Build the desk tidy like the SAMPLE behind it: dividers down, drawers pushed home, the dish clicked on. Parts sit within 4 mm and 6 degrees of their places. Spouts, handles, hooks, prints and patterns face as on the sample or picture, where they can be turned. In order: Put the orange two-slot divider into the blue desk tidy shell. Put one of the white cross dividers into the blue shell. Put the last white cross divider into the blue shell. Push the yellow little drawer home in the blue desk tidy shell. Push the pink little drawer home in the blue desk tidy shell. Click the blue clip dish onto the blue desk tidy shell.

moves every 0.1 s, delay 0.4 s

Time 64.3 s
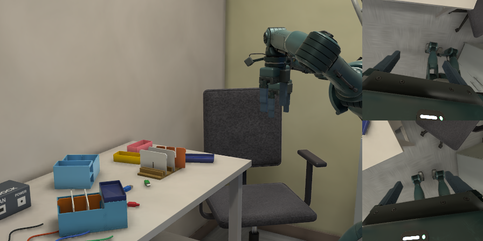C513 R595598680501600501565499576110e652559724 L573575600500600500564500577110e582525526

hold
B501501500
B503504501
B506507503
B510511504
B514515505
B517518507
B519521508
B521525509
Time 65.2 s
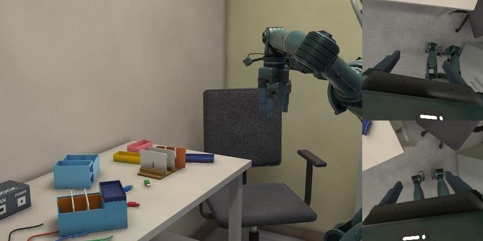C513 R593597679501600501564499577110e649559724 L571575599500600500564500577110e580525525

B524528510
B527530511
B529532511
B530534512
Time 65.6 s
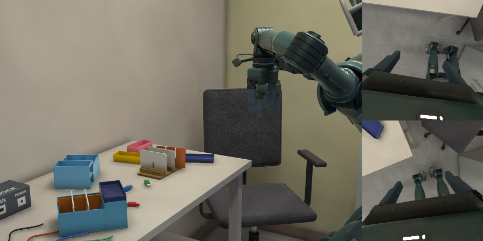C513 R581598676501600501563499578110e637559722 L561575596500600500562500578110e572525522

B531536513
B533538514
B534539514
B534539514
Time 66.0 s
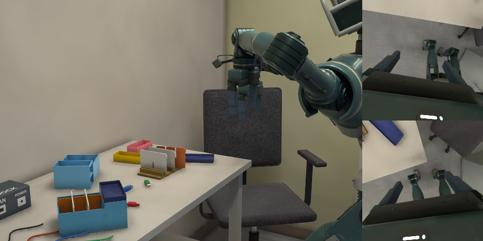C513 R560598670501600501560499580110e611559717 L543575589500600500559500581110e554525514

B535539514
B535539514
B534539514
B533539514
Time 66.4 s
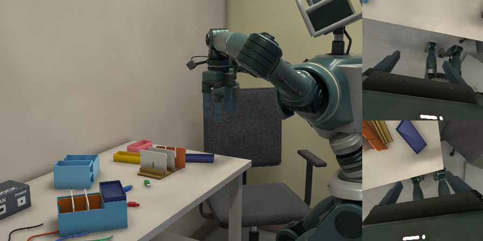C513 R539598662501600501557499582110e592559712 L525575581500600500556500583110e541525508

B533538514
B532536513
B530534512
B528532511
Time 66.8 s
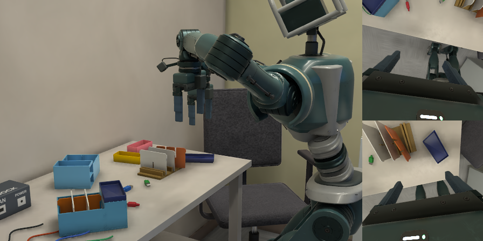C513 R512598652501600501553499585110e559559703 L501575570500600500552500585110e519525496

B526529511
B524527510
B521524509
B519521508
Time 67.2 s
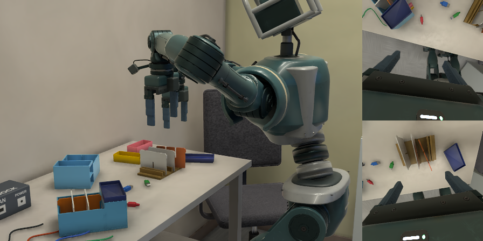C513 R490598642501600501550499587110e536559695 L483575560500600500549500587110e504525487

B516518506
B513514505
B509511504
B506507503
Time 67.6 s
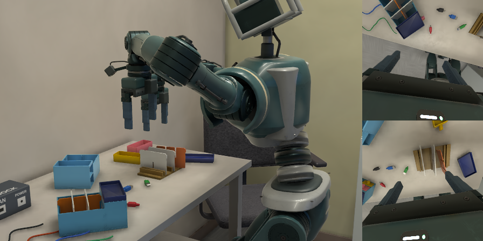C513 R475598634501600501547499588110e520559689 L470575552500600500546500589110e493525480

hold
hold
hold
hold
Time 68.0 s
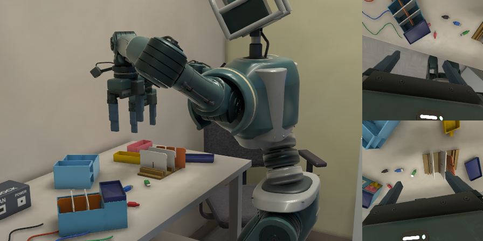C513 R467598631501600501546499589110e513559687 L464575548500600500545500589110e489525477

hold
R502500508e505495507
R505500517e512489514 Le500498500
R509500528e519491522
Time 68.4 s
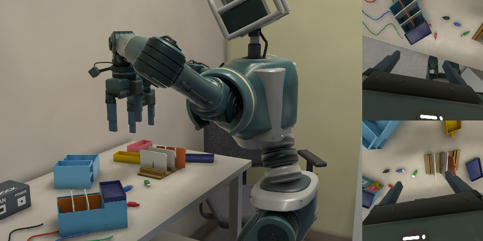C513 R467597630500600501546499589110e512559686 L463575548500600500545500589110e488525477

R511500537
R513500544
R514500548
R515500551
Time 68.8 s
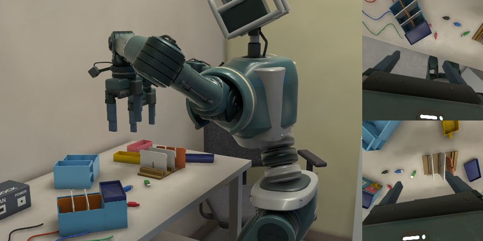C513 R468598635500600501546499589110e517556692 L463575547500600500545500589110e488525477

R515500551
R515500550
R515500550
R515500550
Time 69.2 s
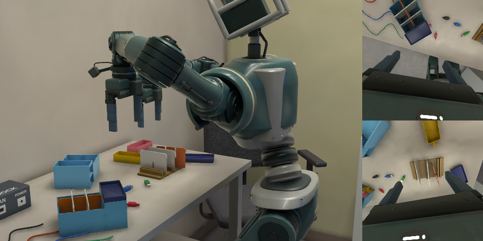C513 R473598651500600500546500589110e526557701 L463575547500600500545500589110e488525477

R515500551
R515500551
R515500549
R514500544
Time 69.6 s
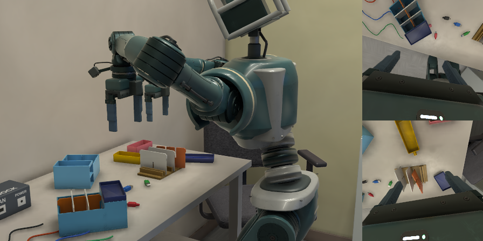C513 R480598676501600500546500589110e545558712 L463575547500600500545500589110e488525477

R511500538
R508500528
R506500519
R503500509
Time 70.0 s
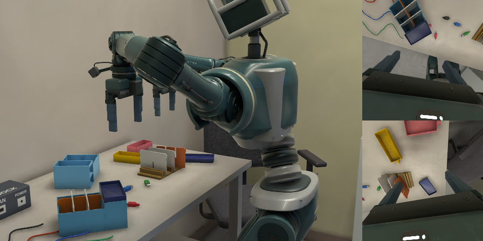C513 R487598697501600500546500589110e558559716 L463575547500600500545500589110e488525477

hold
hold
hold
R500500500
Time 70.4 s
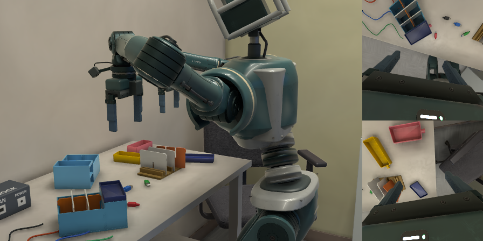C513 R490597708501600500546500589110e562559717 L463575547500600500545500589110e488525477

L498500500501498500500
L496501499503496499500
L494502499505495499500
L493503498506494498500
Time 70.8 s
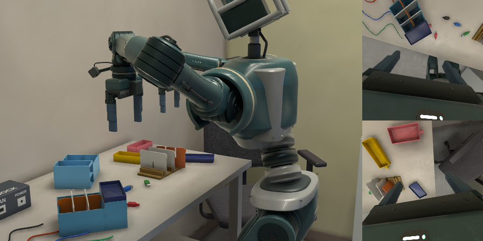C513 R490598708501600500546499589110e562559717 L463575547500600500545500589110e488525477

L492504498507492497500
L490505499509491497500e500523492
L488506501510490496500
L488508502511489495500
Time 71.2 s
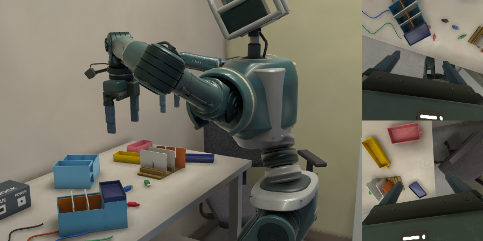C513 R490598708501600500546499589110e562559717 L461576547502600507538493592110e488530474

L487511504511489494500e494536495
L486513508511490493500
L487515512512490492500
L488517516512491490500e485549507
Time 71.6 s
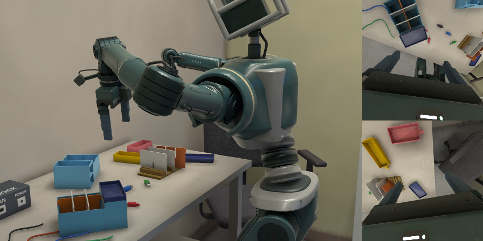C513 R490598708501600500546500589110e562559717 L456578547506597522523478595110e487543471

L488518522511493489500e485538511
Re500497500 L490518529510494489500e482536517
L492518537509496488500e477542525
L495518543508498488500e475538532
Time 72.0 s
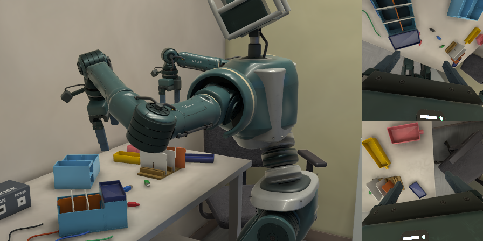C513 R490597708501600500546499589110e562559717 L450585552514591540506459591110e482562472

L499516550506500488500e473534538
L504514555504502489500e472528544
L508511559501504491500e472522549
L514508562499506493500e472515554
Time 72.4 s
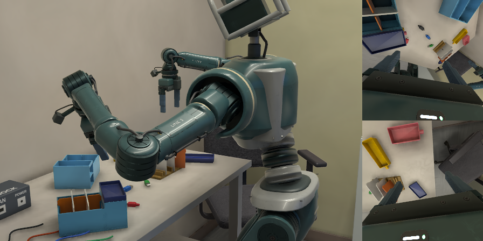C513 R490597708501600500546499589110e562558717 L447591565524582552493448585110e475574479

L519505563497507494500e474508557
L524504562496508497500e477502559
L528502560494509500500e481496560
L531501557492509502500e484489561
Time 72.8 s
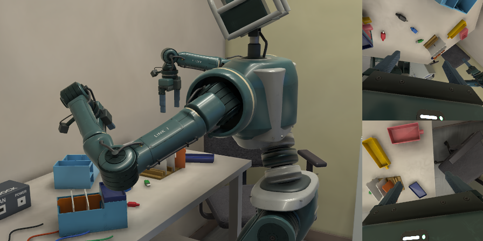C513 R490598708501600500546499589110e562558717 L450597592540575553489447584110e460588503

L533501552491508504500e488483559
L534502547491508507500e493480557
L533503541491507510500e497476554
L531504536490506511500e501474551
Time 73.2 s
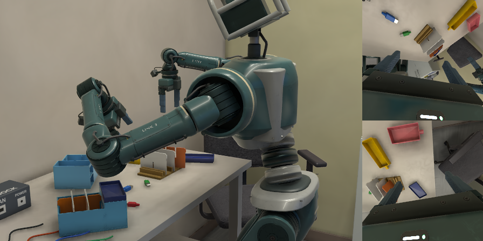C513 R490597708501600500546499589110e562558717 L460598615548577542498454589110e453588523

L529505531491506512500e505474548
L526505527492505514500e508475543
L522506522493504514500e510474539
L518506518493503514500e511474533
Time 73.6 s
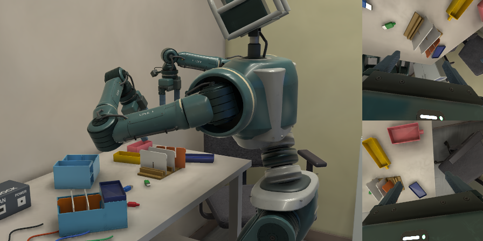C513 R490598708501600500546499589110e562558717 L475600637541589522514470594110e449576554

L514505515495502513500e512478529
L511504513496502512500e512482524
L509504510496502511500e512482522
L507504508497501510500
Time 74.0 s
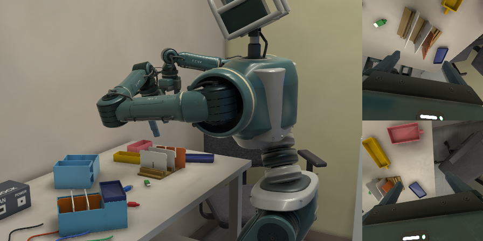C513 R490598708501600500546499589110e562558717 L484602646525596509524484596110e452568568

L504502506498500508500
L502501504499500506500
L502501502
L501501501500501501500
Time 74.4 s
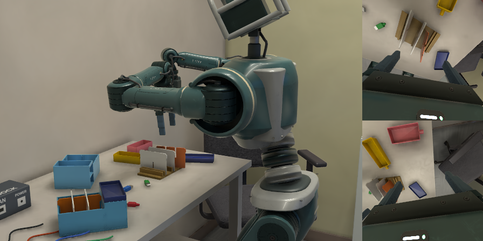C513 R490598708501600500546499589110e562558717 L489604651506600502529497596110e458558581

hold
L500500500500500500500
hold
L500500500500500500460
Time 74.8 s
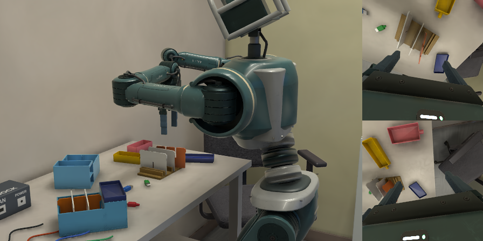C513 R490598708501600500546499589110e562558717 L490605652500600500529499596110e460556583

L500502500500500500460
L500505500500500500460
L500506500500500500460
L500506500500500500460
L501507500500500500460
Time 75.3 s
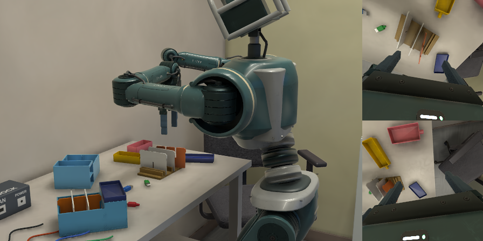C513 R490598708501600500546499589110e562558717 L490605652500600500530500596103e460556583

L501507499500500500460
L500506499500500500460
L500506500500500501465
L500507500
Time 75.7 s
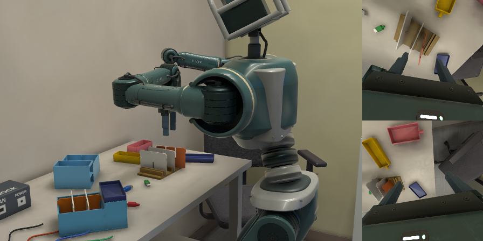C513 R490598708501600500546499589110e562558717 L490608652500600500529500596062e460558583

L501507500
L500506500
L500506500
L500506500
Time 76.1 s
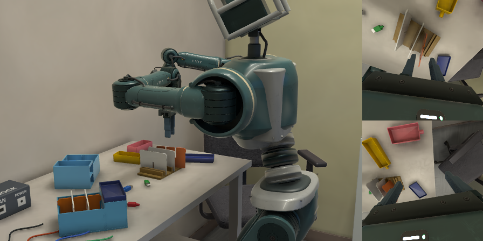C513 R490598708501600500546499589110e562558717 L490611652499600500530500596026e460559583

L500506500
L500504499
L500502499
L500501500
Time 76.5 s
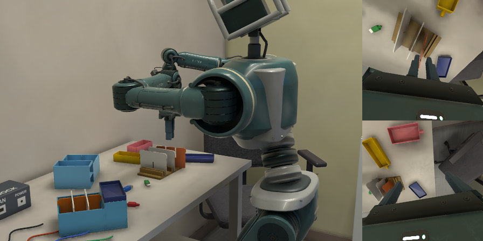C513 R490598708501600500546499589110e562558717 L490613652499600500530500596018e460561583

hold
hold
L500506500
L500512500
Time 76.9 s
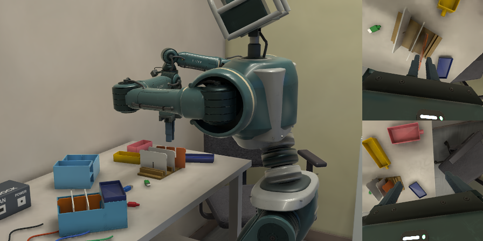C513 R490598708501600500546499589110e562558717 L490615652499600500530500596018e460561583

L500517500
L500518500
L500516500
L500512500
L500507500
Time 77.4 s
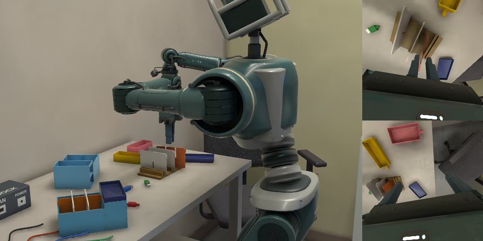C513 R490598708501600500546499589110e562558717 L490617652499600500530500596018e460563583

L500503500
hold
L500500500500500500482
hold
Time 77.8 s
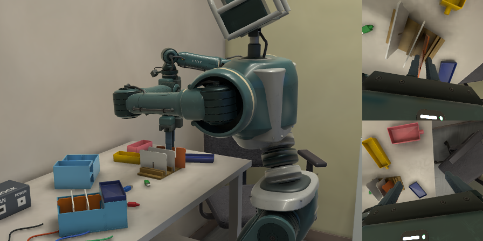C513 R490598708501600500546499589110e562558717 L490624652499600500530500596018e460566583

hold
hold
hold
hold
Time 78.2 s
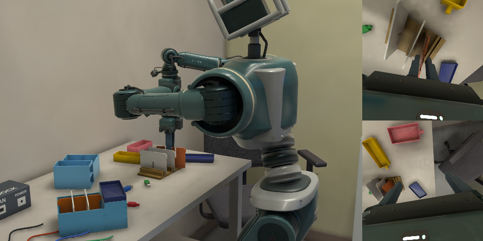C513 R490598708501600500546499589110e562558717 L490625652499600500530500596008e460566583

L500490500
L500479500
L501467500
L500458500
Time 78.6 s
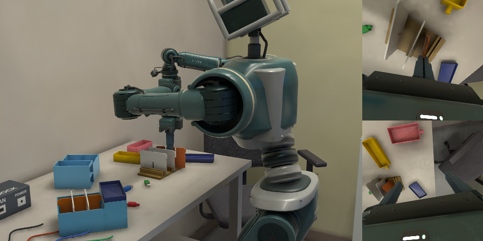C513 R490598708501600500546499589110e562558717 L490625652499600500529500596002e460566583

L494455498500496500500
L486458496500490500500
L478472495500485500500
L473487494499482500500
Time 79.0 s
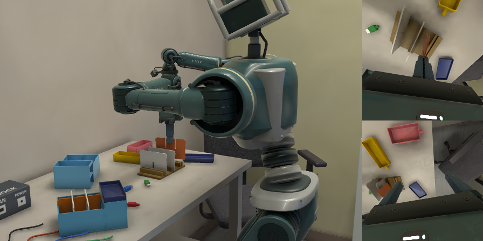C513 R490598708501600500546499589110e562558717 L490612652499600501530500596002e460559583

L471497493500481500500
L470500493500480500500
L470502493500480500500
L471503493500480500500
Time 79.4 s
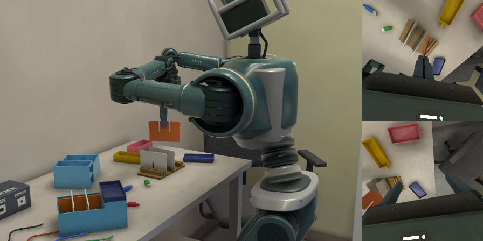C513 R490598708501600500546499589110e562558717 L482599650499600500510500600002e458553580

L471503493500481500500
L471502493500481500500
L471502493500481500500
L471502493500480501500
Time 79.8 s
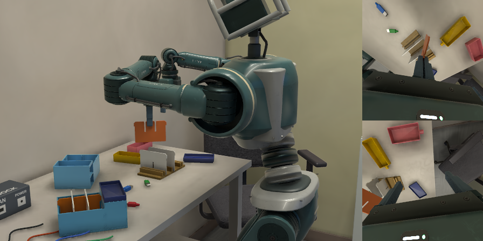C513 R490598708501600500546499589110e562558717 L471599647499600500484500599002e455553575

L471503493500480501500
L471502493500481500500
L471502493501481500500
L471502493501481500500
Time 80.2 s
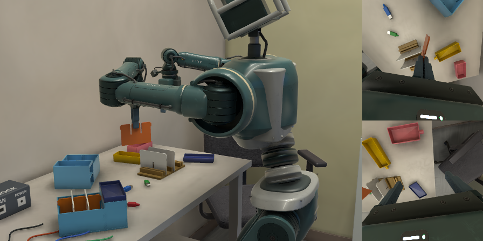C513 R490598708501600500546499589110e562558717 L457600644499600500453500588002e452554569

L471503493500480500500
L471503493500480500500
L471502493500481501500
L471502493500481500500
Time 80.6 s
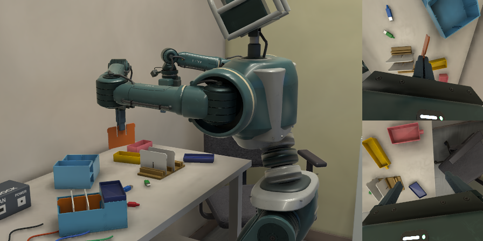C513 R490598708501600500546499589110e562558717 L444601641499600501429499571002e451554566

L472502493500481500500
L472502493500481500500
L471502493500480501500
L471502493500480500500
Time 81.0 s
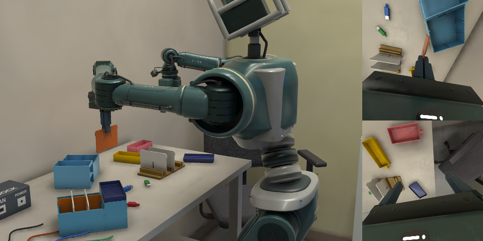C513 R490598708501600500546499589110e562558717 L433602638499600500414499551002e450555565

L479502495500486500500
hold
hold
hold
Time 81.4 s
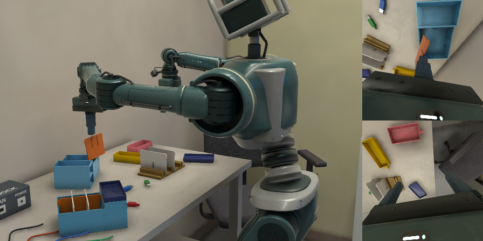C513 R490598708501600500546499589110e562558717 L420603635499600500403499523000e451555566

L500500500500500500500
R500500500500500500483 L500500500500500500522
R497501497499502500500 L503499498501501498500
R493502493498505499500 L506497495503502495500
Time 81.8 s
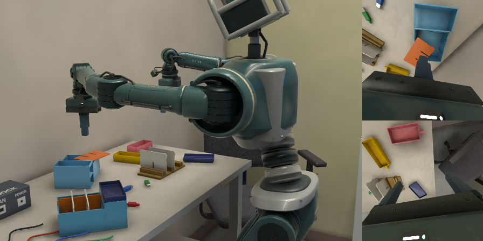C513 R490598708501600500546499589110e562558717 L417604634500600500401500515000e451555567

R488504488496509499500 L510494490506502492500
R483506484495512499500 L515492486508503489500
R480507480494515499500 L518490483509504487500
R477507478493516498500 L520489481509505485500
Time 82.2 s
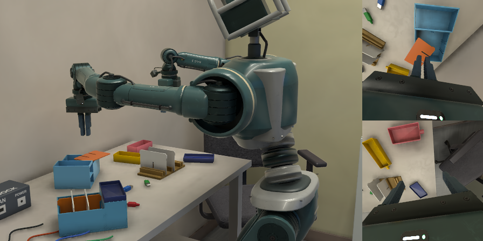C513 R489598707501600499548500588094e562558717 L418603634502600501401501516013e451555567

R476508477493517498500 L521488481510505485500
R476508477493517498500 L521488481510505485500
R476507477493517499500 L521487480510506484500
R475507477493517499500 L520487480510506484500
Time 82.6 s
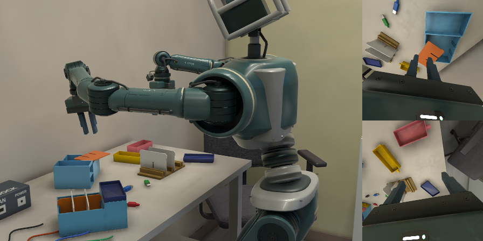C513 R482600700502600491564505577093e554559715 L424599627518597513404515521022e447557556

R475508477493517499500 L518488482510505486500
R475508477492517498500 L517489484508504487500
R476507477492517498500 L513492488506503490500
R475507478493517499500 L508495492504502493500
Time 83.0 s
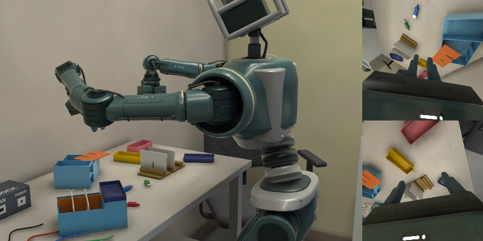C513 R471604690501598481581510558093e544562712 L433594619541588524411532533022e445561542

R475507478493517499500 L504497495
R475508477493517498500 L502499498501501498500
R475507477493517498500
R475507478493517499500 L500500500500500500500
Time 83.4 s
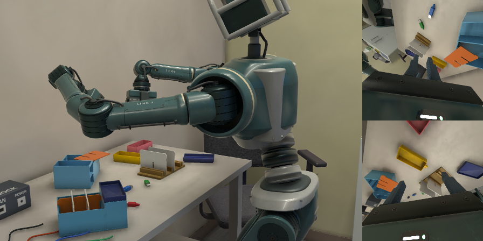C513 R459607679497595469594513531093e534565706 L440590613557576531420543542022e446566532

R475507478493517499500 L500500500
R475507478493517499500
R474507478493517499500
R474507478493517499500
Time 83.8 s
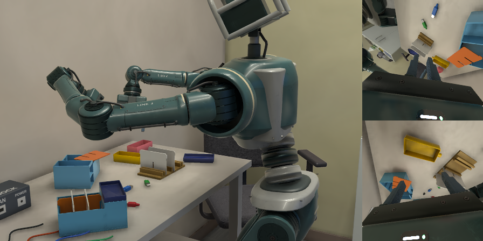C513 R450610670492592462599512507093e529567702 L441589612558575532421544543022e446567532

R474507478493517498500
R475507479493517498500
R477507481493516499500
R480506483494514499500
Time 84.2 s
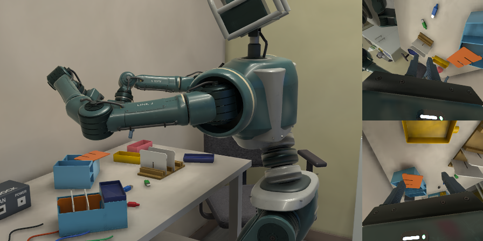C513 R437614659482587455597509478093e521571695 L441589612558575532421543543022e446567532

R485504487496510499500
R490502492498507500500
R494501496499504500500
R498501498499501500500
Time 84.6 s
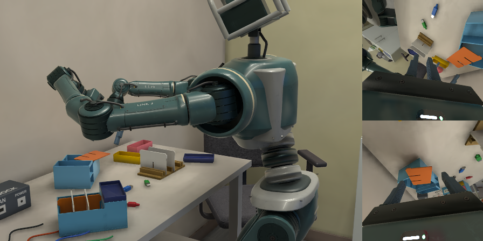C513 R427617651473583452589503455093e516574688 L441589612558575532421543543022e446567532

hold
hold
hold
R500507500
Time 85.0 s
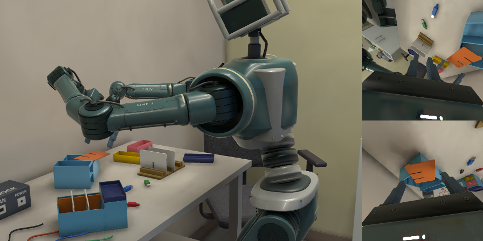C513 R425617649470583452586501449093e515574687 L441589612558575532421543543022e446567532

R500514501
R500518500
R500518500
R500517500
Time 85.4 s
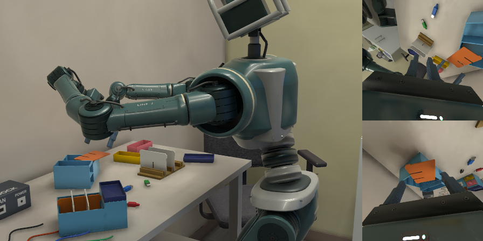C513 R425618649470582452586501449093e515575686 L441589612558575532421543543022e446567532

R500514501
R500508500
hold
R500500500
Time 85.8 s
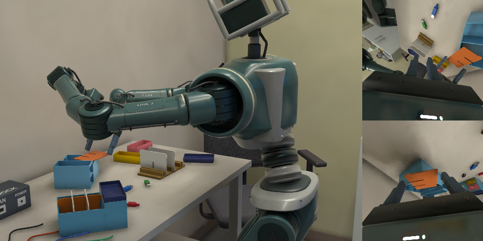C513 R424625649470582451586501449093e515578686 L441589612558575532421543543022e446567532

R500500500500500500460
R500500500500500500460
R500500500500500500460
R500500500500500500460
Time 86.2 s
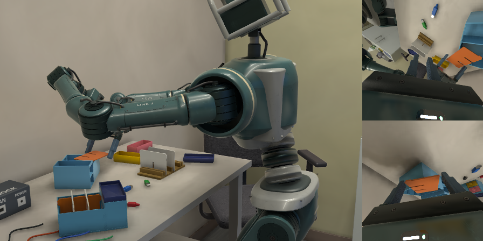C513 R424628649470582451586501449093e515579685 L441589612558575532421543543022e446567532

R500500500500500500490
R500500500500500500490
R500500500500500500490
hold
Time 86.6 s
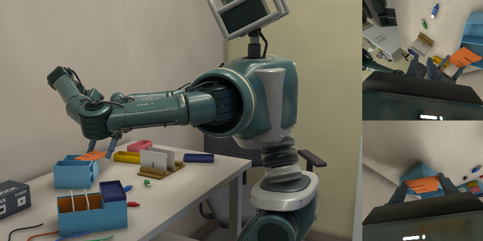C513 R424628649470582451586501449076e515579685 L441589612558575532421543543022e446567532

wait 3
R500491500
R501483499501500501500
R505480496505497504500
R510484492508494508500
R512486490510492510500e512489517
R514488490511492511500
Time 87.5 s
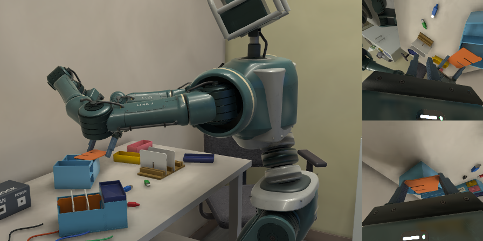C513 R424625649470582452586501449076e515579685 L441589612558575532421543543022e446567532

R514489489512492511500
R514490488512491512500
R514490489512491512500
R514490489512492511500
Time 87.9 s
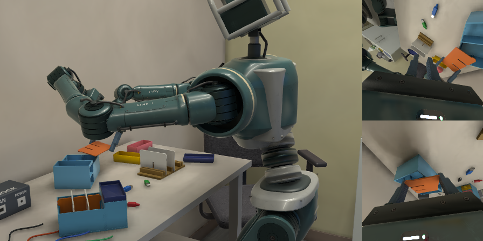C513 R429618645463584461589521460076e520574693 L441589612558575532421543543022e446567532

R514490489512492511500
R514490489513492511500
R514489489512491511500
R514490488512491511500
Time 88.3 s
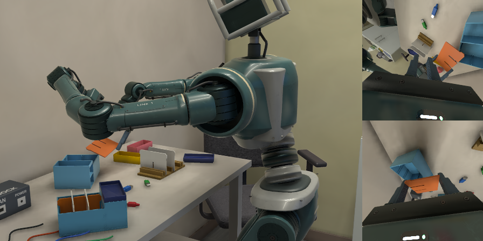C513 R436614640452583471588542477076e524570697 L441589612558575532421543543022e446567532

R513490488512492511500
R514490488513492512500
R514490488512492512500
R514490489512492511500
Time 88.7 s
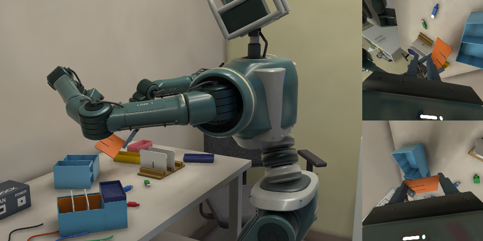C513 R441610636443579478582557495076e526568700 L441589612558575532421543543022e446567532

R512490489511493510500
R511491490510494509500
R508494493507495506500
R505496496504497504500
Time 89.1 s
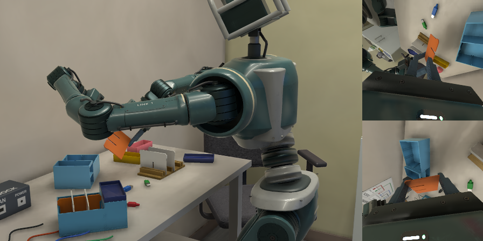C513 R448605630431570485568571518076e527565701 L441589612558575532421543543022e446567532

R502498498502498502500
R501500499
hold
R500500500
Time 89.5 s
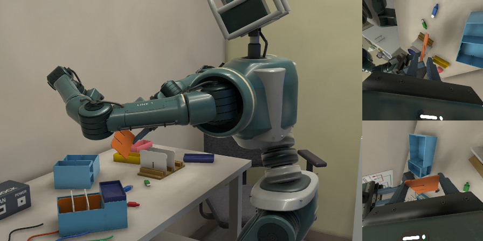C513 R451602627425565487559574530076e526564701 L441589612558575532421543543022e446567532

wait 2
L505505502
L509511505
L512515506499500499500
L513515506
L513515506
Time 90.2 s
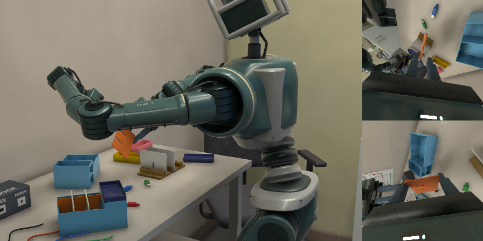C513 R451602627425564487558575532076e526564701 L441590612558575532421543543022e446567532

L511514506
L509512505
L508510504
L505506502
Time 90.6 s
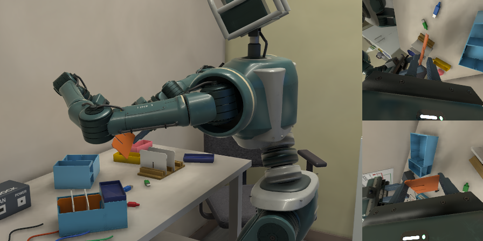C513 R451602627425564487558575532076e526564701 L445595614559575531421544542022e446570532

hold
L500500500
L500500500500500500478
hold
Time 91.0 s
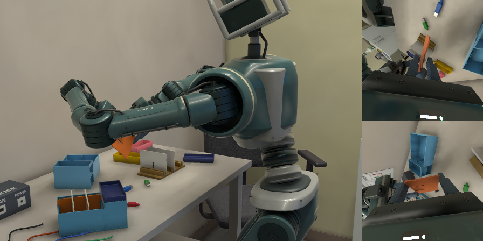C513 R451602627425564487558575532076e526564701 L450601617559575531421544542022e447573532

hold
hold
hold
hold
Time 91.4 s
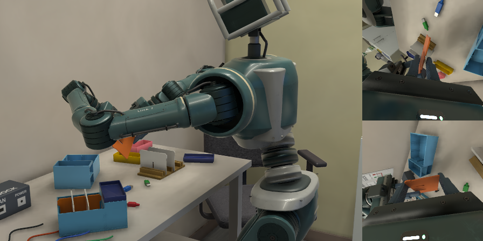C513 R451602627425564487558575532076e526564701 L450601617559575531421544542010e447573532

hold
hold
R500500500500500500510
R500500500500500500517
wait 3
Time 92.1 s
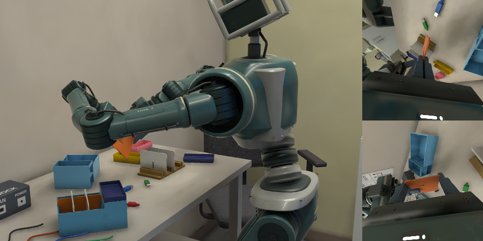C513 R451602627425564486558575532076e527564701 L450601617559575531421544542002e447573532

R501499500
R506495501
R512489503
R521483506500499499500
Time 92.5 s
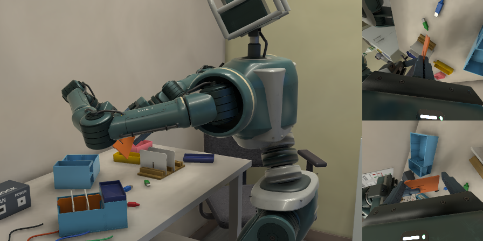C513 R451602627425564487558575532093e527564701 L450601617559575531421544542002e447573532

R526481513501498498500
R525488526504495494500
R521496538507491489500 L499500501
R518501543507489487500 L495500503499499502500
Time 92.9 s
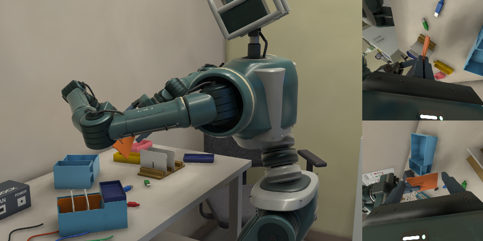C513 R456597628425565486558575532093e530562703 L450601617559575531421544542002e447573532

R516503545507489487500 L490500505497498504500
R516503545507489487500 L484500507494496507500
R516503544508489487500 L479500509493495509500
R516503544508489487500e524492506 L475500511492494511500
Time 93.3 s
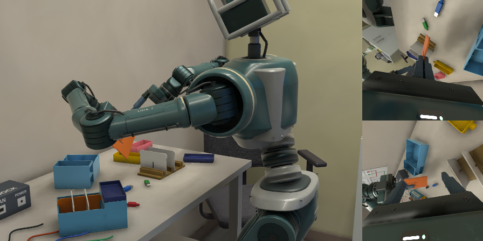C513 R466594642436575484563563545093e545555712 L449601617558575531420544542002e447573532

R517503545508489487500 L472500512491493513500
R517503545508490487500 L470500513490492514500
R516503545508490487500 L470500513490492513500
R516502545508489487500 L470500513490493513500
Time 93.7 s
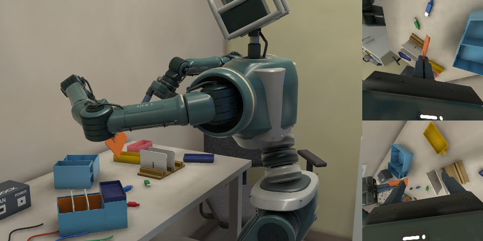C513 R472595659452586483565548559093e555553715 L442601620548583527414539534002e446569537

R517502546507489487500 L470500512490493513500
R517502546507489488500 L470501512491493513500
R516502545508489488500 L471502512491493513500
R514501540508490489500e499494499 L474504511492493512500
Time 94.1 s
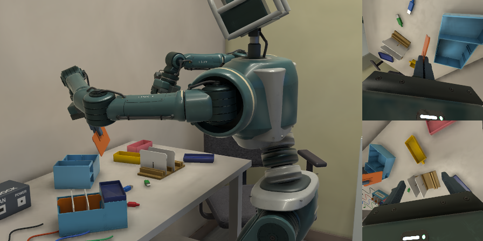C513 R480597681474596488561526575093e563551716 L428601626526595517404523517002e446560550

R512501534506492490500 L478506509493494510500
R509500525504495493500 L485508506495497507500
R506500517503497495500 L492508503497498504500
R503500509502498497500 L497506501499499502500
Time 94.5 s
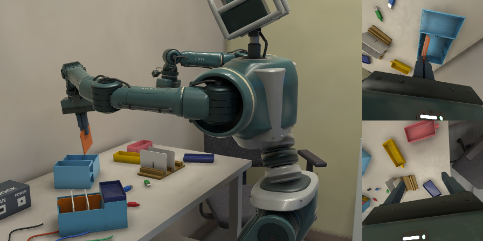C513 R486597698491599494552510585093e564551717 L417602631509599507401509506002e449556561

L498503501
R500500500501500500500
hold
L501500500
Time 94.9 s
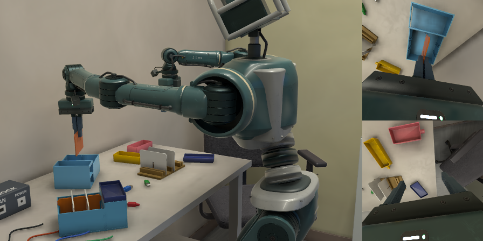C513 R490597708501600499546500589093e563549716 L411605633500600500400500501002e452555570

hold
hold
L500506499
L500512499499500500500
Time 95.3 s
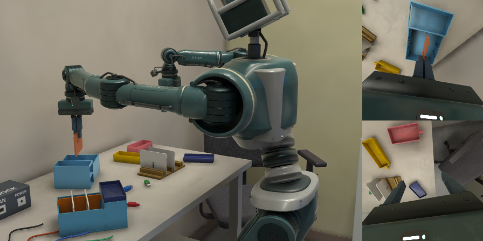C513 R490597708501600500546499589093e563549716 L411605633500600501400500501002e453555571

L500515499
L500515500
L500516500
L500517500
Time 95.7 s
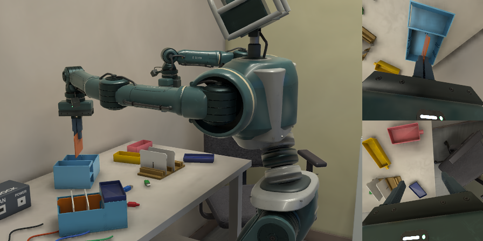C513 R490597708501600500546499589093e563549716 L411607633500600500400500501002e452556570

L500521500
L500525499500500500500
L500527499
L500525499
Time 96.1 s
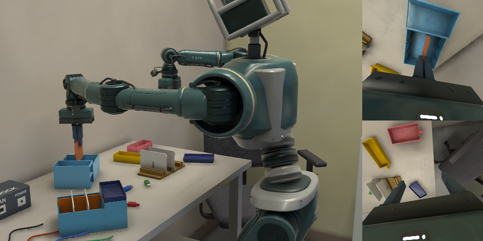C513 R490597708501600500546499589093e563549716 L411614633500600500400500501002e452560571

L500521500
L501516500
hold
L500506499
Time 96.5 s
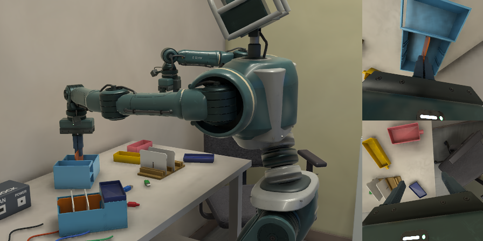C513 R490597708501600500546499589093e563549716 L410623633499600500400499501002e453564571

L500506499
hold
L499501500500500500500
hold
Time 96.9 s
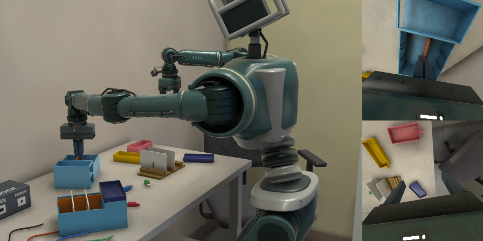C513 R490597708501600500546500589093e563549716 L411626633499600500400499501002e453566571

hold
hold
L500500500
hold
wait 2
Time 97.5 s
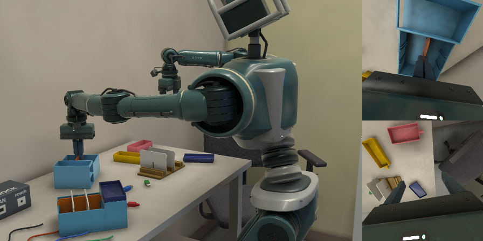C513 R490597708501600500546499589093e563549716 L410626633499600500400499501002e453566571

L500500500500500500516
hold
hold
hold
hold
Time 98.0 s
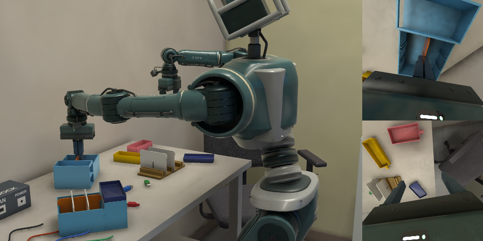C513 R490597708501600500546499589093e563549716 L410626633499600500400499501003e453566571

L500496500
L500490500
L503482500500502500500
L507477500500506500500
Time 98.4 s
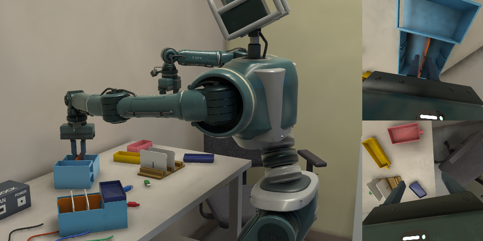C513 R490597708501600500546499589093e563549716 L410627633499600500400499501018e453566571

L512479500499511501500
L518488500499516502500
L521496501499519502500
L521498500499519502500
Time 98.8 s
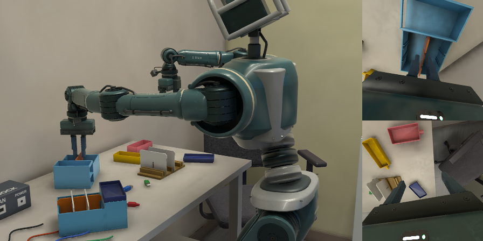C513 R490597708501600500546499589093e563549716 L412620633499600500400499505018e452563569

L521498500498519502500
L522499501498519502500
L522500501499519501500
L521500501499519501500
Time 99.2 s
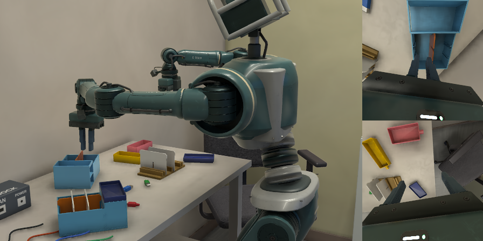C513 R490597708501600500546500589093e563549716 L419616633496600499404496527018e450561565

L521500501499519502500
L521499501499519502500
L522499501499519502500
L522499501498519502500
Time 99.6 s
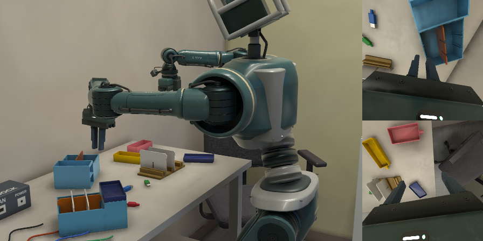C513 R490597708501600500546499589093e563549716 L430616633492600499417494556018e449560560

L522500501498519501500
L521500501499519501500
L521499501499519502500
L521499501499519502500
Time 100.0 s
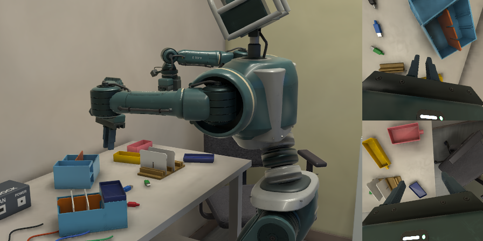C513 R490597708501600500546499589093e563549716 L439616634488599500437493577018e448560559

L522499502499519502500
L522500501498519502500
L522500501498519502500
L522500501499519501500
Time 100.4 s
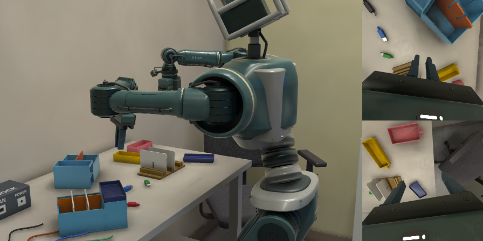C513 R490597708501600500546499589093e563549716 L447616634486599501459493591018e448559559

L522499502499519501500
L522499501499519502500
L522499501499519502500
L522499501498519502500
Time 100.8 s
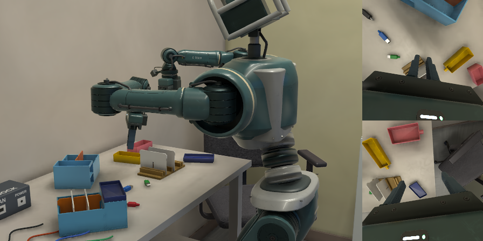C513 R490597708501600500546499589093e563549716 L457615635484599503486494599018e448558560

L522500502498519502500
L522500502499519502500
L520499501499518502500
L518499501499516501500
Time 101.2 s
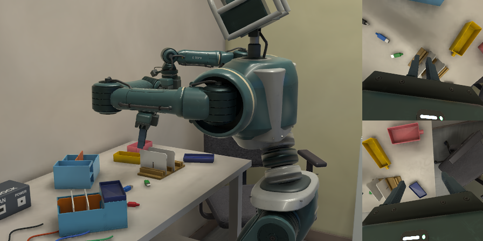C513 R490597708501600500546499589093e563549716 L467615635482598507519497598018e449557562

L515500501499512501500
L511500500499508501500
L506500500500505500500
L502500500500502500500
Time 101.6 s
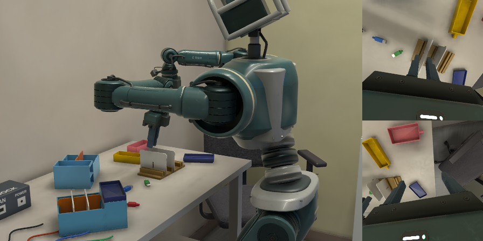C513 R490597708501600500546499589093e563549716 L476615636482598510544499590018e450556565

hold
hold
L500506500
L500513500
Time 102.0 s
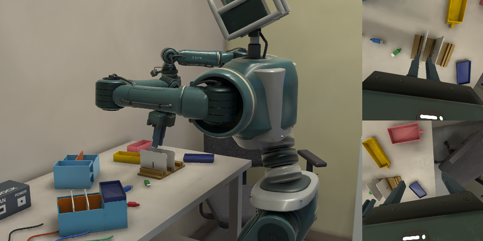C513 R490597708501600500546499589093e563549716 L479615636482598511551500586018e450556566

L500517500
L500518499
L500516499
L500513500
L500507500
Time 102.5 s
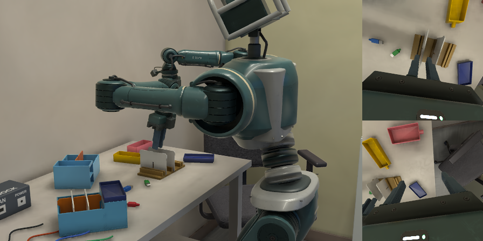C513 R490597708501600500546499589093e563549716 L479617636482598511551500586018e450557566

hold
hold
L500500500500500500482
hold
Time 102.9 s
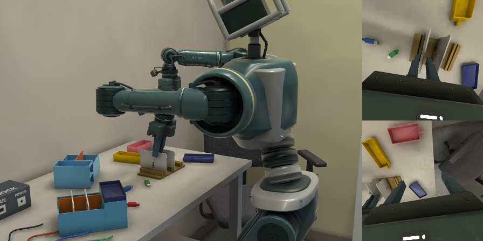C513 R490597708501600500546499589093e563549716 L479624636482598511551500586018e451561566

hold
hold
hold
hold
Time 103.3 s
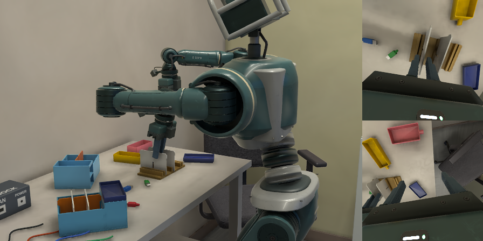C513 R490597708501600500546499589093e563549716 L479625636482598511551500586016e451561566

L500492500
L500483500
L496473500500499500500
L490466501500498500500
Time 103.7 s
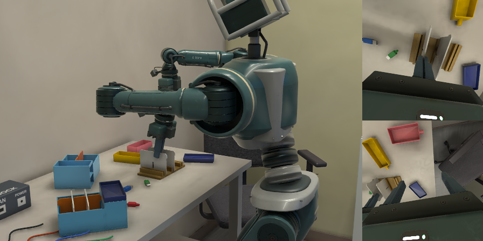C513 R490597708501600500546499589093e563549716 L479625636482598511551500586003e451561566

L477465501500495500500
L465469501500491500500
L456477502500489500500
L451485502500489500500
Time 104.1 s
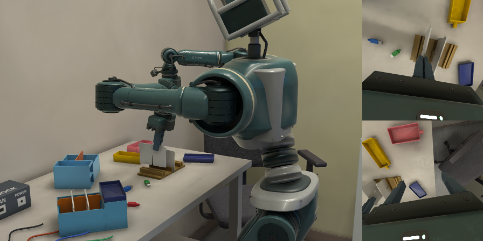C513 R490597708501600500546499589093e563549716 L477614636482598511550500587003e450555565

L450491502500488500500
L449494501500488501500
L449495501500488501500
L449495502500488500500
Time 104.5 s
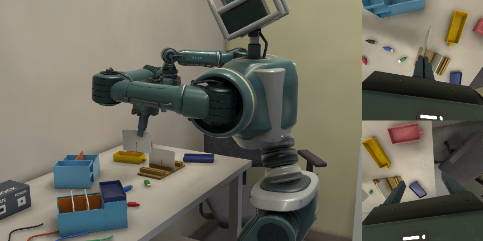C513 R490597708501600500546499589093e563549716 L460604637481598508537500593003e449551560

L449496502500488500500
L451497502500488501500
L456500502500489501500
L464504502500491501500
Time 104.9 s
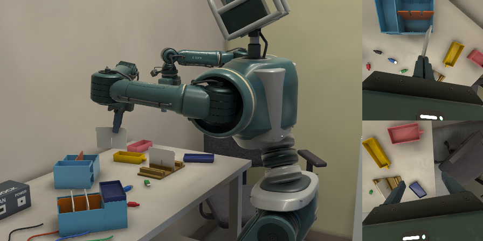C513 R490597708501600500546499589093e563549716 L438601637480598504519500598003e449550560

L476508501500495501500
L488509501500497501500
L495506501
L498503501
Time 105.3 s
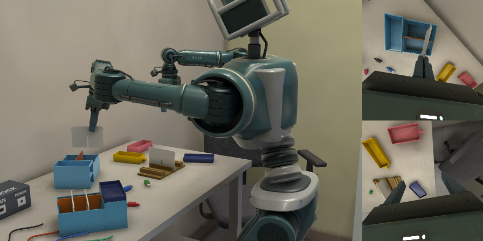C513 R490597708501600500546499589093e563549716 L420601638479598501505500600003e450551564

hold
hold
hold
L500505499501500500500
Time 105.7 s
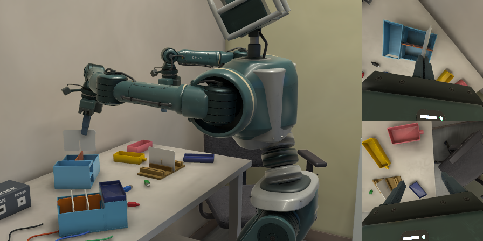C513 R490597708501600500546499589093e563549716 L415604638478598500501500600003e451552567

L500510499
L500513500501500500500
L500513501
L500514500
L500515500
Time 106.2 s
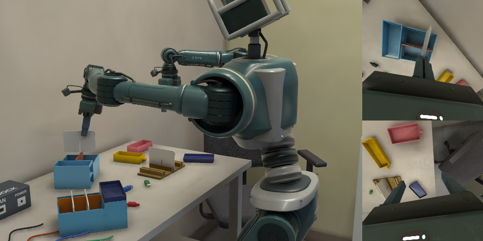C513 R490597708501600500546499589093e563549716 L415606638478598501501500600003e451554566

L500517500
L500518500
L500520500
L500522500
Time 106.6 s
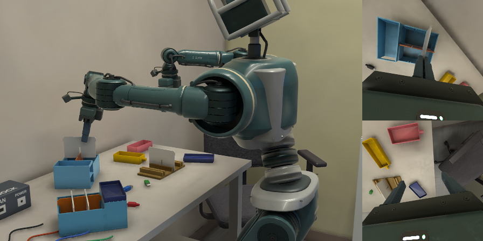C513 R490597708501600500546499589093e563549716 L415611638478598501501499600003e451556566

L500522500
L500520500
L500516499
L500511499
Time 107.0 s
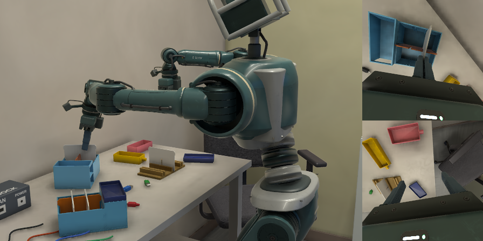C513 R490597708501600500546499589093e563549716 L415620638478598501501499600003e451560566

L500507500
hold
hold
L499501500
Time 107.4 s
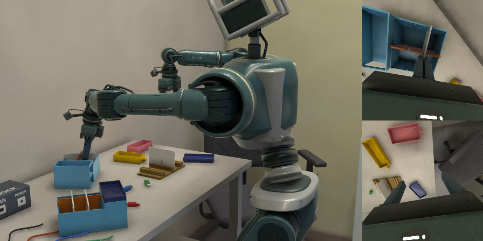C513 R490597708501600500546499589093e563549716 L415625638478598502501499600003e451563567

hold
hold
hold
L500500500
hold
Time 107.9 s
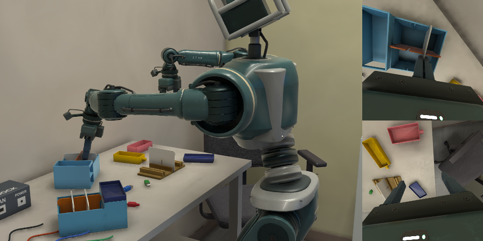C513 R490597708501600500546499589093e563549716 L415625638478598501501499600003e451563567

hold
hold
L500500500500500500516
hold
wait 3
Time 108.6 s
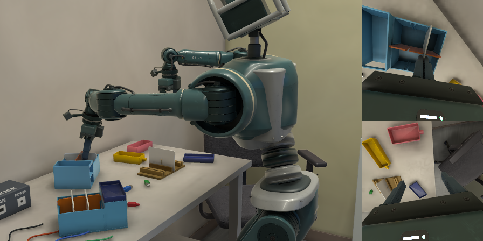C513 R490597708501600500546499589093e563549716 L415625638478598501501499600003e451563567

L500497500
L500493500
L505485500500501499500
L512477501500503499500
L525478503500505498500
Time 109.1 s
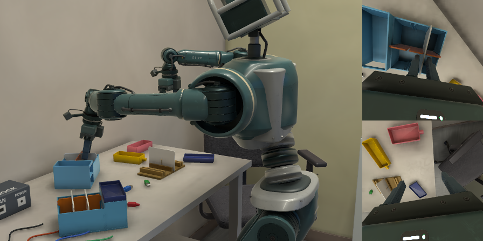C513 R490597708501600500546499589093e563549716 L415625638478598501501499600019e451563567

L541488504499509497500
L550496504498511496500
L552499505498511495500
L552499505498512495500
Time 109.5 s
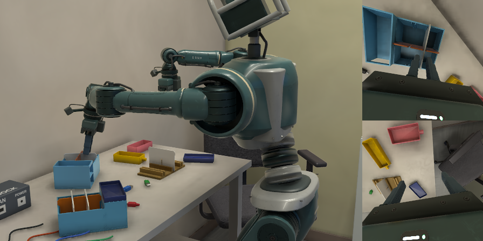C513 R490597708501600500546499589093e563549716 L417619638479598502503499600019e450560565

L552499505498512495500
L553499505498512495500
L552499505499511495500
L552499504499511495500
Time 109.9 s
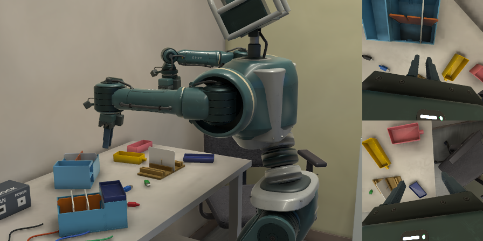C513 R490597708501600500546500589093e563549716 L440616640485599503519500598019e450558564

L552499504498512495500
L548499504498511496500
L542499504499509496500
L532499503499507497500
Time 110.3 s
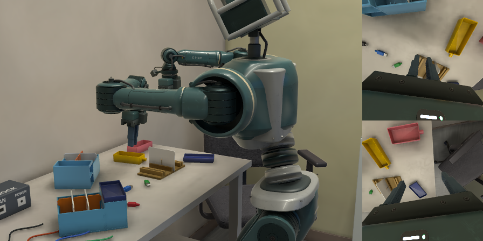C513 R490597708501600500546499589093e563549716 L459615642492600502534501594019e451558567

L522500502499505498500
L512500501
L505500500500501499500
L501500500
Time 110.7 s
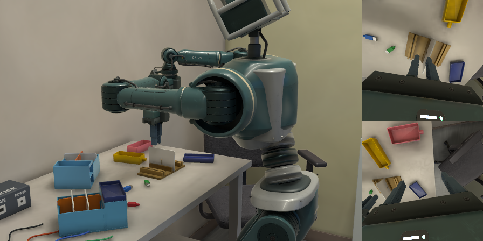C513 R490597708501600500546499589093e563549716 L480615644498600501549500587019e454559573

hold
hold
L500506500
L500512500
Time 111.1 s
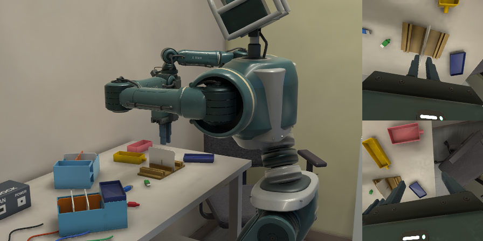C513 R490597708501600500546499589093e563549716 L486615644500600500553500585019e455559576

L500517500
L500518500
L500516500
L500512500
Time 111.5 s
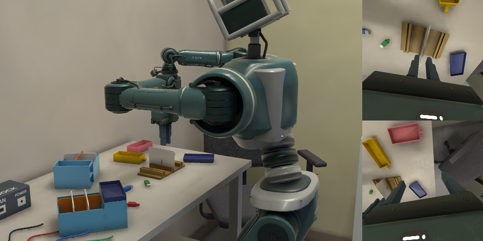C513 R490597708501600500546499589093e563549716 L486617644500600500553500585019e455560576

L500507500
hold
hold
L500500500500500500482
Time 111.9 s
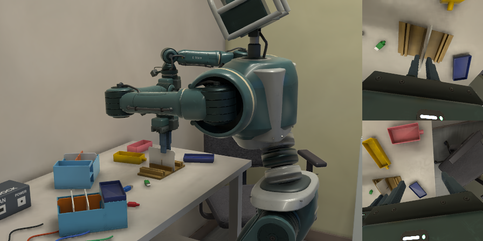C513 R490597708501600500546499589093e563549716 L486624644500600500553500585019e455564576

hold
hold
hold
hold
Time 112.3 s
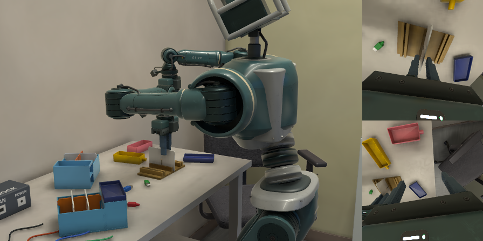C513 R490597708501600500546499589093e563549716 L486625644500600500553500585018e455564576

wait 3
L500491500
L498481499
L489471497500498500500
L478467495500495500500
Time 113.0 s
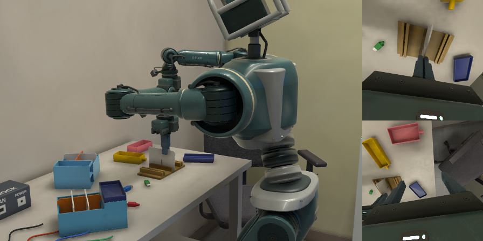C513 R490597708501600500546499589093e563549716 L486625644500600500553500585003e455564576

L464470492500492500500
L454476490500490500500
L448481489500489500500
L447484488500490500500
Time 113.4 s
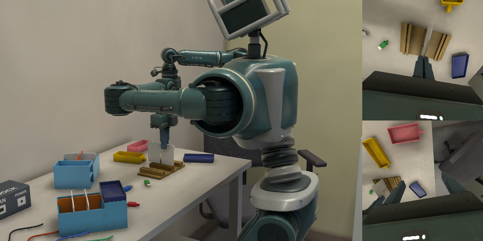C513 R490597708501600500546500589093e563549716 L483616644500600500551500586003e454559573

L447486488500489500500
L446486488500489500500
L446486488499489501500
L447486489499489501500
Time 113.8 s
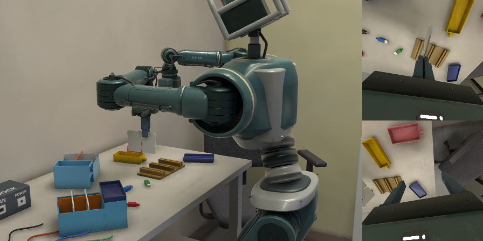C513 R490597708501600500546500589093e563549716 L466606640500600501540500592003e451555566

L447488488500489501500
L447492488500488501500
L453503490500489501500
L463513492500490500500
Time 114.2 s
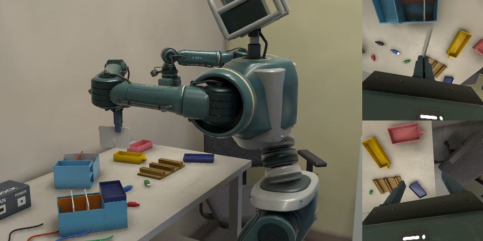C513 R490597708501600500546499589093e563549716 L443600635500600500525500597003e449552560

L478518495500493500500
L491516499
L499510501500499501500
L500505500
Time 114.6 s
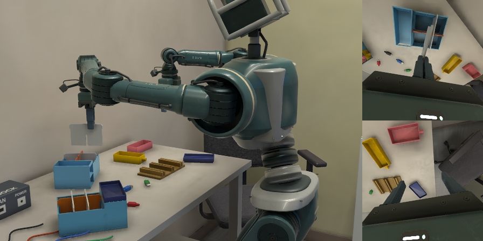C513 R490597708501600500546499589093e563549716 L419598629500600500506500600003e449552561

hold
hold
hold
L500504501
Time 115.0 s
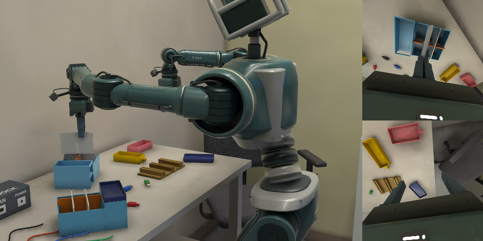C513 R490597708501600500546499589093e563549716 L415604629500600500501500600003e449554562

L500509501
L500513500
L500514500
L500514500
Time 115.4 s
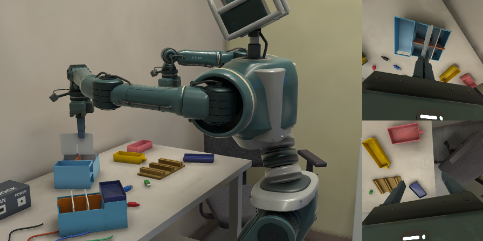C513 R490597708501600500546499589093e563549716 L415604628500600500501500600003e449554561

L500515500
L500516500
L500517500
L500520499
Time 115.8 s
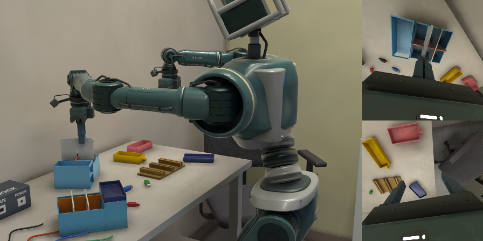C513 R490597708501600500546499589093e563549716 L415610629500600500501500600003e449557561

L500522499
L500522500
L500520500
L500517500
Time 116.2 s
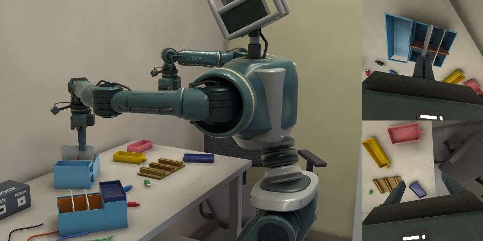C513 R490597708501600500546499589093e563549716 L415616629499600500501500600003e449560561

L500512499
L500506499
hold
hold
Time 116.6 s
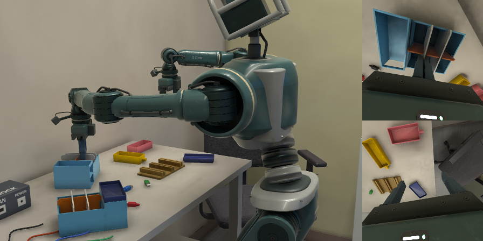C513 R490597708501600500546499589093e563549716 L415625629500600500501500600003e449565562

L499501500500500500500
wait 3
L500500500
hold
hold
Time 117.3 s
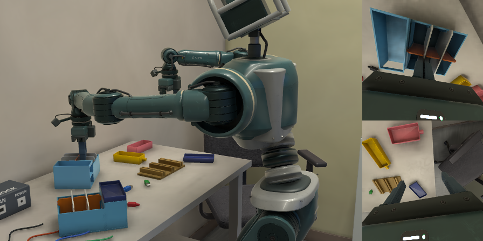C513 R490597708501600500546500589093e563549716 L415625629500600501501499600003e449565562

hold
L500500500500500500516
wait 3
R499502499500500501460 L500499500
R496506495501499502460 L500494500
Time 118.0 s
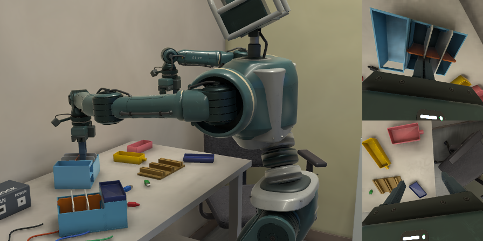C513 R490597708501600500546499589093e563549716 L415625629500600501501499600012e449565561

R492510489502499504460 L500488499500499500500
R488516481503498507460 L499482498500496500500
R484521475504498509460 L497480495501492499500
R480526471505498511466 L496485493501487499500
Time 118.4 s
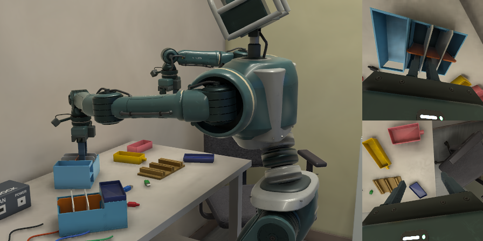C513 R490598708500600500546500589086e563549716 L415625629500600501501499600019e449565561

R478528468505498512500 L494492491501483498482
R477529466506497513500 L494496490502482498500
R477529466506497513500 L494497490502482499500
R478528466505497513500 L495498490501482499500
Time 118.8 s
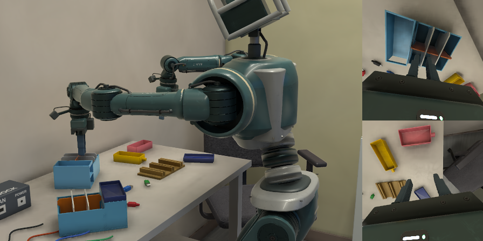C513 R484605699489599505544500590050e562551716 L414618627500600502492498600019e449562560

R479528467505497512500 L494499490501482498500
R481525471505498511500e476511492 L494499490502482498500
R484520476504498509500 L494500490502482498500
R488513483503498507500 L494499490502482498500
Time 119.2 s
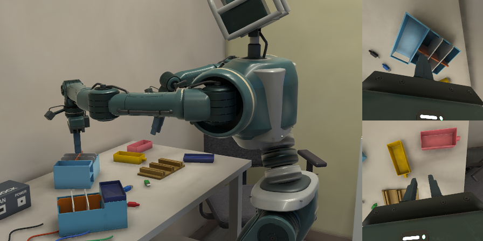C513 R473619683468594514540500592030e553558715 L412616622502600504463497593000e447561554

R493509489502499505500 L494499491501482498500
R497505495 L494499491501482499500
R499502498 L494499490502482499500
L494499490502482499500
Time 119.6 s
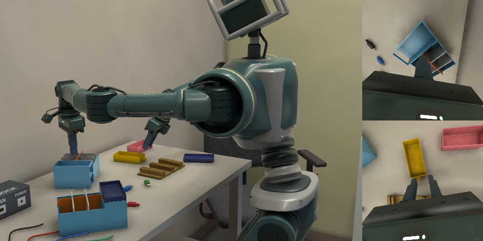C513 R466628672455588518537499593030e544563711 L409615618503600508439496579000e446561550

L494499490501482498500
L494499490501482498500
L493499490502482498500
L494499490502482498500
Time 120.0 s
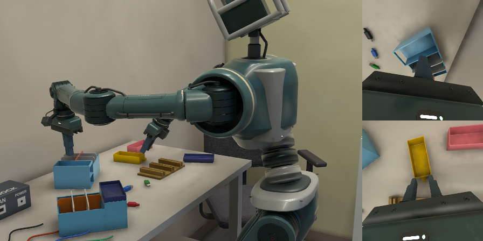C513 R465630671454586519537499593030e542564711 L407615615503599511422495563000e446561546

L494499490502482499500
L494499491501482499500
L494499491501483498500
L494499491501485498500
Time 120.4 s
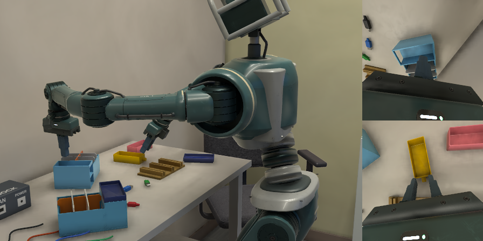C513 R465630671454586519537499593030e542564711 L404614610503599514408497539000e445561541

L495500492501487499500
L497500495501490499500
L498500497501494500500
L499500498500497500500
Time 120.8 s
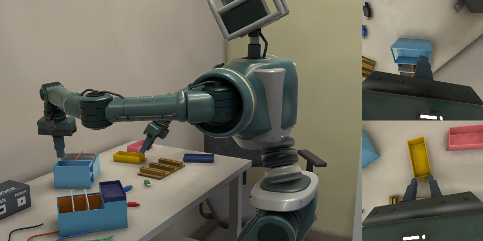C513 R465629671454586519537499593030e542564711 L401614606501599516401499511000e445562536

L499500499500499500500
hold
hold
R500501500
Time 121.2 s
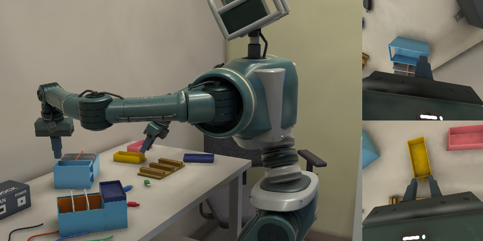C513 R465629671454586519537499593030e542564711 L400614604500598518400499501000e445562534

R500507500
R500513500
R500518500
R500519500
R500517500
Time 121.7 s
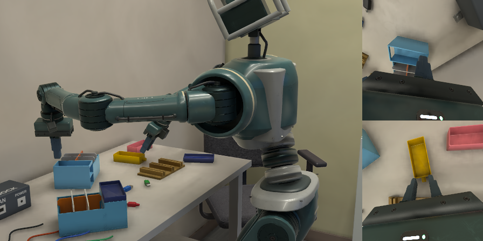C513 R465630671453586519537499593030e542564711 L400614604500598518400500501000e445562534

R502516500
R500508500
hold
hold
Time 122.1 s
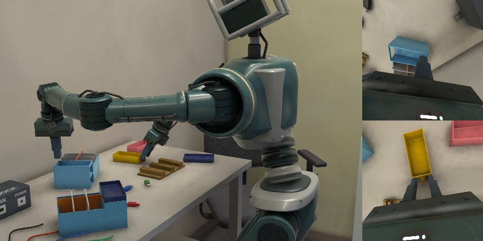C513 R465637671454586519537499593030e542567710 L400614604500598518400500501000e445562534

R500500500500500500470
hold
hold
hold
hold
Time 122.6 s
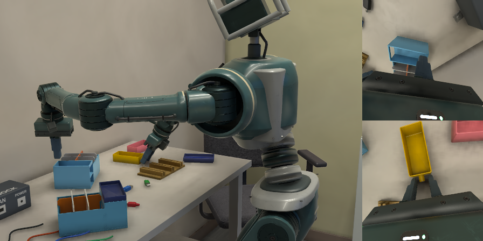C513 R465640671454586519537499593030e542570709 L400614604500598518400500501000e445562534

hold
hold
hold
R500491499 L500506500
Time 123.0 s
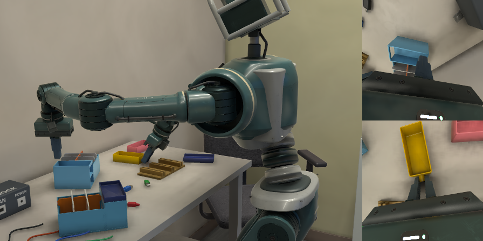C513 R465640671454586519537499593013e542570709 L400614604500598518400500501000e445562534

R500482498 L500513500
R499472491500499500500 L501516500
R499468480500497499500 L501515500
R498474465500496498500 L500513500
R497484453499494497500 L500511500
R496494447499493497500 L500508500
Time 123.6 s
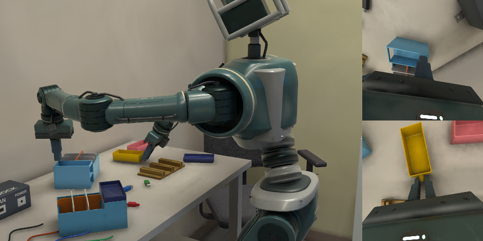C513 R465635670454587519537499593013e541566710 L400617604500598518400500501000e446564534

R497501445499494496500 L500510500
R497506445499494496500 L500511500
R496506445499493497500 L500512500
R496507446499493497500
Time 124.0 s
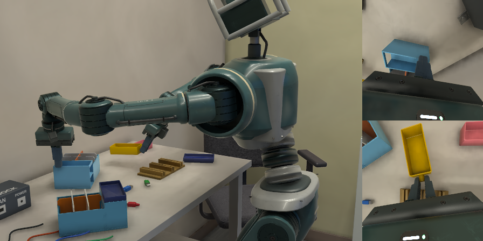C513 R464625654455588515530499595013e530563703 L400621604499598518400499501000e446565534

R496508447498494497500
R496510453499494497500
R497512461499495497500
R498513474499497498500
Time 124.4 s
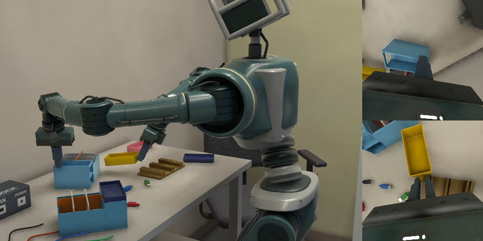C513 R463627633458590511522498598013e518565693 L400621604499598518400499501000e446565534

R498512486499498499500
R498508495
hold
hold
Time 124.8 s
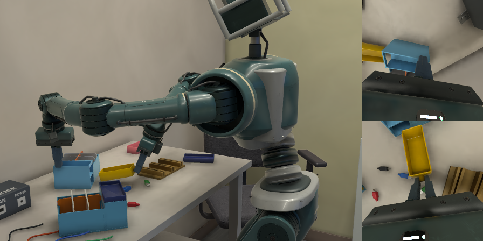C513 R462632611462592506513499599013e507570677 L400621604499598518400499501000e446566534

hold
hold
hold
R498502501
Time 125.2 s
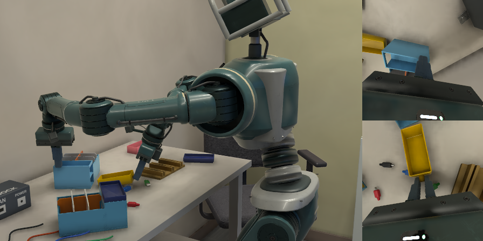C513 R462634609462593505512499599013e507571675 L400621604499598518400499501000e446566534

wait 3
R493500500
R488499500500501500500
R486499500
R487500500
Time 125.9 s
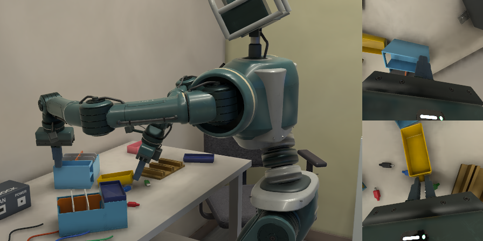C513 R462635609462593505512499599013e507571676 L400621604499598518400499501000e446566534

R490500500
R493500500
R496499498
R497498497
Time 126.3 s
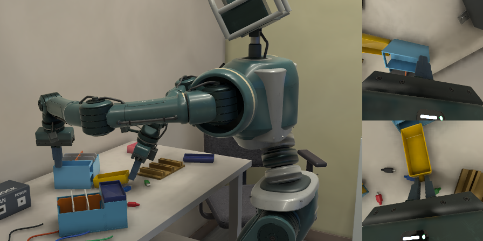C513 R458634609463593505513499599013e506571674 L400621604499598518400499501000e446566534

R495502500501497504500
R491507505501494508500
R485512509501492510500
R480513511501493509500
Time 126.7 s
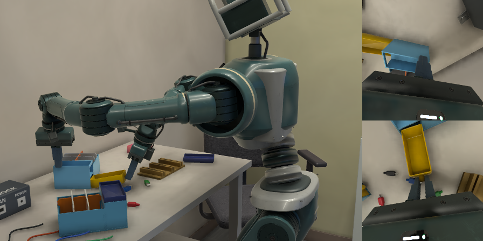C513 R456634608463593506513499599013e505570673 L400621604499598518400499501000e446566534

R480509508500496507500
hold
hold
hold
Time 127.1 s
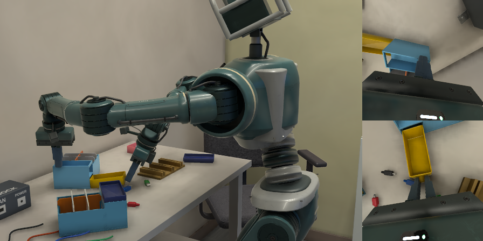C513 R455637610454589503504498600013e507571675 L400621604499598518400498501000e446566534

hold
hold
hold
R494499501500501501500
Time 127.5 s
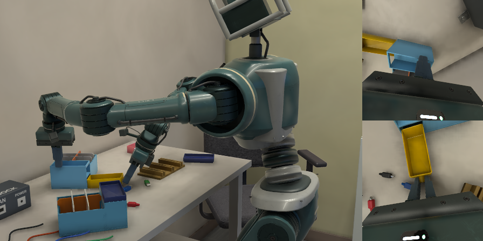C513 R452638611452588502502499600013e507572676 L400621604499598519400499501000e446566534

R496498499500503499500
R499497498500504498500
R502497497500504498500
R504498496500504497500
R507498496500504496500
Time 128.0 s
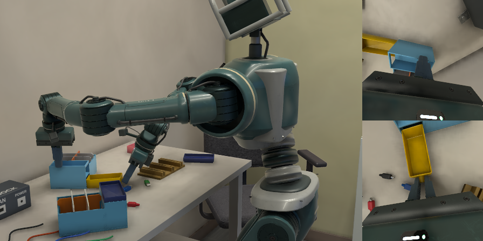C513 R452638611452588502503499600013e507572676 L400621604499598519400499501000e446566534

R507497496500504496500
R504497497499503497500
R502499498500502498500
hold
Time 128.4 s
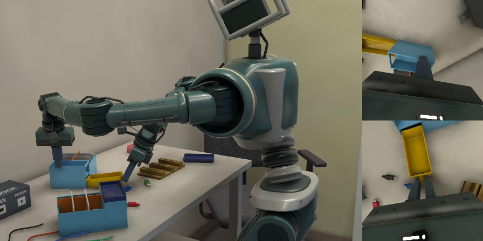C513 R453636610455589505509499600013e506571674 L400621604500598519400499501000e446566534

hold
hold
R495501501500501502500
R491501501501502503500
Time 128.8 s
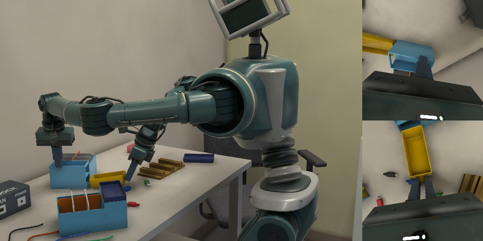C513 R455635609459591507513499599013e505571673 L400621604499598519400499501000e446566534

R491501500
R493500500
R495498499
R496497497500500501500
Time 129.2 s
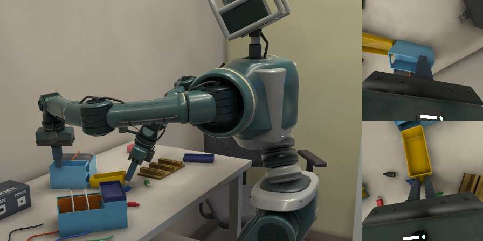C513 R454635609457590508514498599013e505571672 L400621604499598519400499501000e446566534

R495502500500497504500
R492508505501494508500
R486511509501492510500
R481511511501492509500
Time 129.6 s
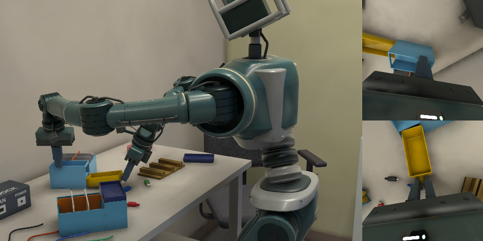C513 R452634608457590509515498599013e504570670 L400621604499598519400499501000e446566534

R483507509500494507500
hold
R493500500
hold
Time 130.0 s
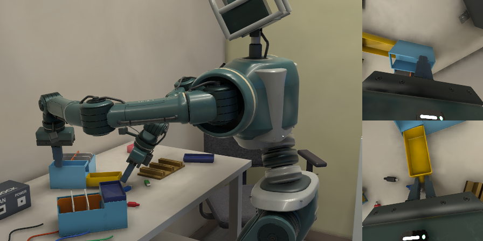C513 R451637609449586507509498600013e506572673 L400621604499598519400499501000e446566534

R494500500500499501500
R497500500500500501500 L500513498
R500500500500501501500 L500514498
R501501502500499501500
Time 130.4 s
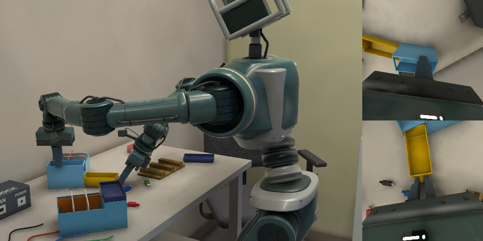C513 R448639612445583505505498600013e507573675 L400621605499598519400499501000e446566534

R502501504500497500500
R502501504500496500500
R501501504500496499500
hold
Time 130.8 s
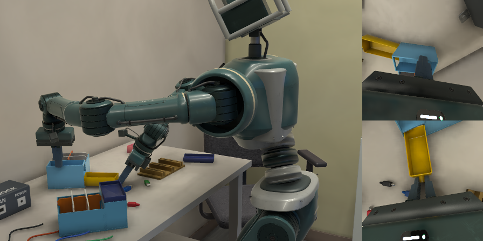C513 R448638612444583505507498600013e507573675 L400621605499598519400499501000e446566534

hold
R500502500500499500500
L500515498
hold
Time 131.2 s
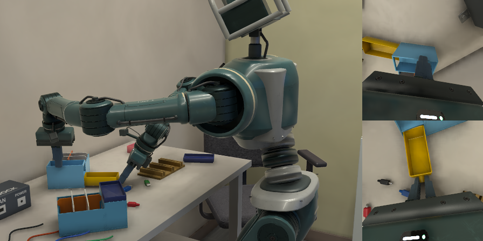C513 R449638614444583503502498600013e508572677 L400621605499598519400499501000e446566534

hold
R501501499499499500500
R502501498
R502501498500499500500
R502501498500498500500
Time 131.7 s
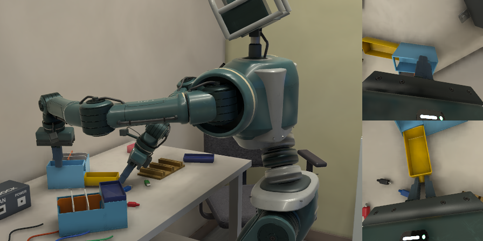C513 R449639614443582503502498600013e508572678 L400621605499598519400499501000e446566534

hold
hold
R500501499
hold
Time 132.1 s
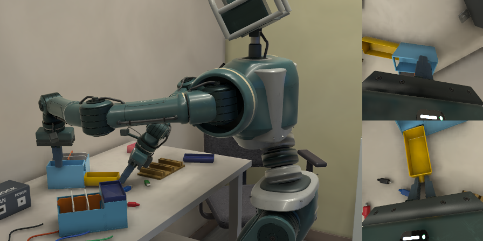C513 R449638614443582502501498600013e508572678 L400621605499598519400499501000e446566534

hold
R498501499500499500500
R495501500500499501500
R491501501500498501500
R488501502500497501500
R485500503499496501500
R485500504499496501500
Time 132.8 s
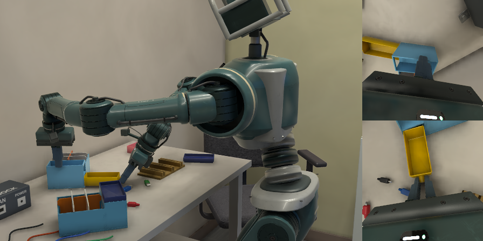C513 R449639614443582502501498600013e508572678 L400621605499598519400499501000e446566534

R484500504500496501500
R485500504500496501500
R488500503
hold
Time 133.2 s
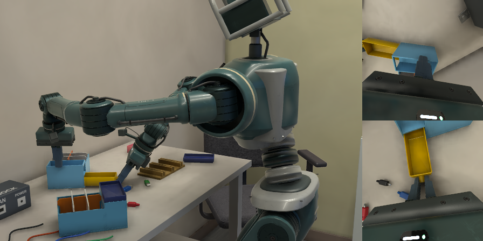C513 R446639615443582499497499600013e509572679 L400621605499598519400498501000e446566534

hold
hold
R486500500500499501500 L502516498
R477500500 L503517499
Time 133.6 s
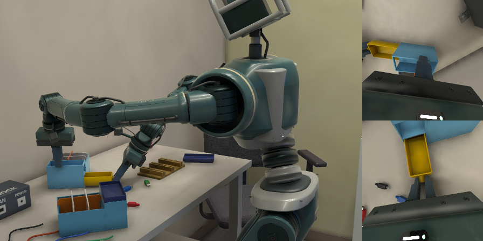C513 R443639616443582497493499600013e509571679 L400621605499598519400498501000e446566534

R469500499500499500500 L504518499
R465500499
R463500499500499501500
R464500499
R469500499500499501500
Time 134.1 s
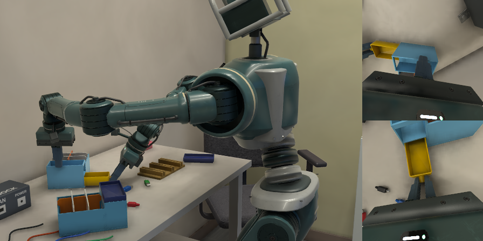C513 R440639616443582497493498600013e508571678 L400621605498598519400498501000e446566534

R475500499
R480500499
R483500499
R488500500
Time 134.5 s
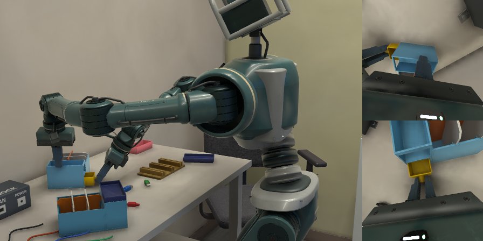C513 R426639615443582497492498600013e504571669 L400621605498598519400498500000e446566534

hold
hold
R495500501500500501510
R498500501500500500518
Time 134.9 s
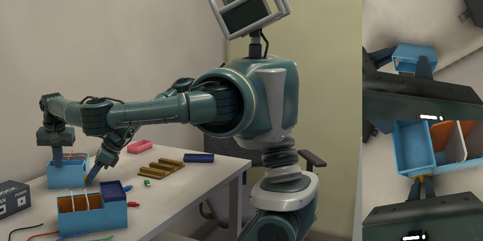C513 R420639615444583497492498600013e503572665 L400621605498598519400497500000e446566534

R499501501
hold
hold
R500501501 L503517498
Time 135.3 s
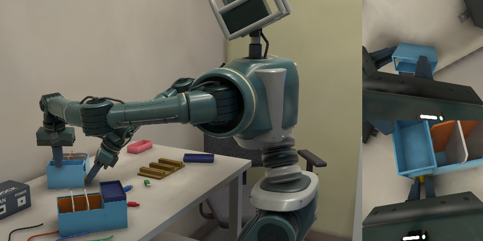C513 R421639614444583497491498600017e502571665 L400621605498598519400498500000e446566534

R506498501 L503512499
R513493501 L502504499499500499500
R518481502 L502493499
R518471504499501500500 L500482500500499500500
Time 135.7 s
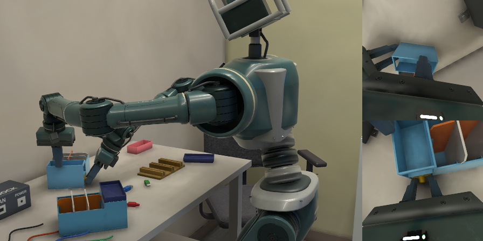C513 R421639615444583497491498600031e503571666 L400621605498598520400498500000e446566534

R516471514496506498500 L492477501500497500500
R512479524493512495500 L486484501499495499500
R510488530492515494500 L485493501499494499500
R510495531491515494500 L490498500499496499500
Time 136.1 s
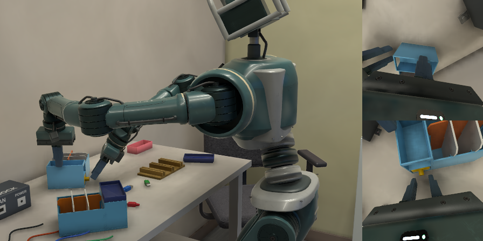C513 R427631616443582497492499600031e505566673 L401618604498598519400498500000e446564533

R511498531491515495500 L494501499
R511500531491515495500 L497501501500499500500
R511501532491515494500
R511501532490516494500
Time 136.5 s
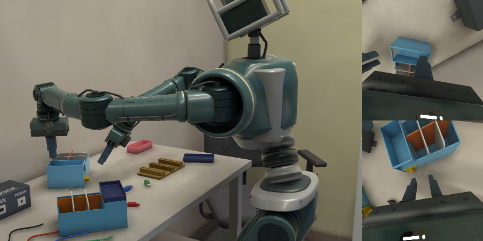C513 R432625626448586498509508599031e508563680 L396613605498598518400500493000e445562537

R511501531490516494500
R511502531491515495500
R510501531491515495500
R510501531491515494500
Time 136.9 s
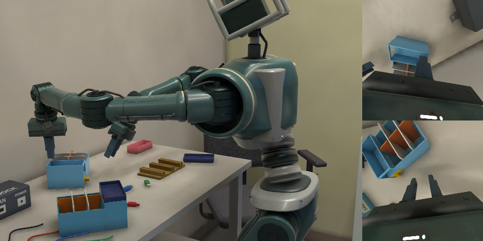C513 R437624641456589496536521591031e517564692 L394614605498598518400500492000e445562539

R510501531491515494500
R511501530491515494500
R511501530491516495500
R511501531491516495500
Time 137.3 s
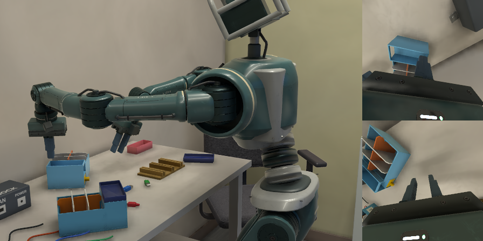C513 R442625654462592493557529577031e524565699 L394614605498598518400500492000e445562539

R511501531491515494500
R510500530491515494500
R510500530490515495500
R511501530490515495500
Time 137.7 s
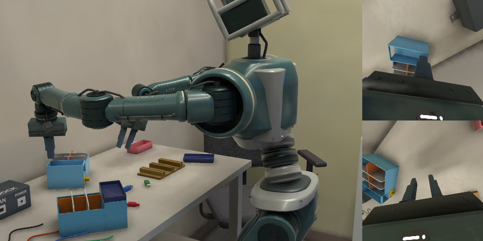C513 R446625666466594489573533559031e530566703 L394614605498598518400500492000e445562539

R511501531491516495500
R510500531491516494500
R510500530491515494500
R510501530491515495500
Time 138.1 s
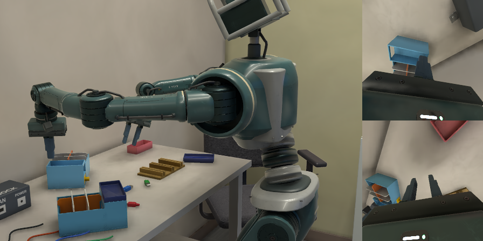C513 R450625679471594483587533536031e537567707 L394614605498598518400500492000e445562539

R510501530491515495500
R510500531491515495500
R510500530491515494500
R510500530491516494500
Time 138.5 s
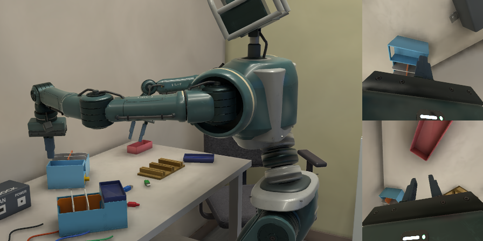C513 R455625694474594476596528507031e544568711 L394614605498598518400500492000e445562539

R510500530491516495500
R510501531491515495500
R509502530491515495500
R509503529491515495500
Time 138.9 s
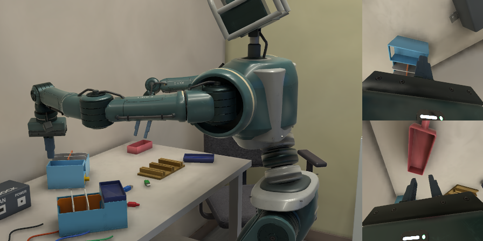C513 R459625705476592469597521485031e546569712 L394614605498598518400500492000e445562539

R509505527492513495500
R507507523493511495500
R505509516496508497500
R503509508498505499500
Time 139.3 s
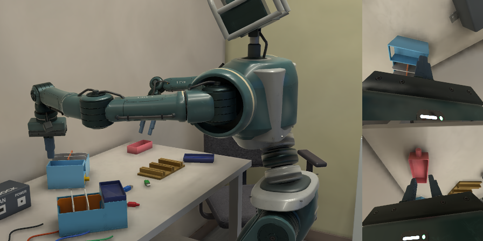C513 R464626720474589462590508458031e546570711 L394614605498598518400500492000e445562539

R501507505499502499500
hold
R499501500500500500500
hold
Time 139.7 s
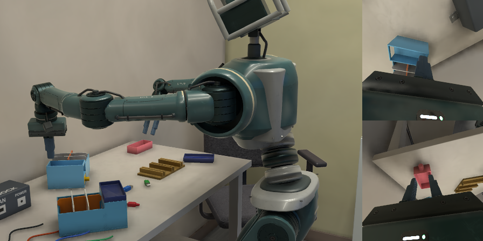C513 R466629727474587458585500447031e544572710 L394614605498598518400500492000e445562539

hold
hold
hold
hold
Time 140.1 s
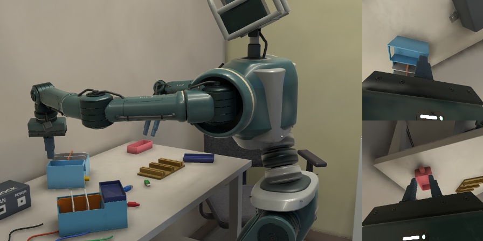C513 R466630727474587458584500446031e542572709 L394614605498598518400500492000e445562539

R501499500
R501499499
R501499499
hold
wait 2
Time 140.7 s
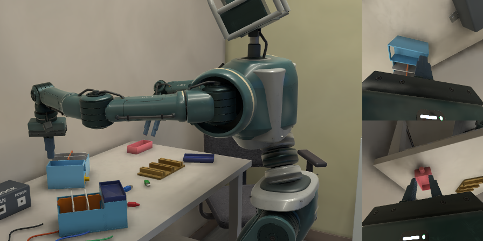C513 R466630727474587458584500446031e543572710 L394614605498598518400500492000e445562539

R500507501
R500513501
R500518500
R500519499
R500517500
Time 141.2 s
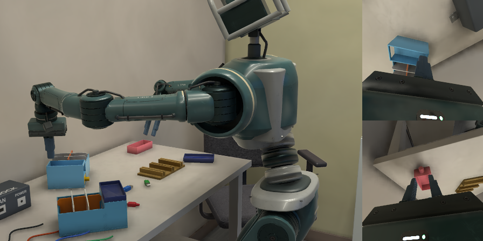C513 R467629727474587458584500446031e543572710 L394614605498598518400500492000e445562539

R500514500
R500508500
hold
hold
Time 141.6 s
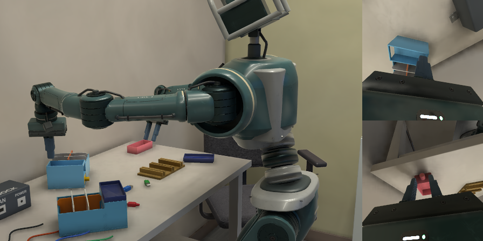C513 R467637727474587458584500446031e541576708 L394614605498598518400500492000e445562539

R500500500500500500469
hold
hold
hold
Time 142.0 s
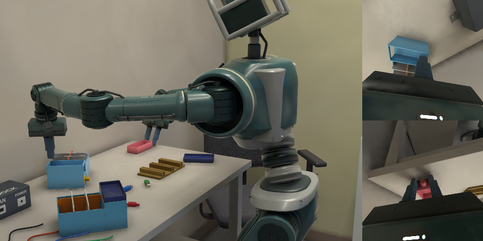C513 R467640727474587458584500446031e541577707 L394614605498598518400500492000e445562539

hold
hold
hold
hold
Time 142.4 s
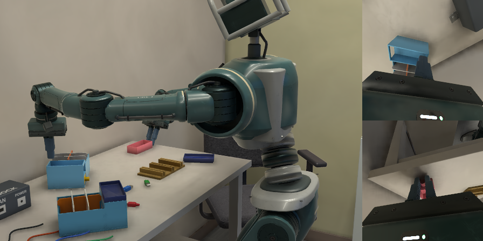C513 R467640727474587458584500446013e541577707 L394614605498598518400500492000e445562539

R500491500 L500506500
R500482499500501500500 L500512499
R499472492500503500500 L500516499
R498467483500504500500 L500516500
R497470470500507500500 L500513500
R496477458500511499500e527487511 L500511500
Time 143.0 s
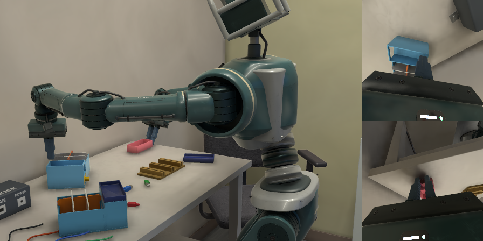C513 R467638727474587458584500446013e541576708 L394615605498598518400500492000e445562539

R495486450500513499500e522490508 L500508500
R494493448499513499500e514495504 L500510500
R494498448499513499500e506497502 L500511500
R493499448500513499500e501495501 L500512500
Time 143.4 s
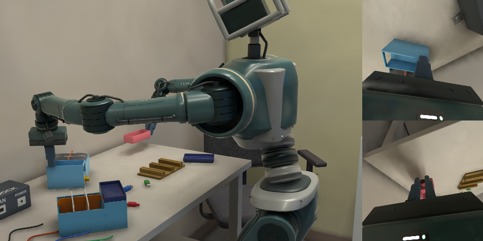C513 R466626718470588462579500439013e550571713 L394621605498598518400500492000e446565539

R494500448500513499500
R493499448499514499500
R493499448499514499500
R494499448500513498500
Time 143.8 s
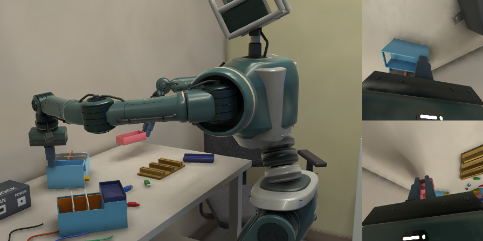C513 R464623693464588470564500423013e557567715 L394621605498598518400499492000e446565539

R494499449500513498500
R494500449500514499500
R494500449500514499500
R494500449500514498500
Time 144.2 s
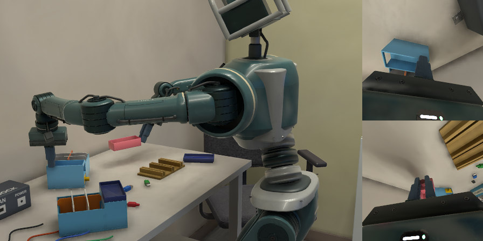C513 R461622671460589478547500412013e550566713 L394621605498598518400499492000e446566539

R494500449499514498500e459498476
R495500449500514499500e459499472
R495500450500513499500e459503466
R495502450500513499500e460503462
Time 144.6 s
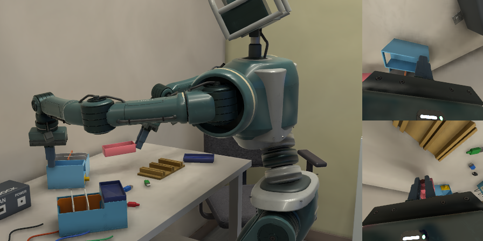C513 R459622649458590488528500404013e536567707 L394621605498598518400499492000e446566539

R495505455500512499500e466506463
R496507463500510499500e473506466
R497509476499507499500
R497511488500504500500
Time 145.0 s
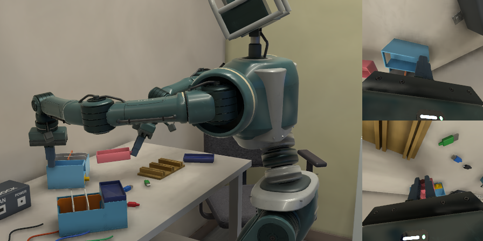C513 R458622627458591497508501400013e518567693 L394621605498598518400499492000e446565539

R498508496
R499504499
hold
hold
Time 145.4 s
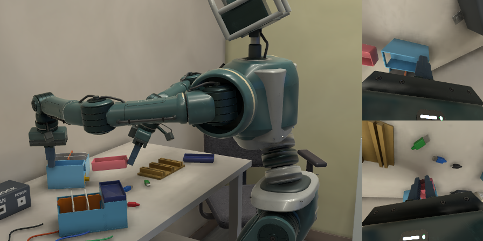C513 R457625616459591502498501400013e511569683 L394621605498598518400499492000e446566539

hold
hold
hold
R497501501
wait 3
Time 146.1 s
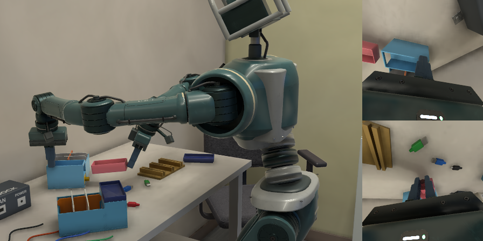C513 R457626615458591502497501400013e510570681 L394621605498598518400499492000e446566539

R495501499500500497500 L500513500
R491500498500500495500 L500514500
R488499498500500496500
R488500499
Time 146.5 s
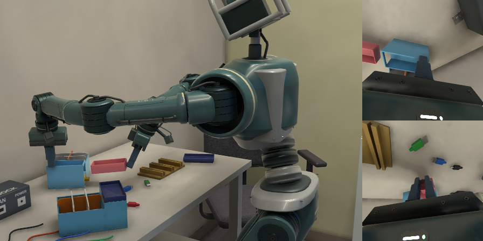C513 R456626615458591502497501400013e510570681 L394621605498598518400499492000e446566539

R488501499
R490500499
R494499498
R496498497500500501500
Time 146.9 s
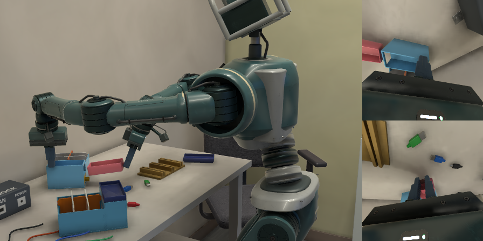C513 R453626614463593502497501400013e508570679 L394621605498598519400499492000e446566539

R495502498500499504500
R491508501500497507500
R488511504500495508500
R486510506500495508500
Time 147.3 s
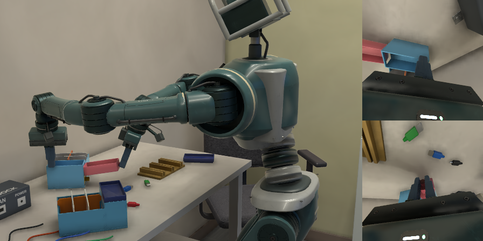C513 R450625613463593502497501400013e507569677 L394621605498598519400499492000e446566539

R485508506500495506500
R485506507500495504500
R488503505
R493502503
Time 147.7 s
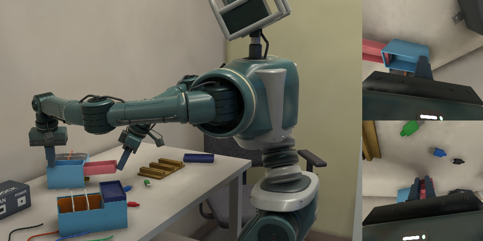C513 R447628614454589501501502400013e508571678 L394621605498598519400499492000e446566539

hold
hold
R488501500 L502514500
R479501500 L503514500
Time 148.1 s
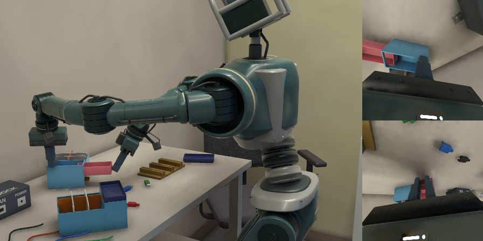C513 R444629616450587498506502400013e509572680 L394621605498598519400499492000e446566539

R471501499
R467501499500499500500
R466501499
R466501499
R470501499
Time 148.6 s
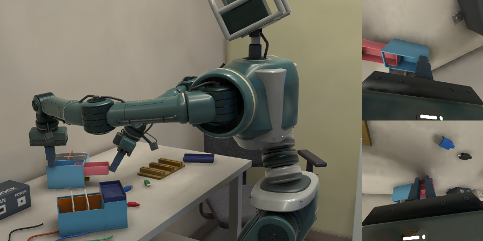C513 R440630616451587498506502400013e508572678 L394621605497598519400499491000e446566538

R475500500
R481500500
R485501500
R490501500
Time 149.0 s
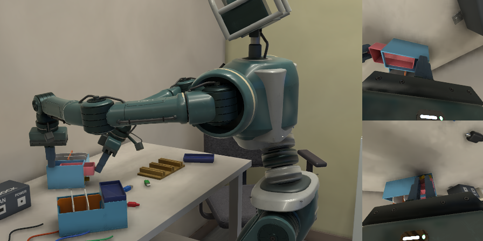C513 R426630615451587498507502400013e504572668 L394621605497598519400498491000e446566538

hold
R494500500499500502500
hold
hold
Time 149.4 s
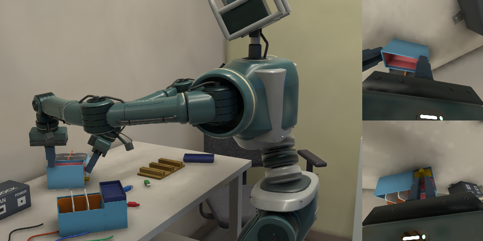C513 R421630615451587498507502400013e502573665 L394621605497598519400498491000e446566538

R496501500500500500510
R498501500500500500518
hold
hold
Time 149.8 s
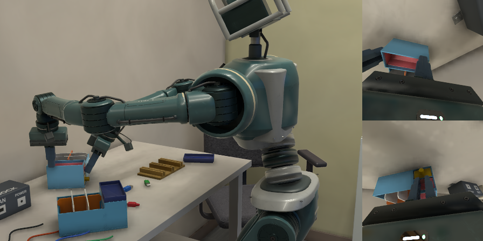C513 R421630615451587498508501400013e503573665 L394621605497598519400498491000e446566538

hold
R500501501 L503513500
R506498501 L503508500
R514493501 L502501500499500499500
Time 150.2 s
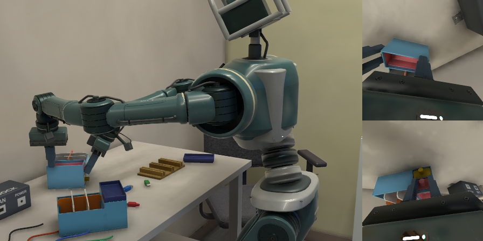C513 R421630614451587498508501400031e502573665 L394621605497598519400498491000e446566538

R518485502 L502491500
R518478502 L500482500500500500500
R512478501 L499480500501500501500
R504482500 L499486500
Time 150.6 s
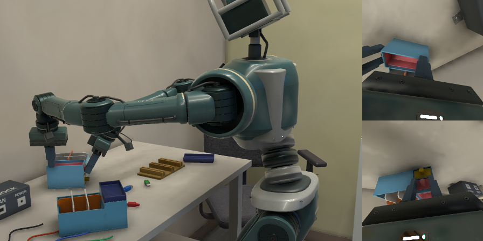C513 R422629615451587498508501400031e503572666 L394621605497598519400499491000e446566538

R500491499 L499493500
L500498500
R500500500
hold
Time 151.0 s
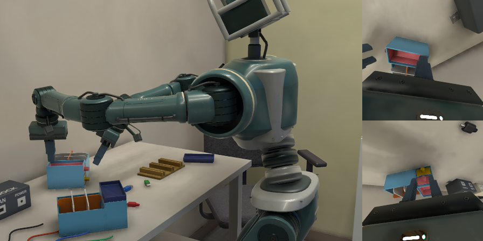C513 R429620615451587498507501400031e505567673 L395615604497598519400498491000e445562537

hold
hold
R501501499
hold
hold
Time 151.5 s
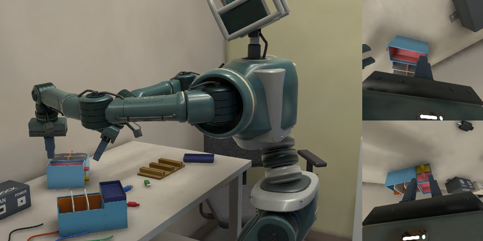C513 R428619615451587498507501400031e505567672 L395614604497598519400498491000e445562537

R500500500
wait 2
B498498496
B493491483
B486483466
B480477453
B478474447
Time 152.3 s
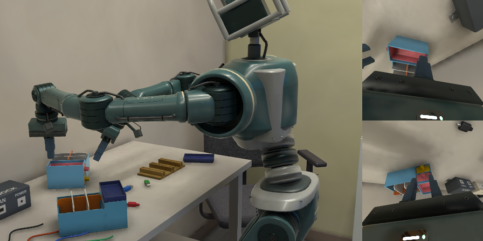C513 R429619615451587498507501400031e505567672 L395614605497598519400498491000e445562537

B479475450
B483481460
B490489476
hold
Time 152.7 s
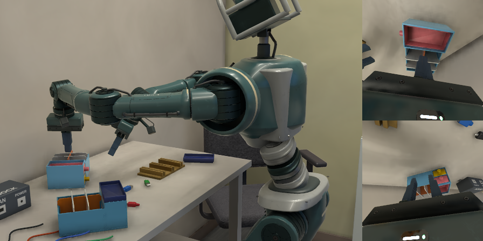C513 R442619633451587503497501400031e520567680 L407614626499598519400498502000e449562550

hold
hold
hold
hold
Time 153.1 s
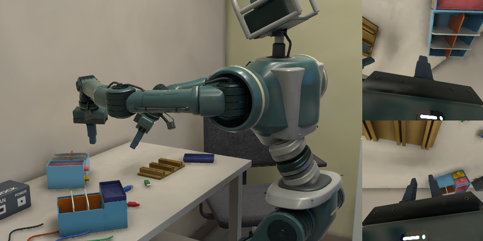C513 R457619648451587508487501401031e543567688 L421613645500598519401498512000e457562569

hold
R500500500
hold
hold
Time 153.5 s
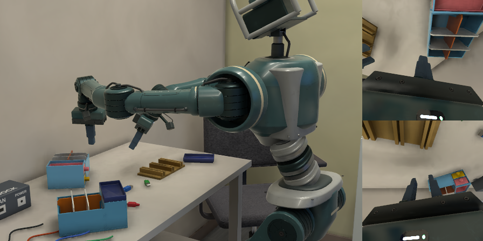C513 R456619648452587508487501401031e542567688 L420614644501598519401498512000e456562568

R505499508 L506501502500503500540
R510499517 L514502504499506501540
R516498529 L523504507499510501540
R522497536 L530505509499514501540
R526496543 L535506511498516502540
R528496547 L539506512498518502540
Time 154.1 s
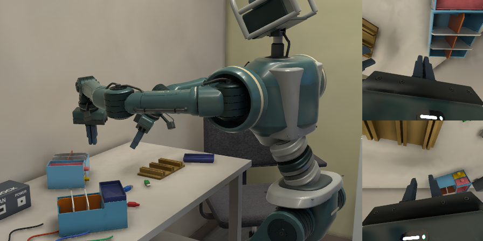C513 R458619650452587508487502401031e543567689 L422614645501598519401498515009e456562568

R529496549 L540507513498519502537
R529496549 L540507513499519501500
R528496548 L541506512499518501500
R528496549e542493519 L541507512498518501500
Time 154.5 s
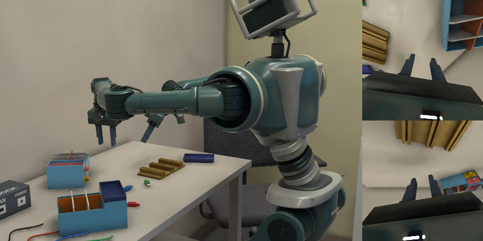C513 R469617669451587508487501401031e558566704 L438617650502599516408496538049e456563568

R529496549 L541507512498518502500
R529496549 L540507512498518502500
R529496548 L540506512498519502500
R529496549 L540507513498519501500
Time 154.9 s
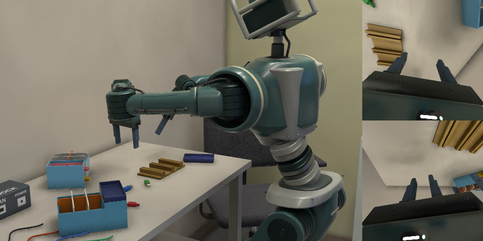C513 R481615690452587507487501401031e576565714 L455620655504599513422495562077e458565573

R529496549 L540507513499518501500
R528496548 L540507512499518502500
R526497544 L540506512498518502500
R523497538 L540506513498518502500
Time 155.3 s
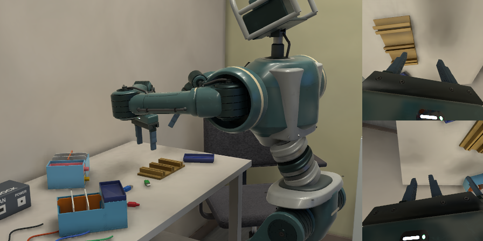C513 R494613711452587507487501401031e594564719 L473622660504600509442495582077e460566581

R516497528e513495500 L540507513498518501500
R510498518 L540507512498519501500
R505499509 L539506512499519502500
R503500504 L539506512499518502500
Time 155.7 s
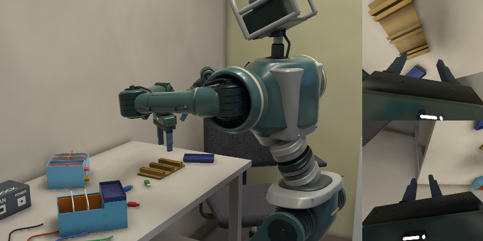C513 R505612729452587507487501401031e606564719 L490625666503600505467496594077e465567591

L536506511498516501500
L530505509499514501500
L522504507499510501500
L514503504500506501500
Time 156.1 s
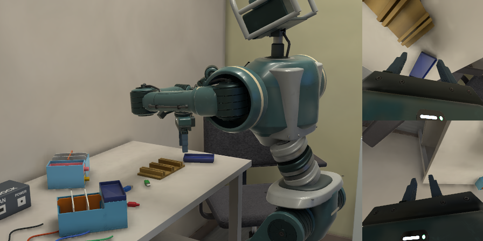C513 R508611735452587507487501401031e608562719 L507628671501600502494498600077e473568602

L507501502500503500500
L503500501
hold
hold
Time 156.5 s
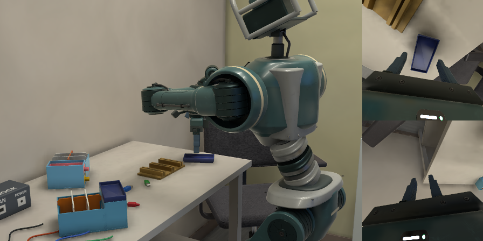C513 R508611735452587507487501401031e608562719 L516630674500600500509500600077e479568608

hold
L499506500
L499512500
L500516500
L500516501500501500500
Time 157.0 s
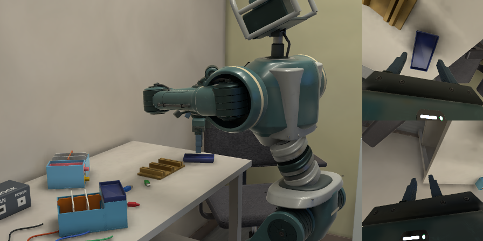C513 R508611735452587507487501401031e608562719 L518630674500600500511500599077e480569609

L500515500
L500511500
L500506500
hold
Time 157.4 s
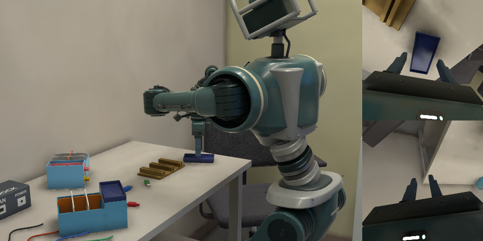C513 R508611735452587507487501401031e608562719 L518635674500600500511500599077e481572609

hold
L500500500500500500460
L500500500500500500460
L500500500500500500460
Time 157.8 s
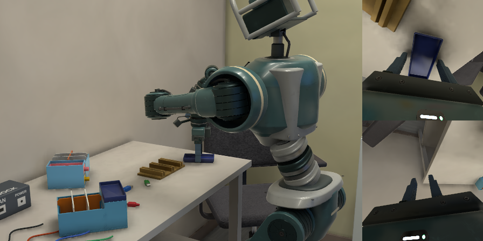C513 R508611735452587507487501401031e608562719 L518639674500600500512500599077e481573609

L500500500500500500460
L500500500500500500490
L500500500500500500490
L500500500500500500490
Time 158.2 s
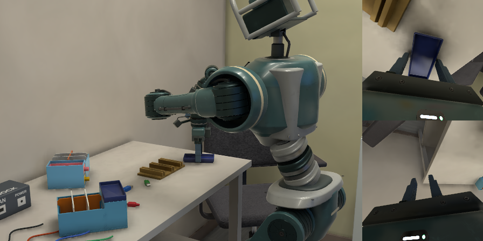C513 R508611735452587507487501401031e608562719 L518639674500600500512500599065e481573609

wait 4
L500491500
L498482499
L492472496
L485466492500499500500
L472468485
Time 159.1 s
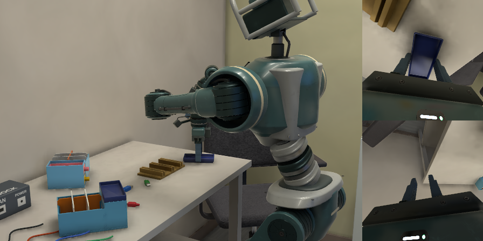C513 R508611735452587507487501401031e608562719 L518639674500600500512500599059e481573609

L462475480500498500500
L456483476
L454489475499498500500
L453494475499497500500
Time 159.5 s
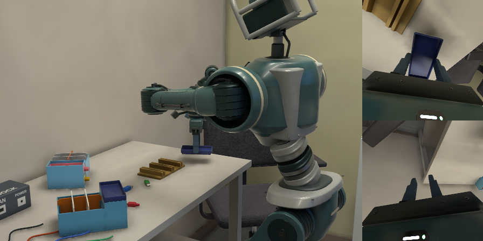C513 R508611735452587507487501401031e608562719 L513627672500600501511499599059e475566605

L453495475500497500500
L452495475500498500500
L452495474499498500500
L453495474499498501500
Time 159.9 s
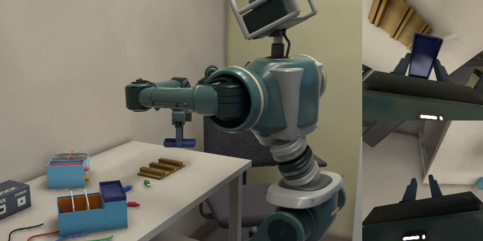C513 R508611735452587507487501401031e608562719 L497620663500600501509499600059e467563594

L453495475500497501500
L453495475500497500500
L453495474500498500500
L453495474500498500500
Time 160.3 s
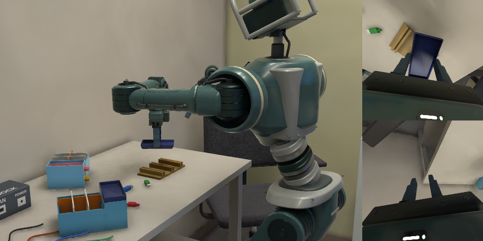C513 R508611735452587507487501401031e608562719 L474618650500600500504500600059e458561575

L453495475500497500500
L453495475
L453495474499498501500
L453495474499497501500
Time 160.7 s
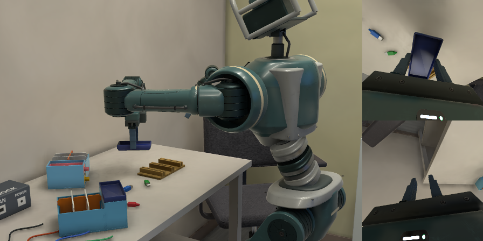C513 R508611735452587507487501401031e608562719 L453616639500600501501499600059e455560563

L453495475500497500500
L453496475500498500500
L453497475500498501500
L458500477500498501500
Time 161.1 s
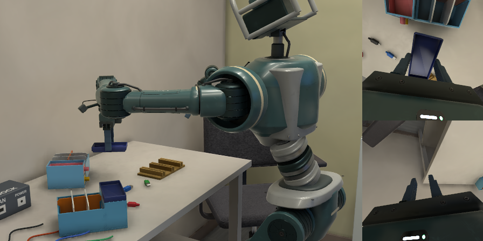C513 R508611735452587507487501401031e608562719 L433614628500600500497500600059e455559556

L465503481500498500500
L477508488
L488510494
L495507497
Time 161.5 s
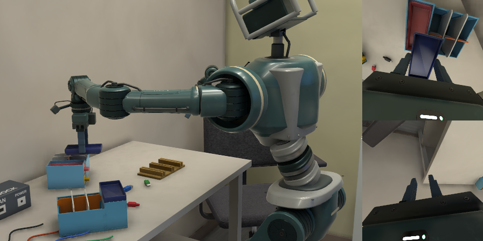C513 R508611735452587507487501401031e608562719 L413612618500600500494500600059e455559555

hold
L500501500
hold
hold
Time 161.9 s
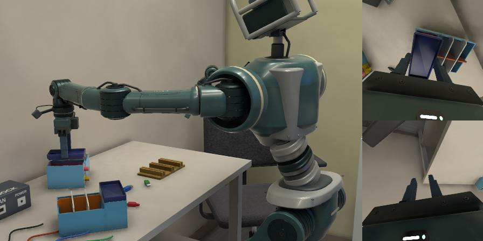C513 R508611735452587507487501401031e608562719 L404615613500600500493500600059e455560557

hold
L499504500
L499509500500500501500
L499510500
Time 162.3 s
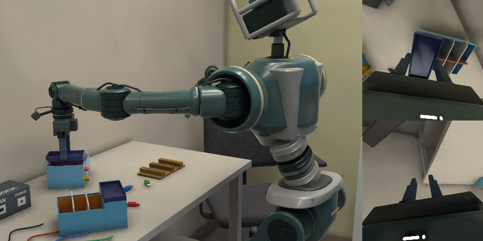C513 R508611735452587507487501401031e608562719 L404616613500600500492500600059e455560557

L500508500
L500507500
L500507500
L500508500
L500511500
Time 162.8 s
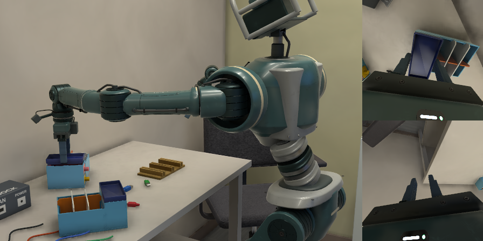C513 R508611735452587507487501401031e608562719 L404619613499600500492500600059e455562557

R499501500 L500515500
L500518500
L500518500499500499500
hold
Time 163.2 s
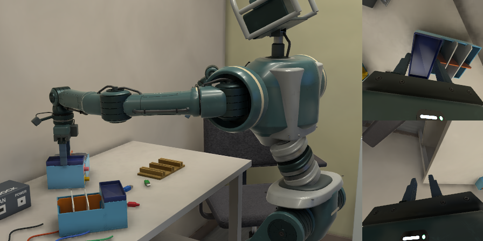C513 R508611734452587507487501401031e608562719 L404620613499600501492499600059e455563557

hold
L500517499
L500519499
L500522499
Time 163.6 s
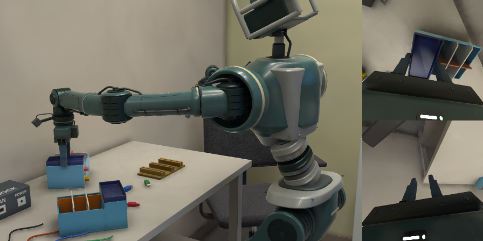C513 R508611734452587507487501401031e608562719 L404621613498600501492499600059e455563557

L500523499
L500524499
hold
hold
L500526499
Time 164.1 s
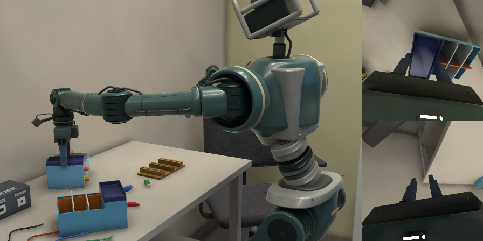C513 R509611734451587507487501401031e608562719 L404621613498600501492498600059e455563557

L500528499
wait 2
L500514500499500500510
L500502500500500500500
L500495500499500499500
L501489503499500499500
L501487502
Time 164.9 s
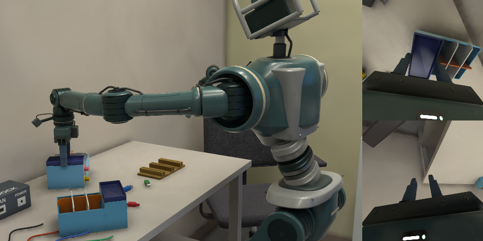C513 R509611734451587507487501401031e608562719 L404621613498600501492499600059e455563557

L500490500500500500477
L499494500
L500497500
hold
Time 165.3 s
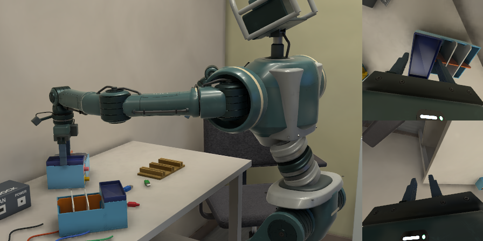C513 R508611735452587507487501401031e608562719 L404618613499600500492499600069e455562557

hold
L500503500
L500507500
L500510500
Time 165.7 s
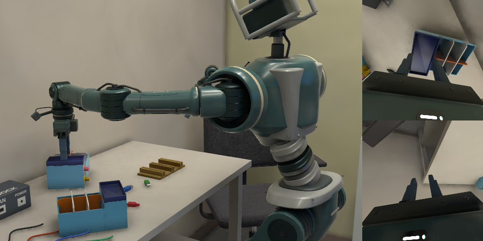C513 R508611735452587507487501401031e608562719 L404616613499600501492499600046e455561557

L499510500
L499514500
L499518500
L500522499499500499500
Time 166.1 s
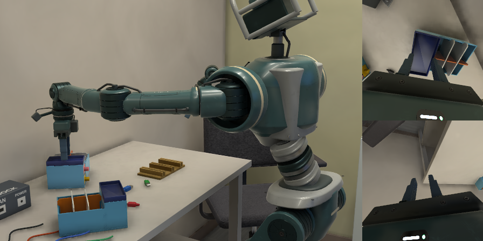C513 R508611734452587507487501401031e608562719 L404617613499600501492499600046e455561557

L500526499
hold
hold
hold
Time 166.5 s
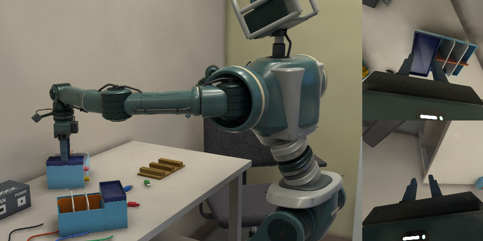C513 R508611734452587507487501401031e608562719 L404617613498600501492499600046e455562557

L499517500
L499508500
L499502500
L499498500500500500524e500493498
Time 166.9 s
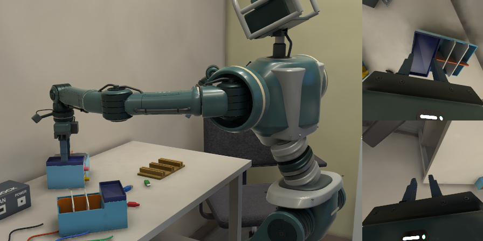C513 R509611734452587507487501401031e608562719 L404618613498600501492498600046e455562557

L499497500e499494500
L500496500
hold
L500500500
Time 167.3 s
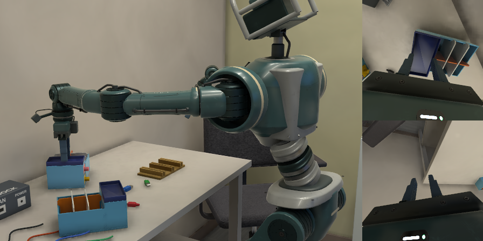C513 R508611735452587507487501401031e608562719 L404617613500600500492500600046e455561557

L500503500
L500506500
L500508500
L500508500
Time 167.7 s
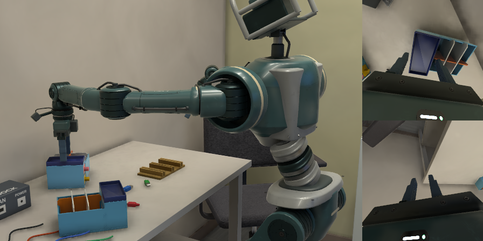C513 R508611734452587507487501401031e608562719 L404616613499600501492499600070e455560557

L500506500
hold
hold
L500499500500500500460
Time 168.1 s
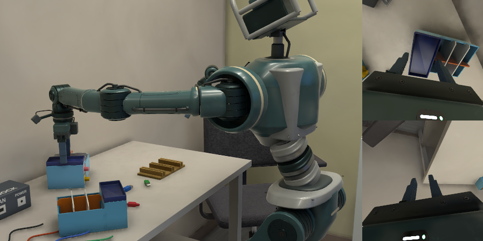C513 R508611734452587507487501401031e608562719 L404619613499600501492499600070e455561557

L500500500500500500460
L500500500500500500460
L500500501500500500460
L500500501500500500490
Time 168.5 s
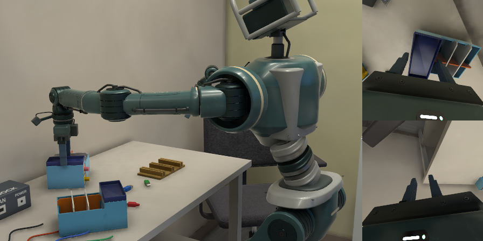C513 R508611734452587507487501401031e608562719 L404620613499600501492499600070e455562557

L500500501500500500490
L500500501500500500490
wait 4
L500499501
hold
L500498501
hold
hold
L500499501500500500517
hold
hold
hold
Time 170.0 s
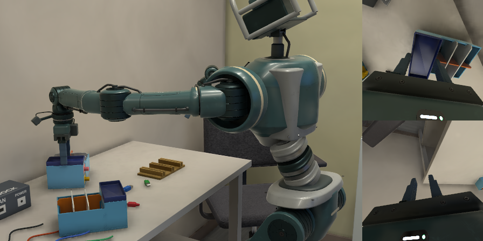C513 R508611734452587507487501401031e608562719 L404620613499600500492500600059e455561557

hold
hold
R500500500500500500540 L500496499
R500500500500500500540 L500488499
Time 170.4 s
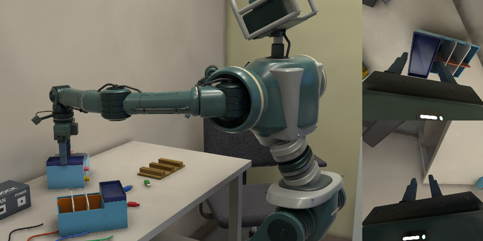C513 R508611735452587507487501401031e608562719 L404619613499600500492500600076e455561558

R500500500500500500540 L505478500
R500500500500500500540 L514471500
R500500500500500500540 L522468501500500500535
R500500500500500500540 L527471501
R500500500500500500540 L525477502
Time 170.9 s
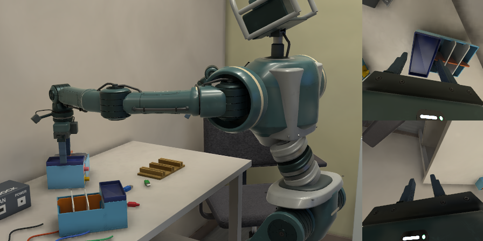C513 R508611734452587507487501401048e608562719 L404616613499600500492500600076e455559557

L518484501
L510491501
L505496501
hold
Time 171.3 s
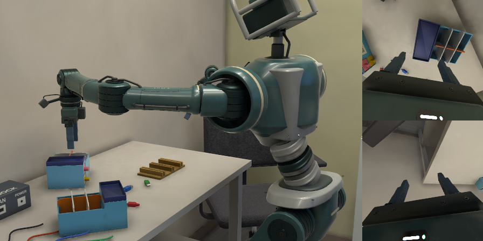C513 R508611735452587507487501401084e608562719 L414603613499600500492500600093e455554550

hold
hold
hold
hold
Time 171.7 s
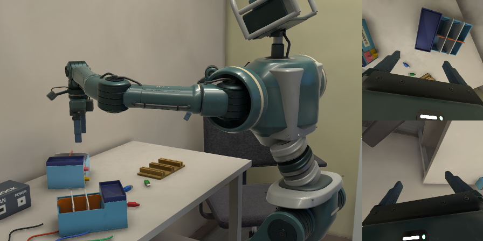C513 R508611734452587507487501401110e608562719 L418600614499600500492500600110e455553549

hold
hold
hold
hold
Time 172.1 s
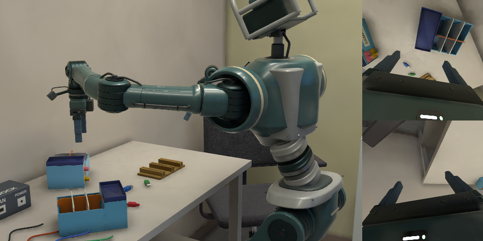C513 R508611734452587507487501401110e608562719 L418600614499600500492500600110e455553549

hold
hold
hold
hold
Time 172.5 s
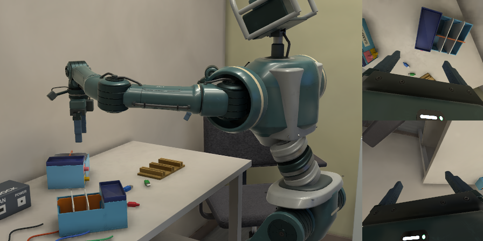C513 R508611735452587507487501401110e608562719 L418600614500600500492500600110e455553549

done
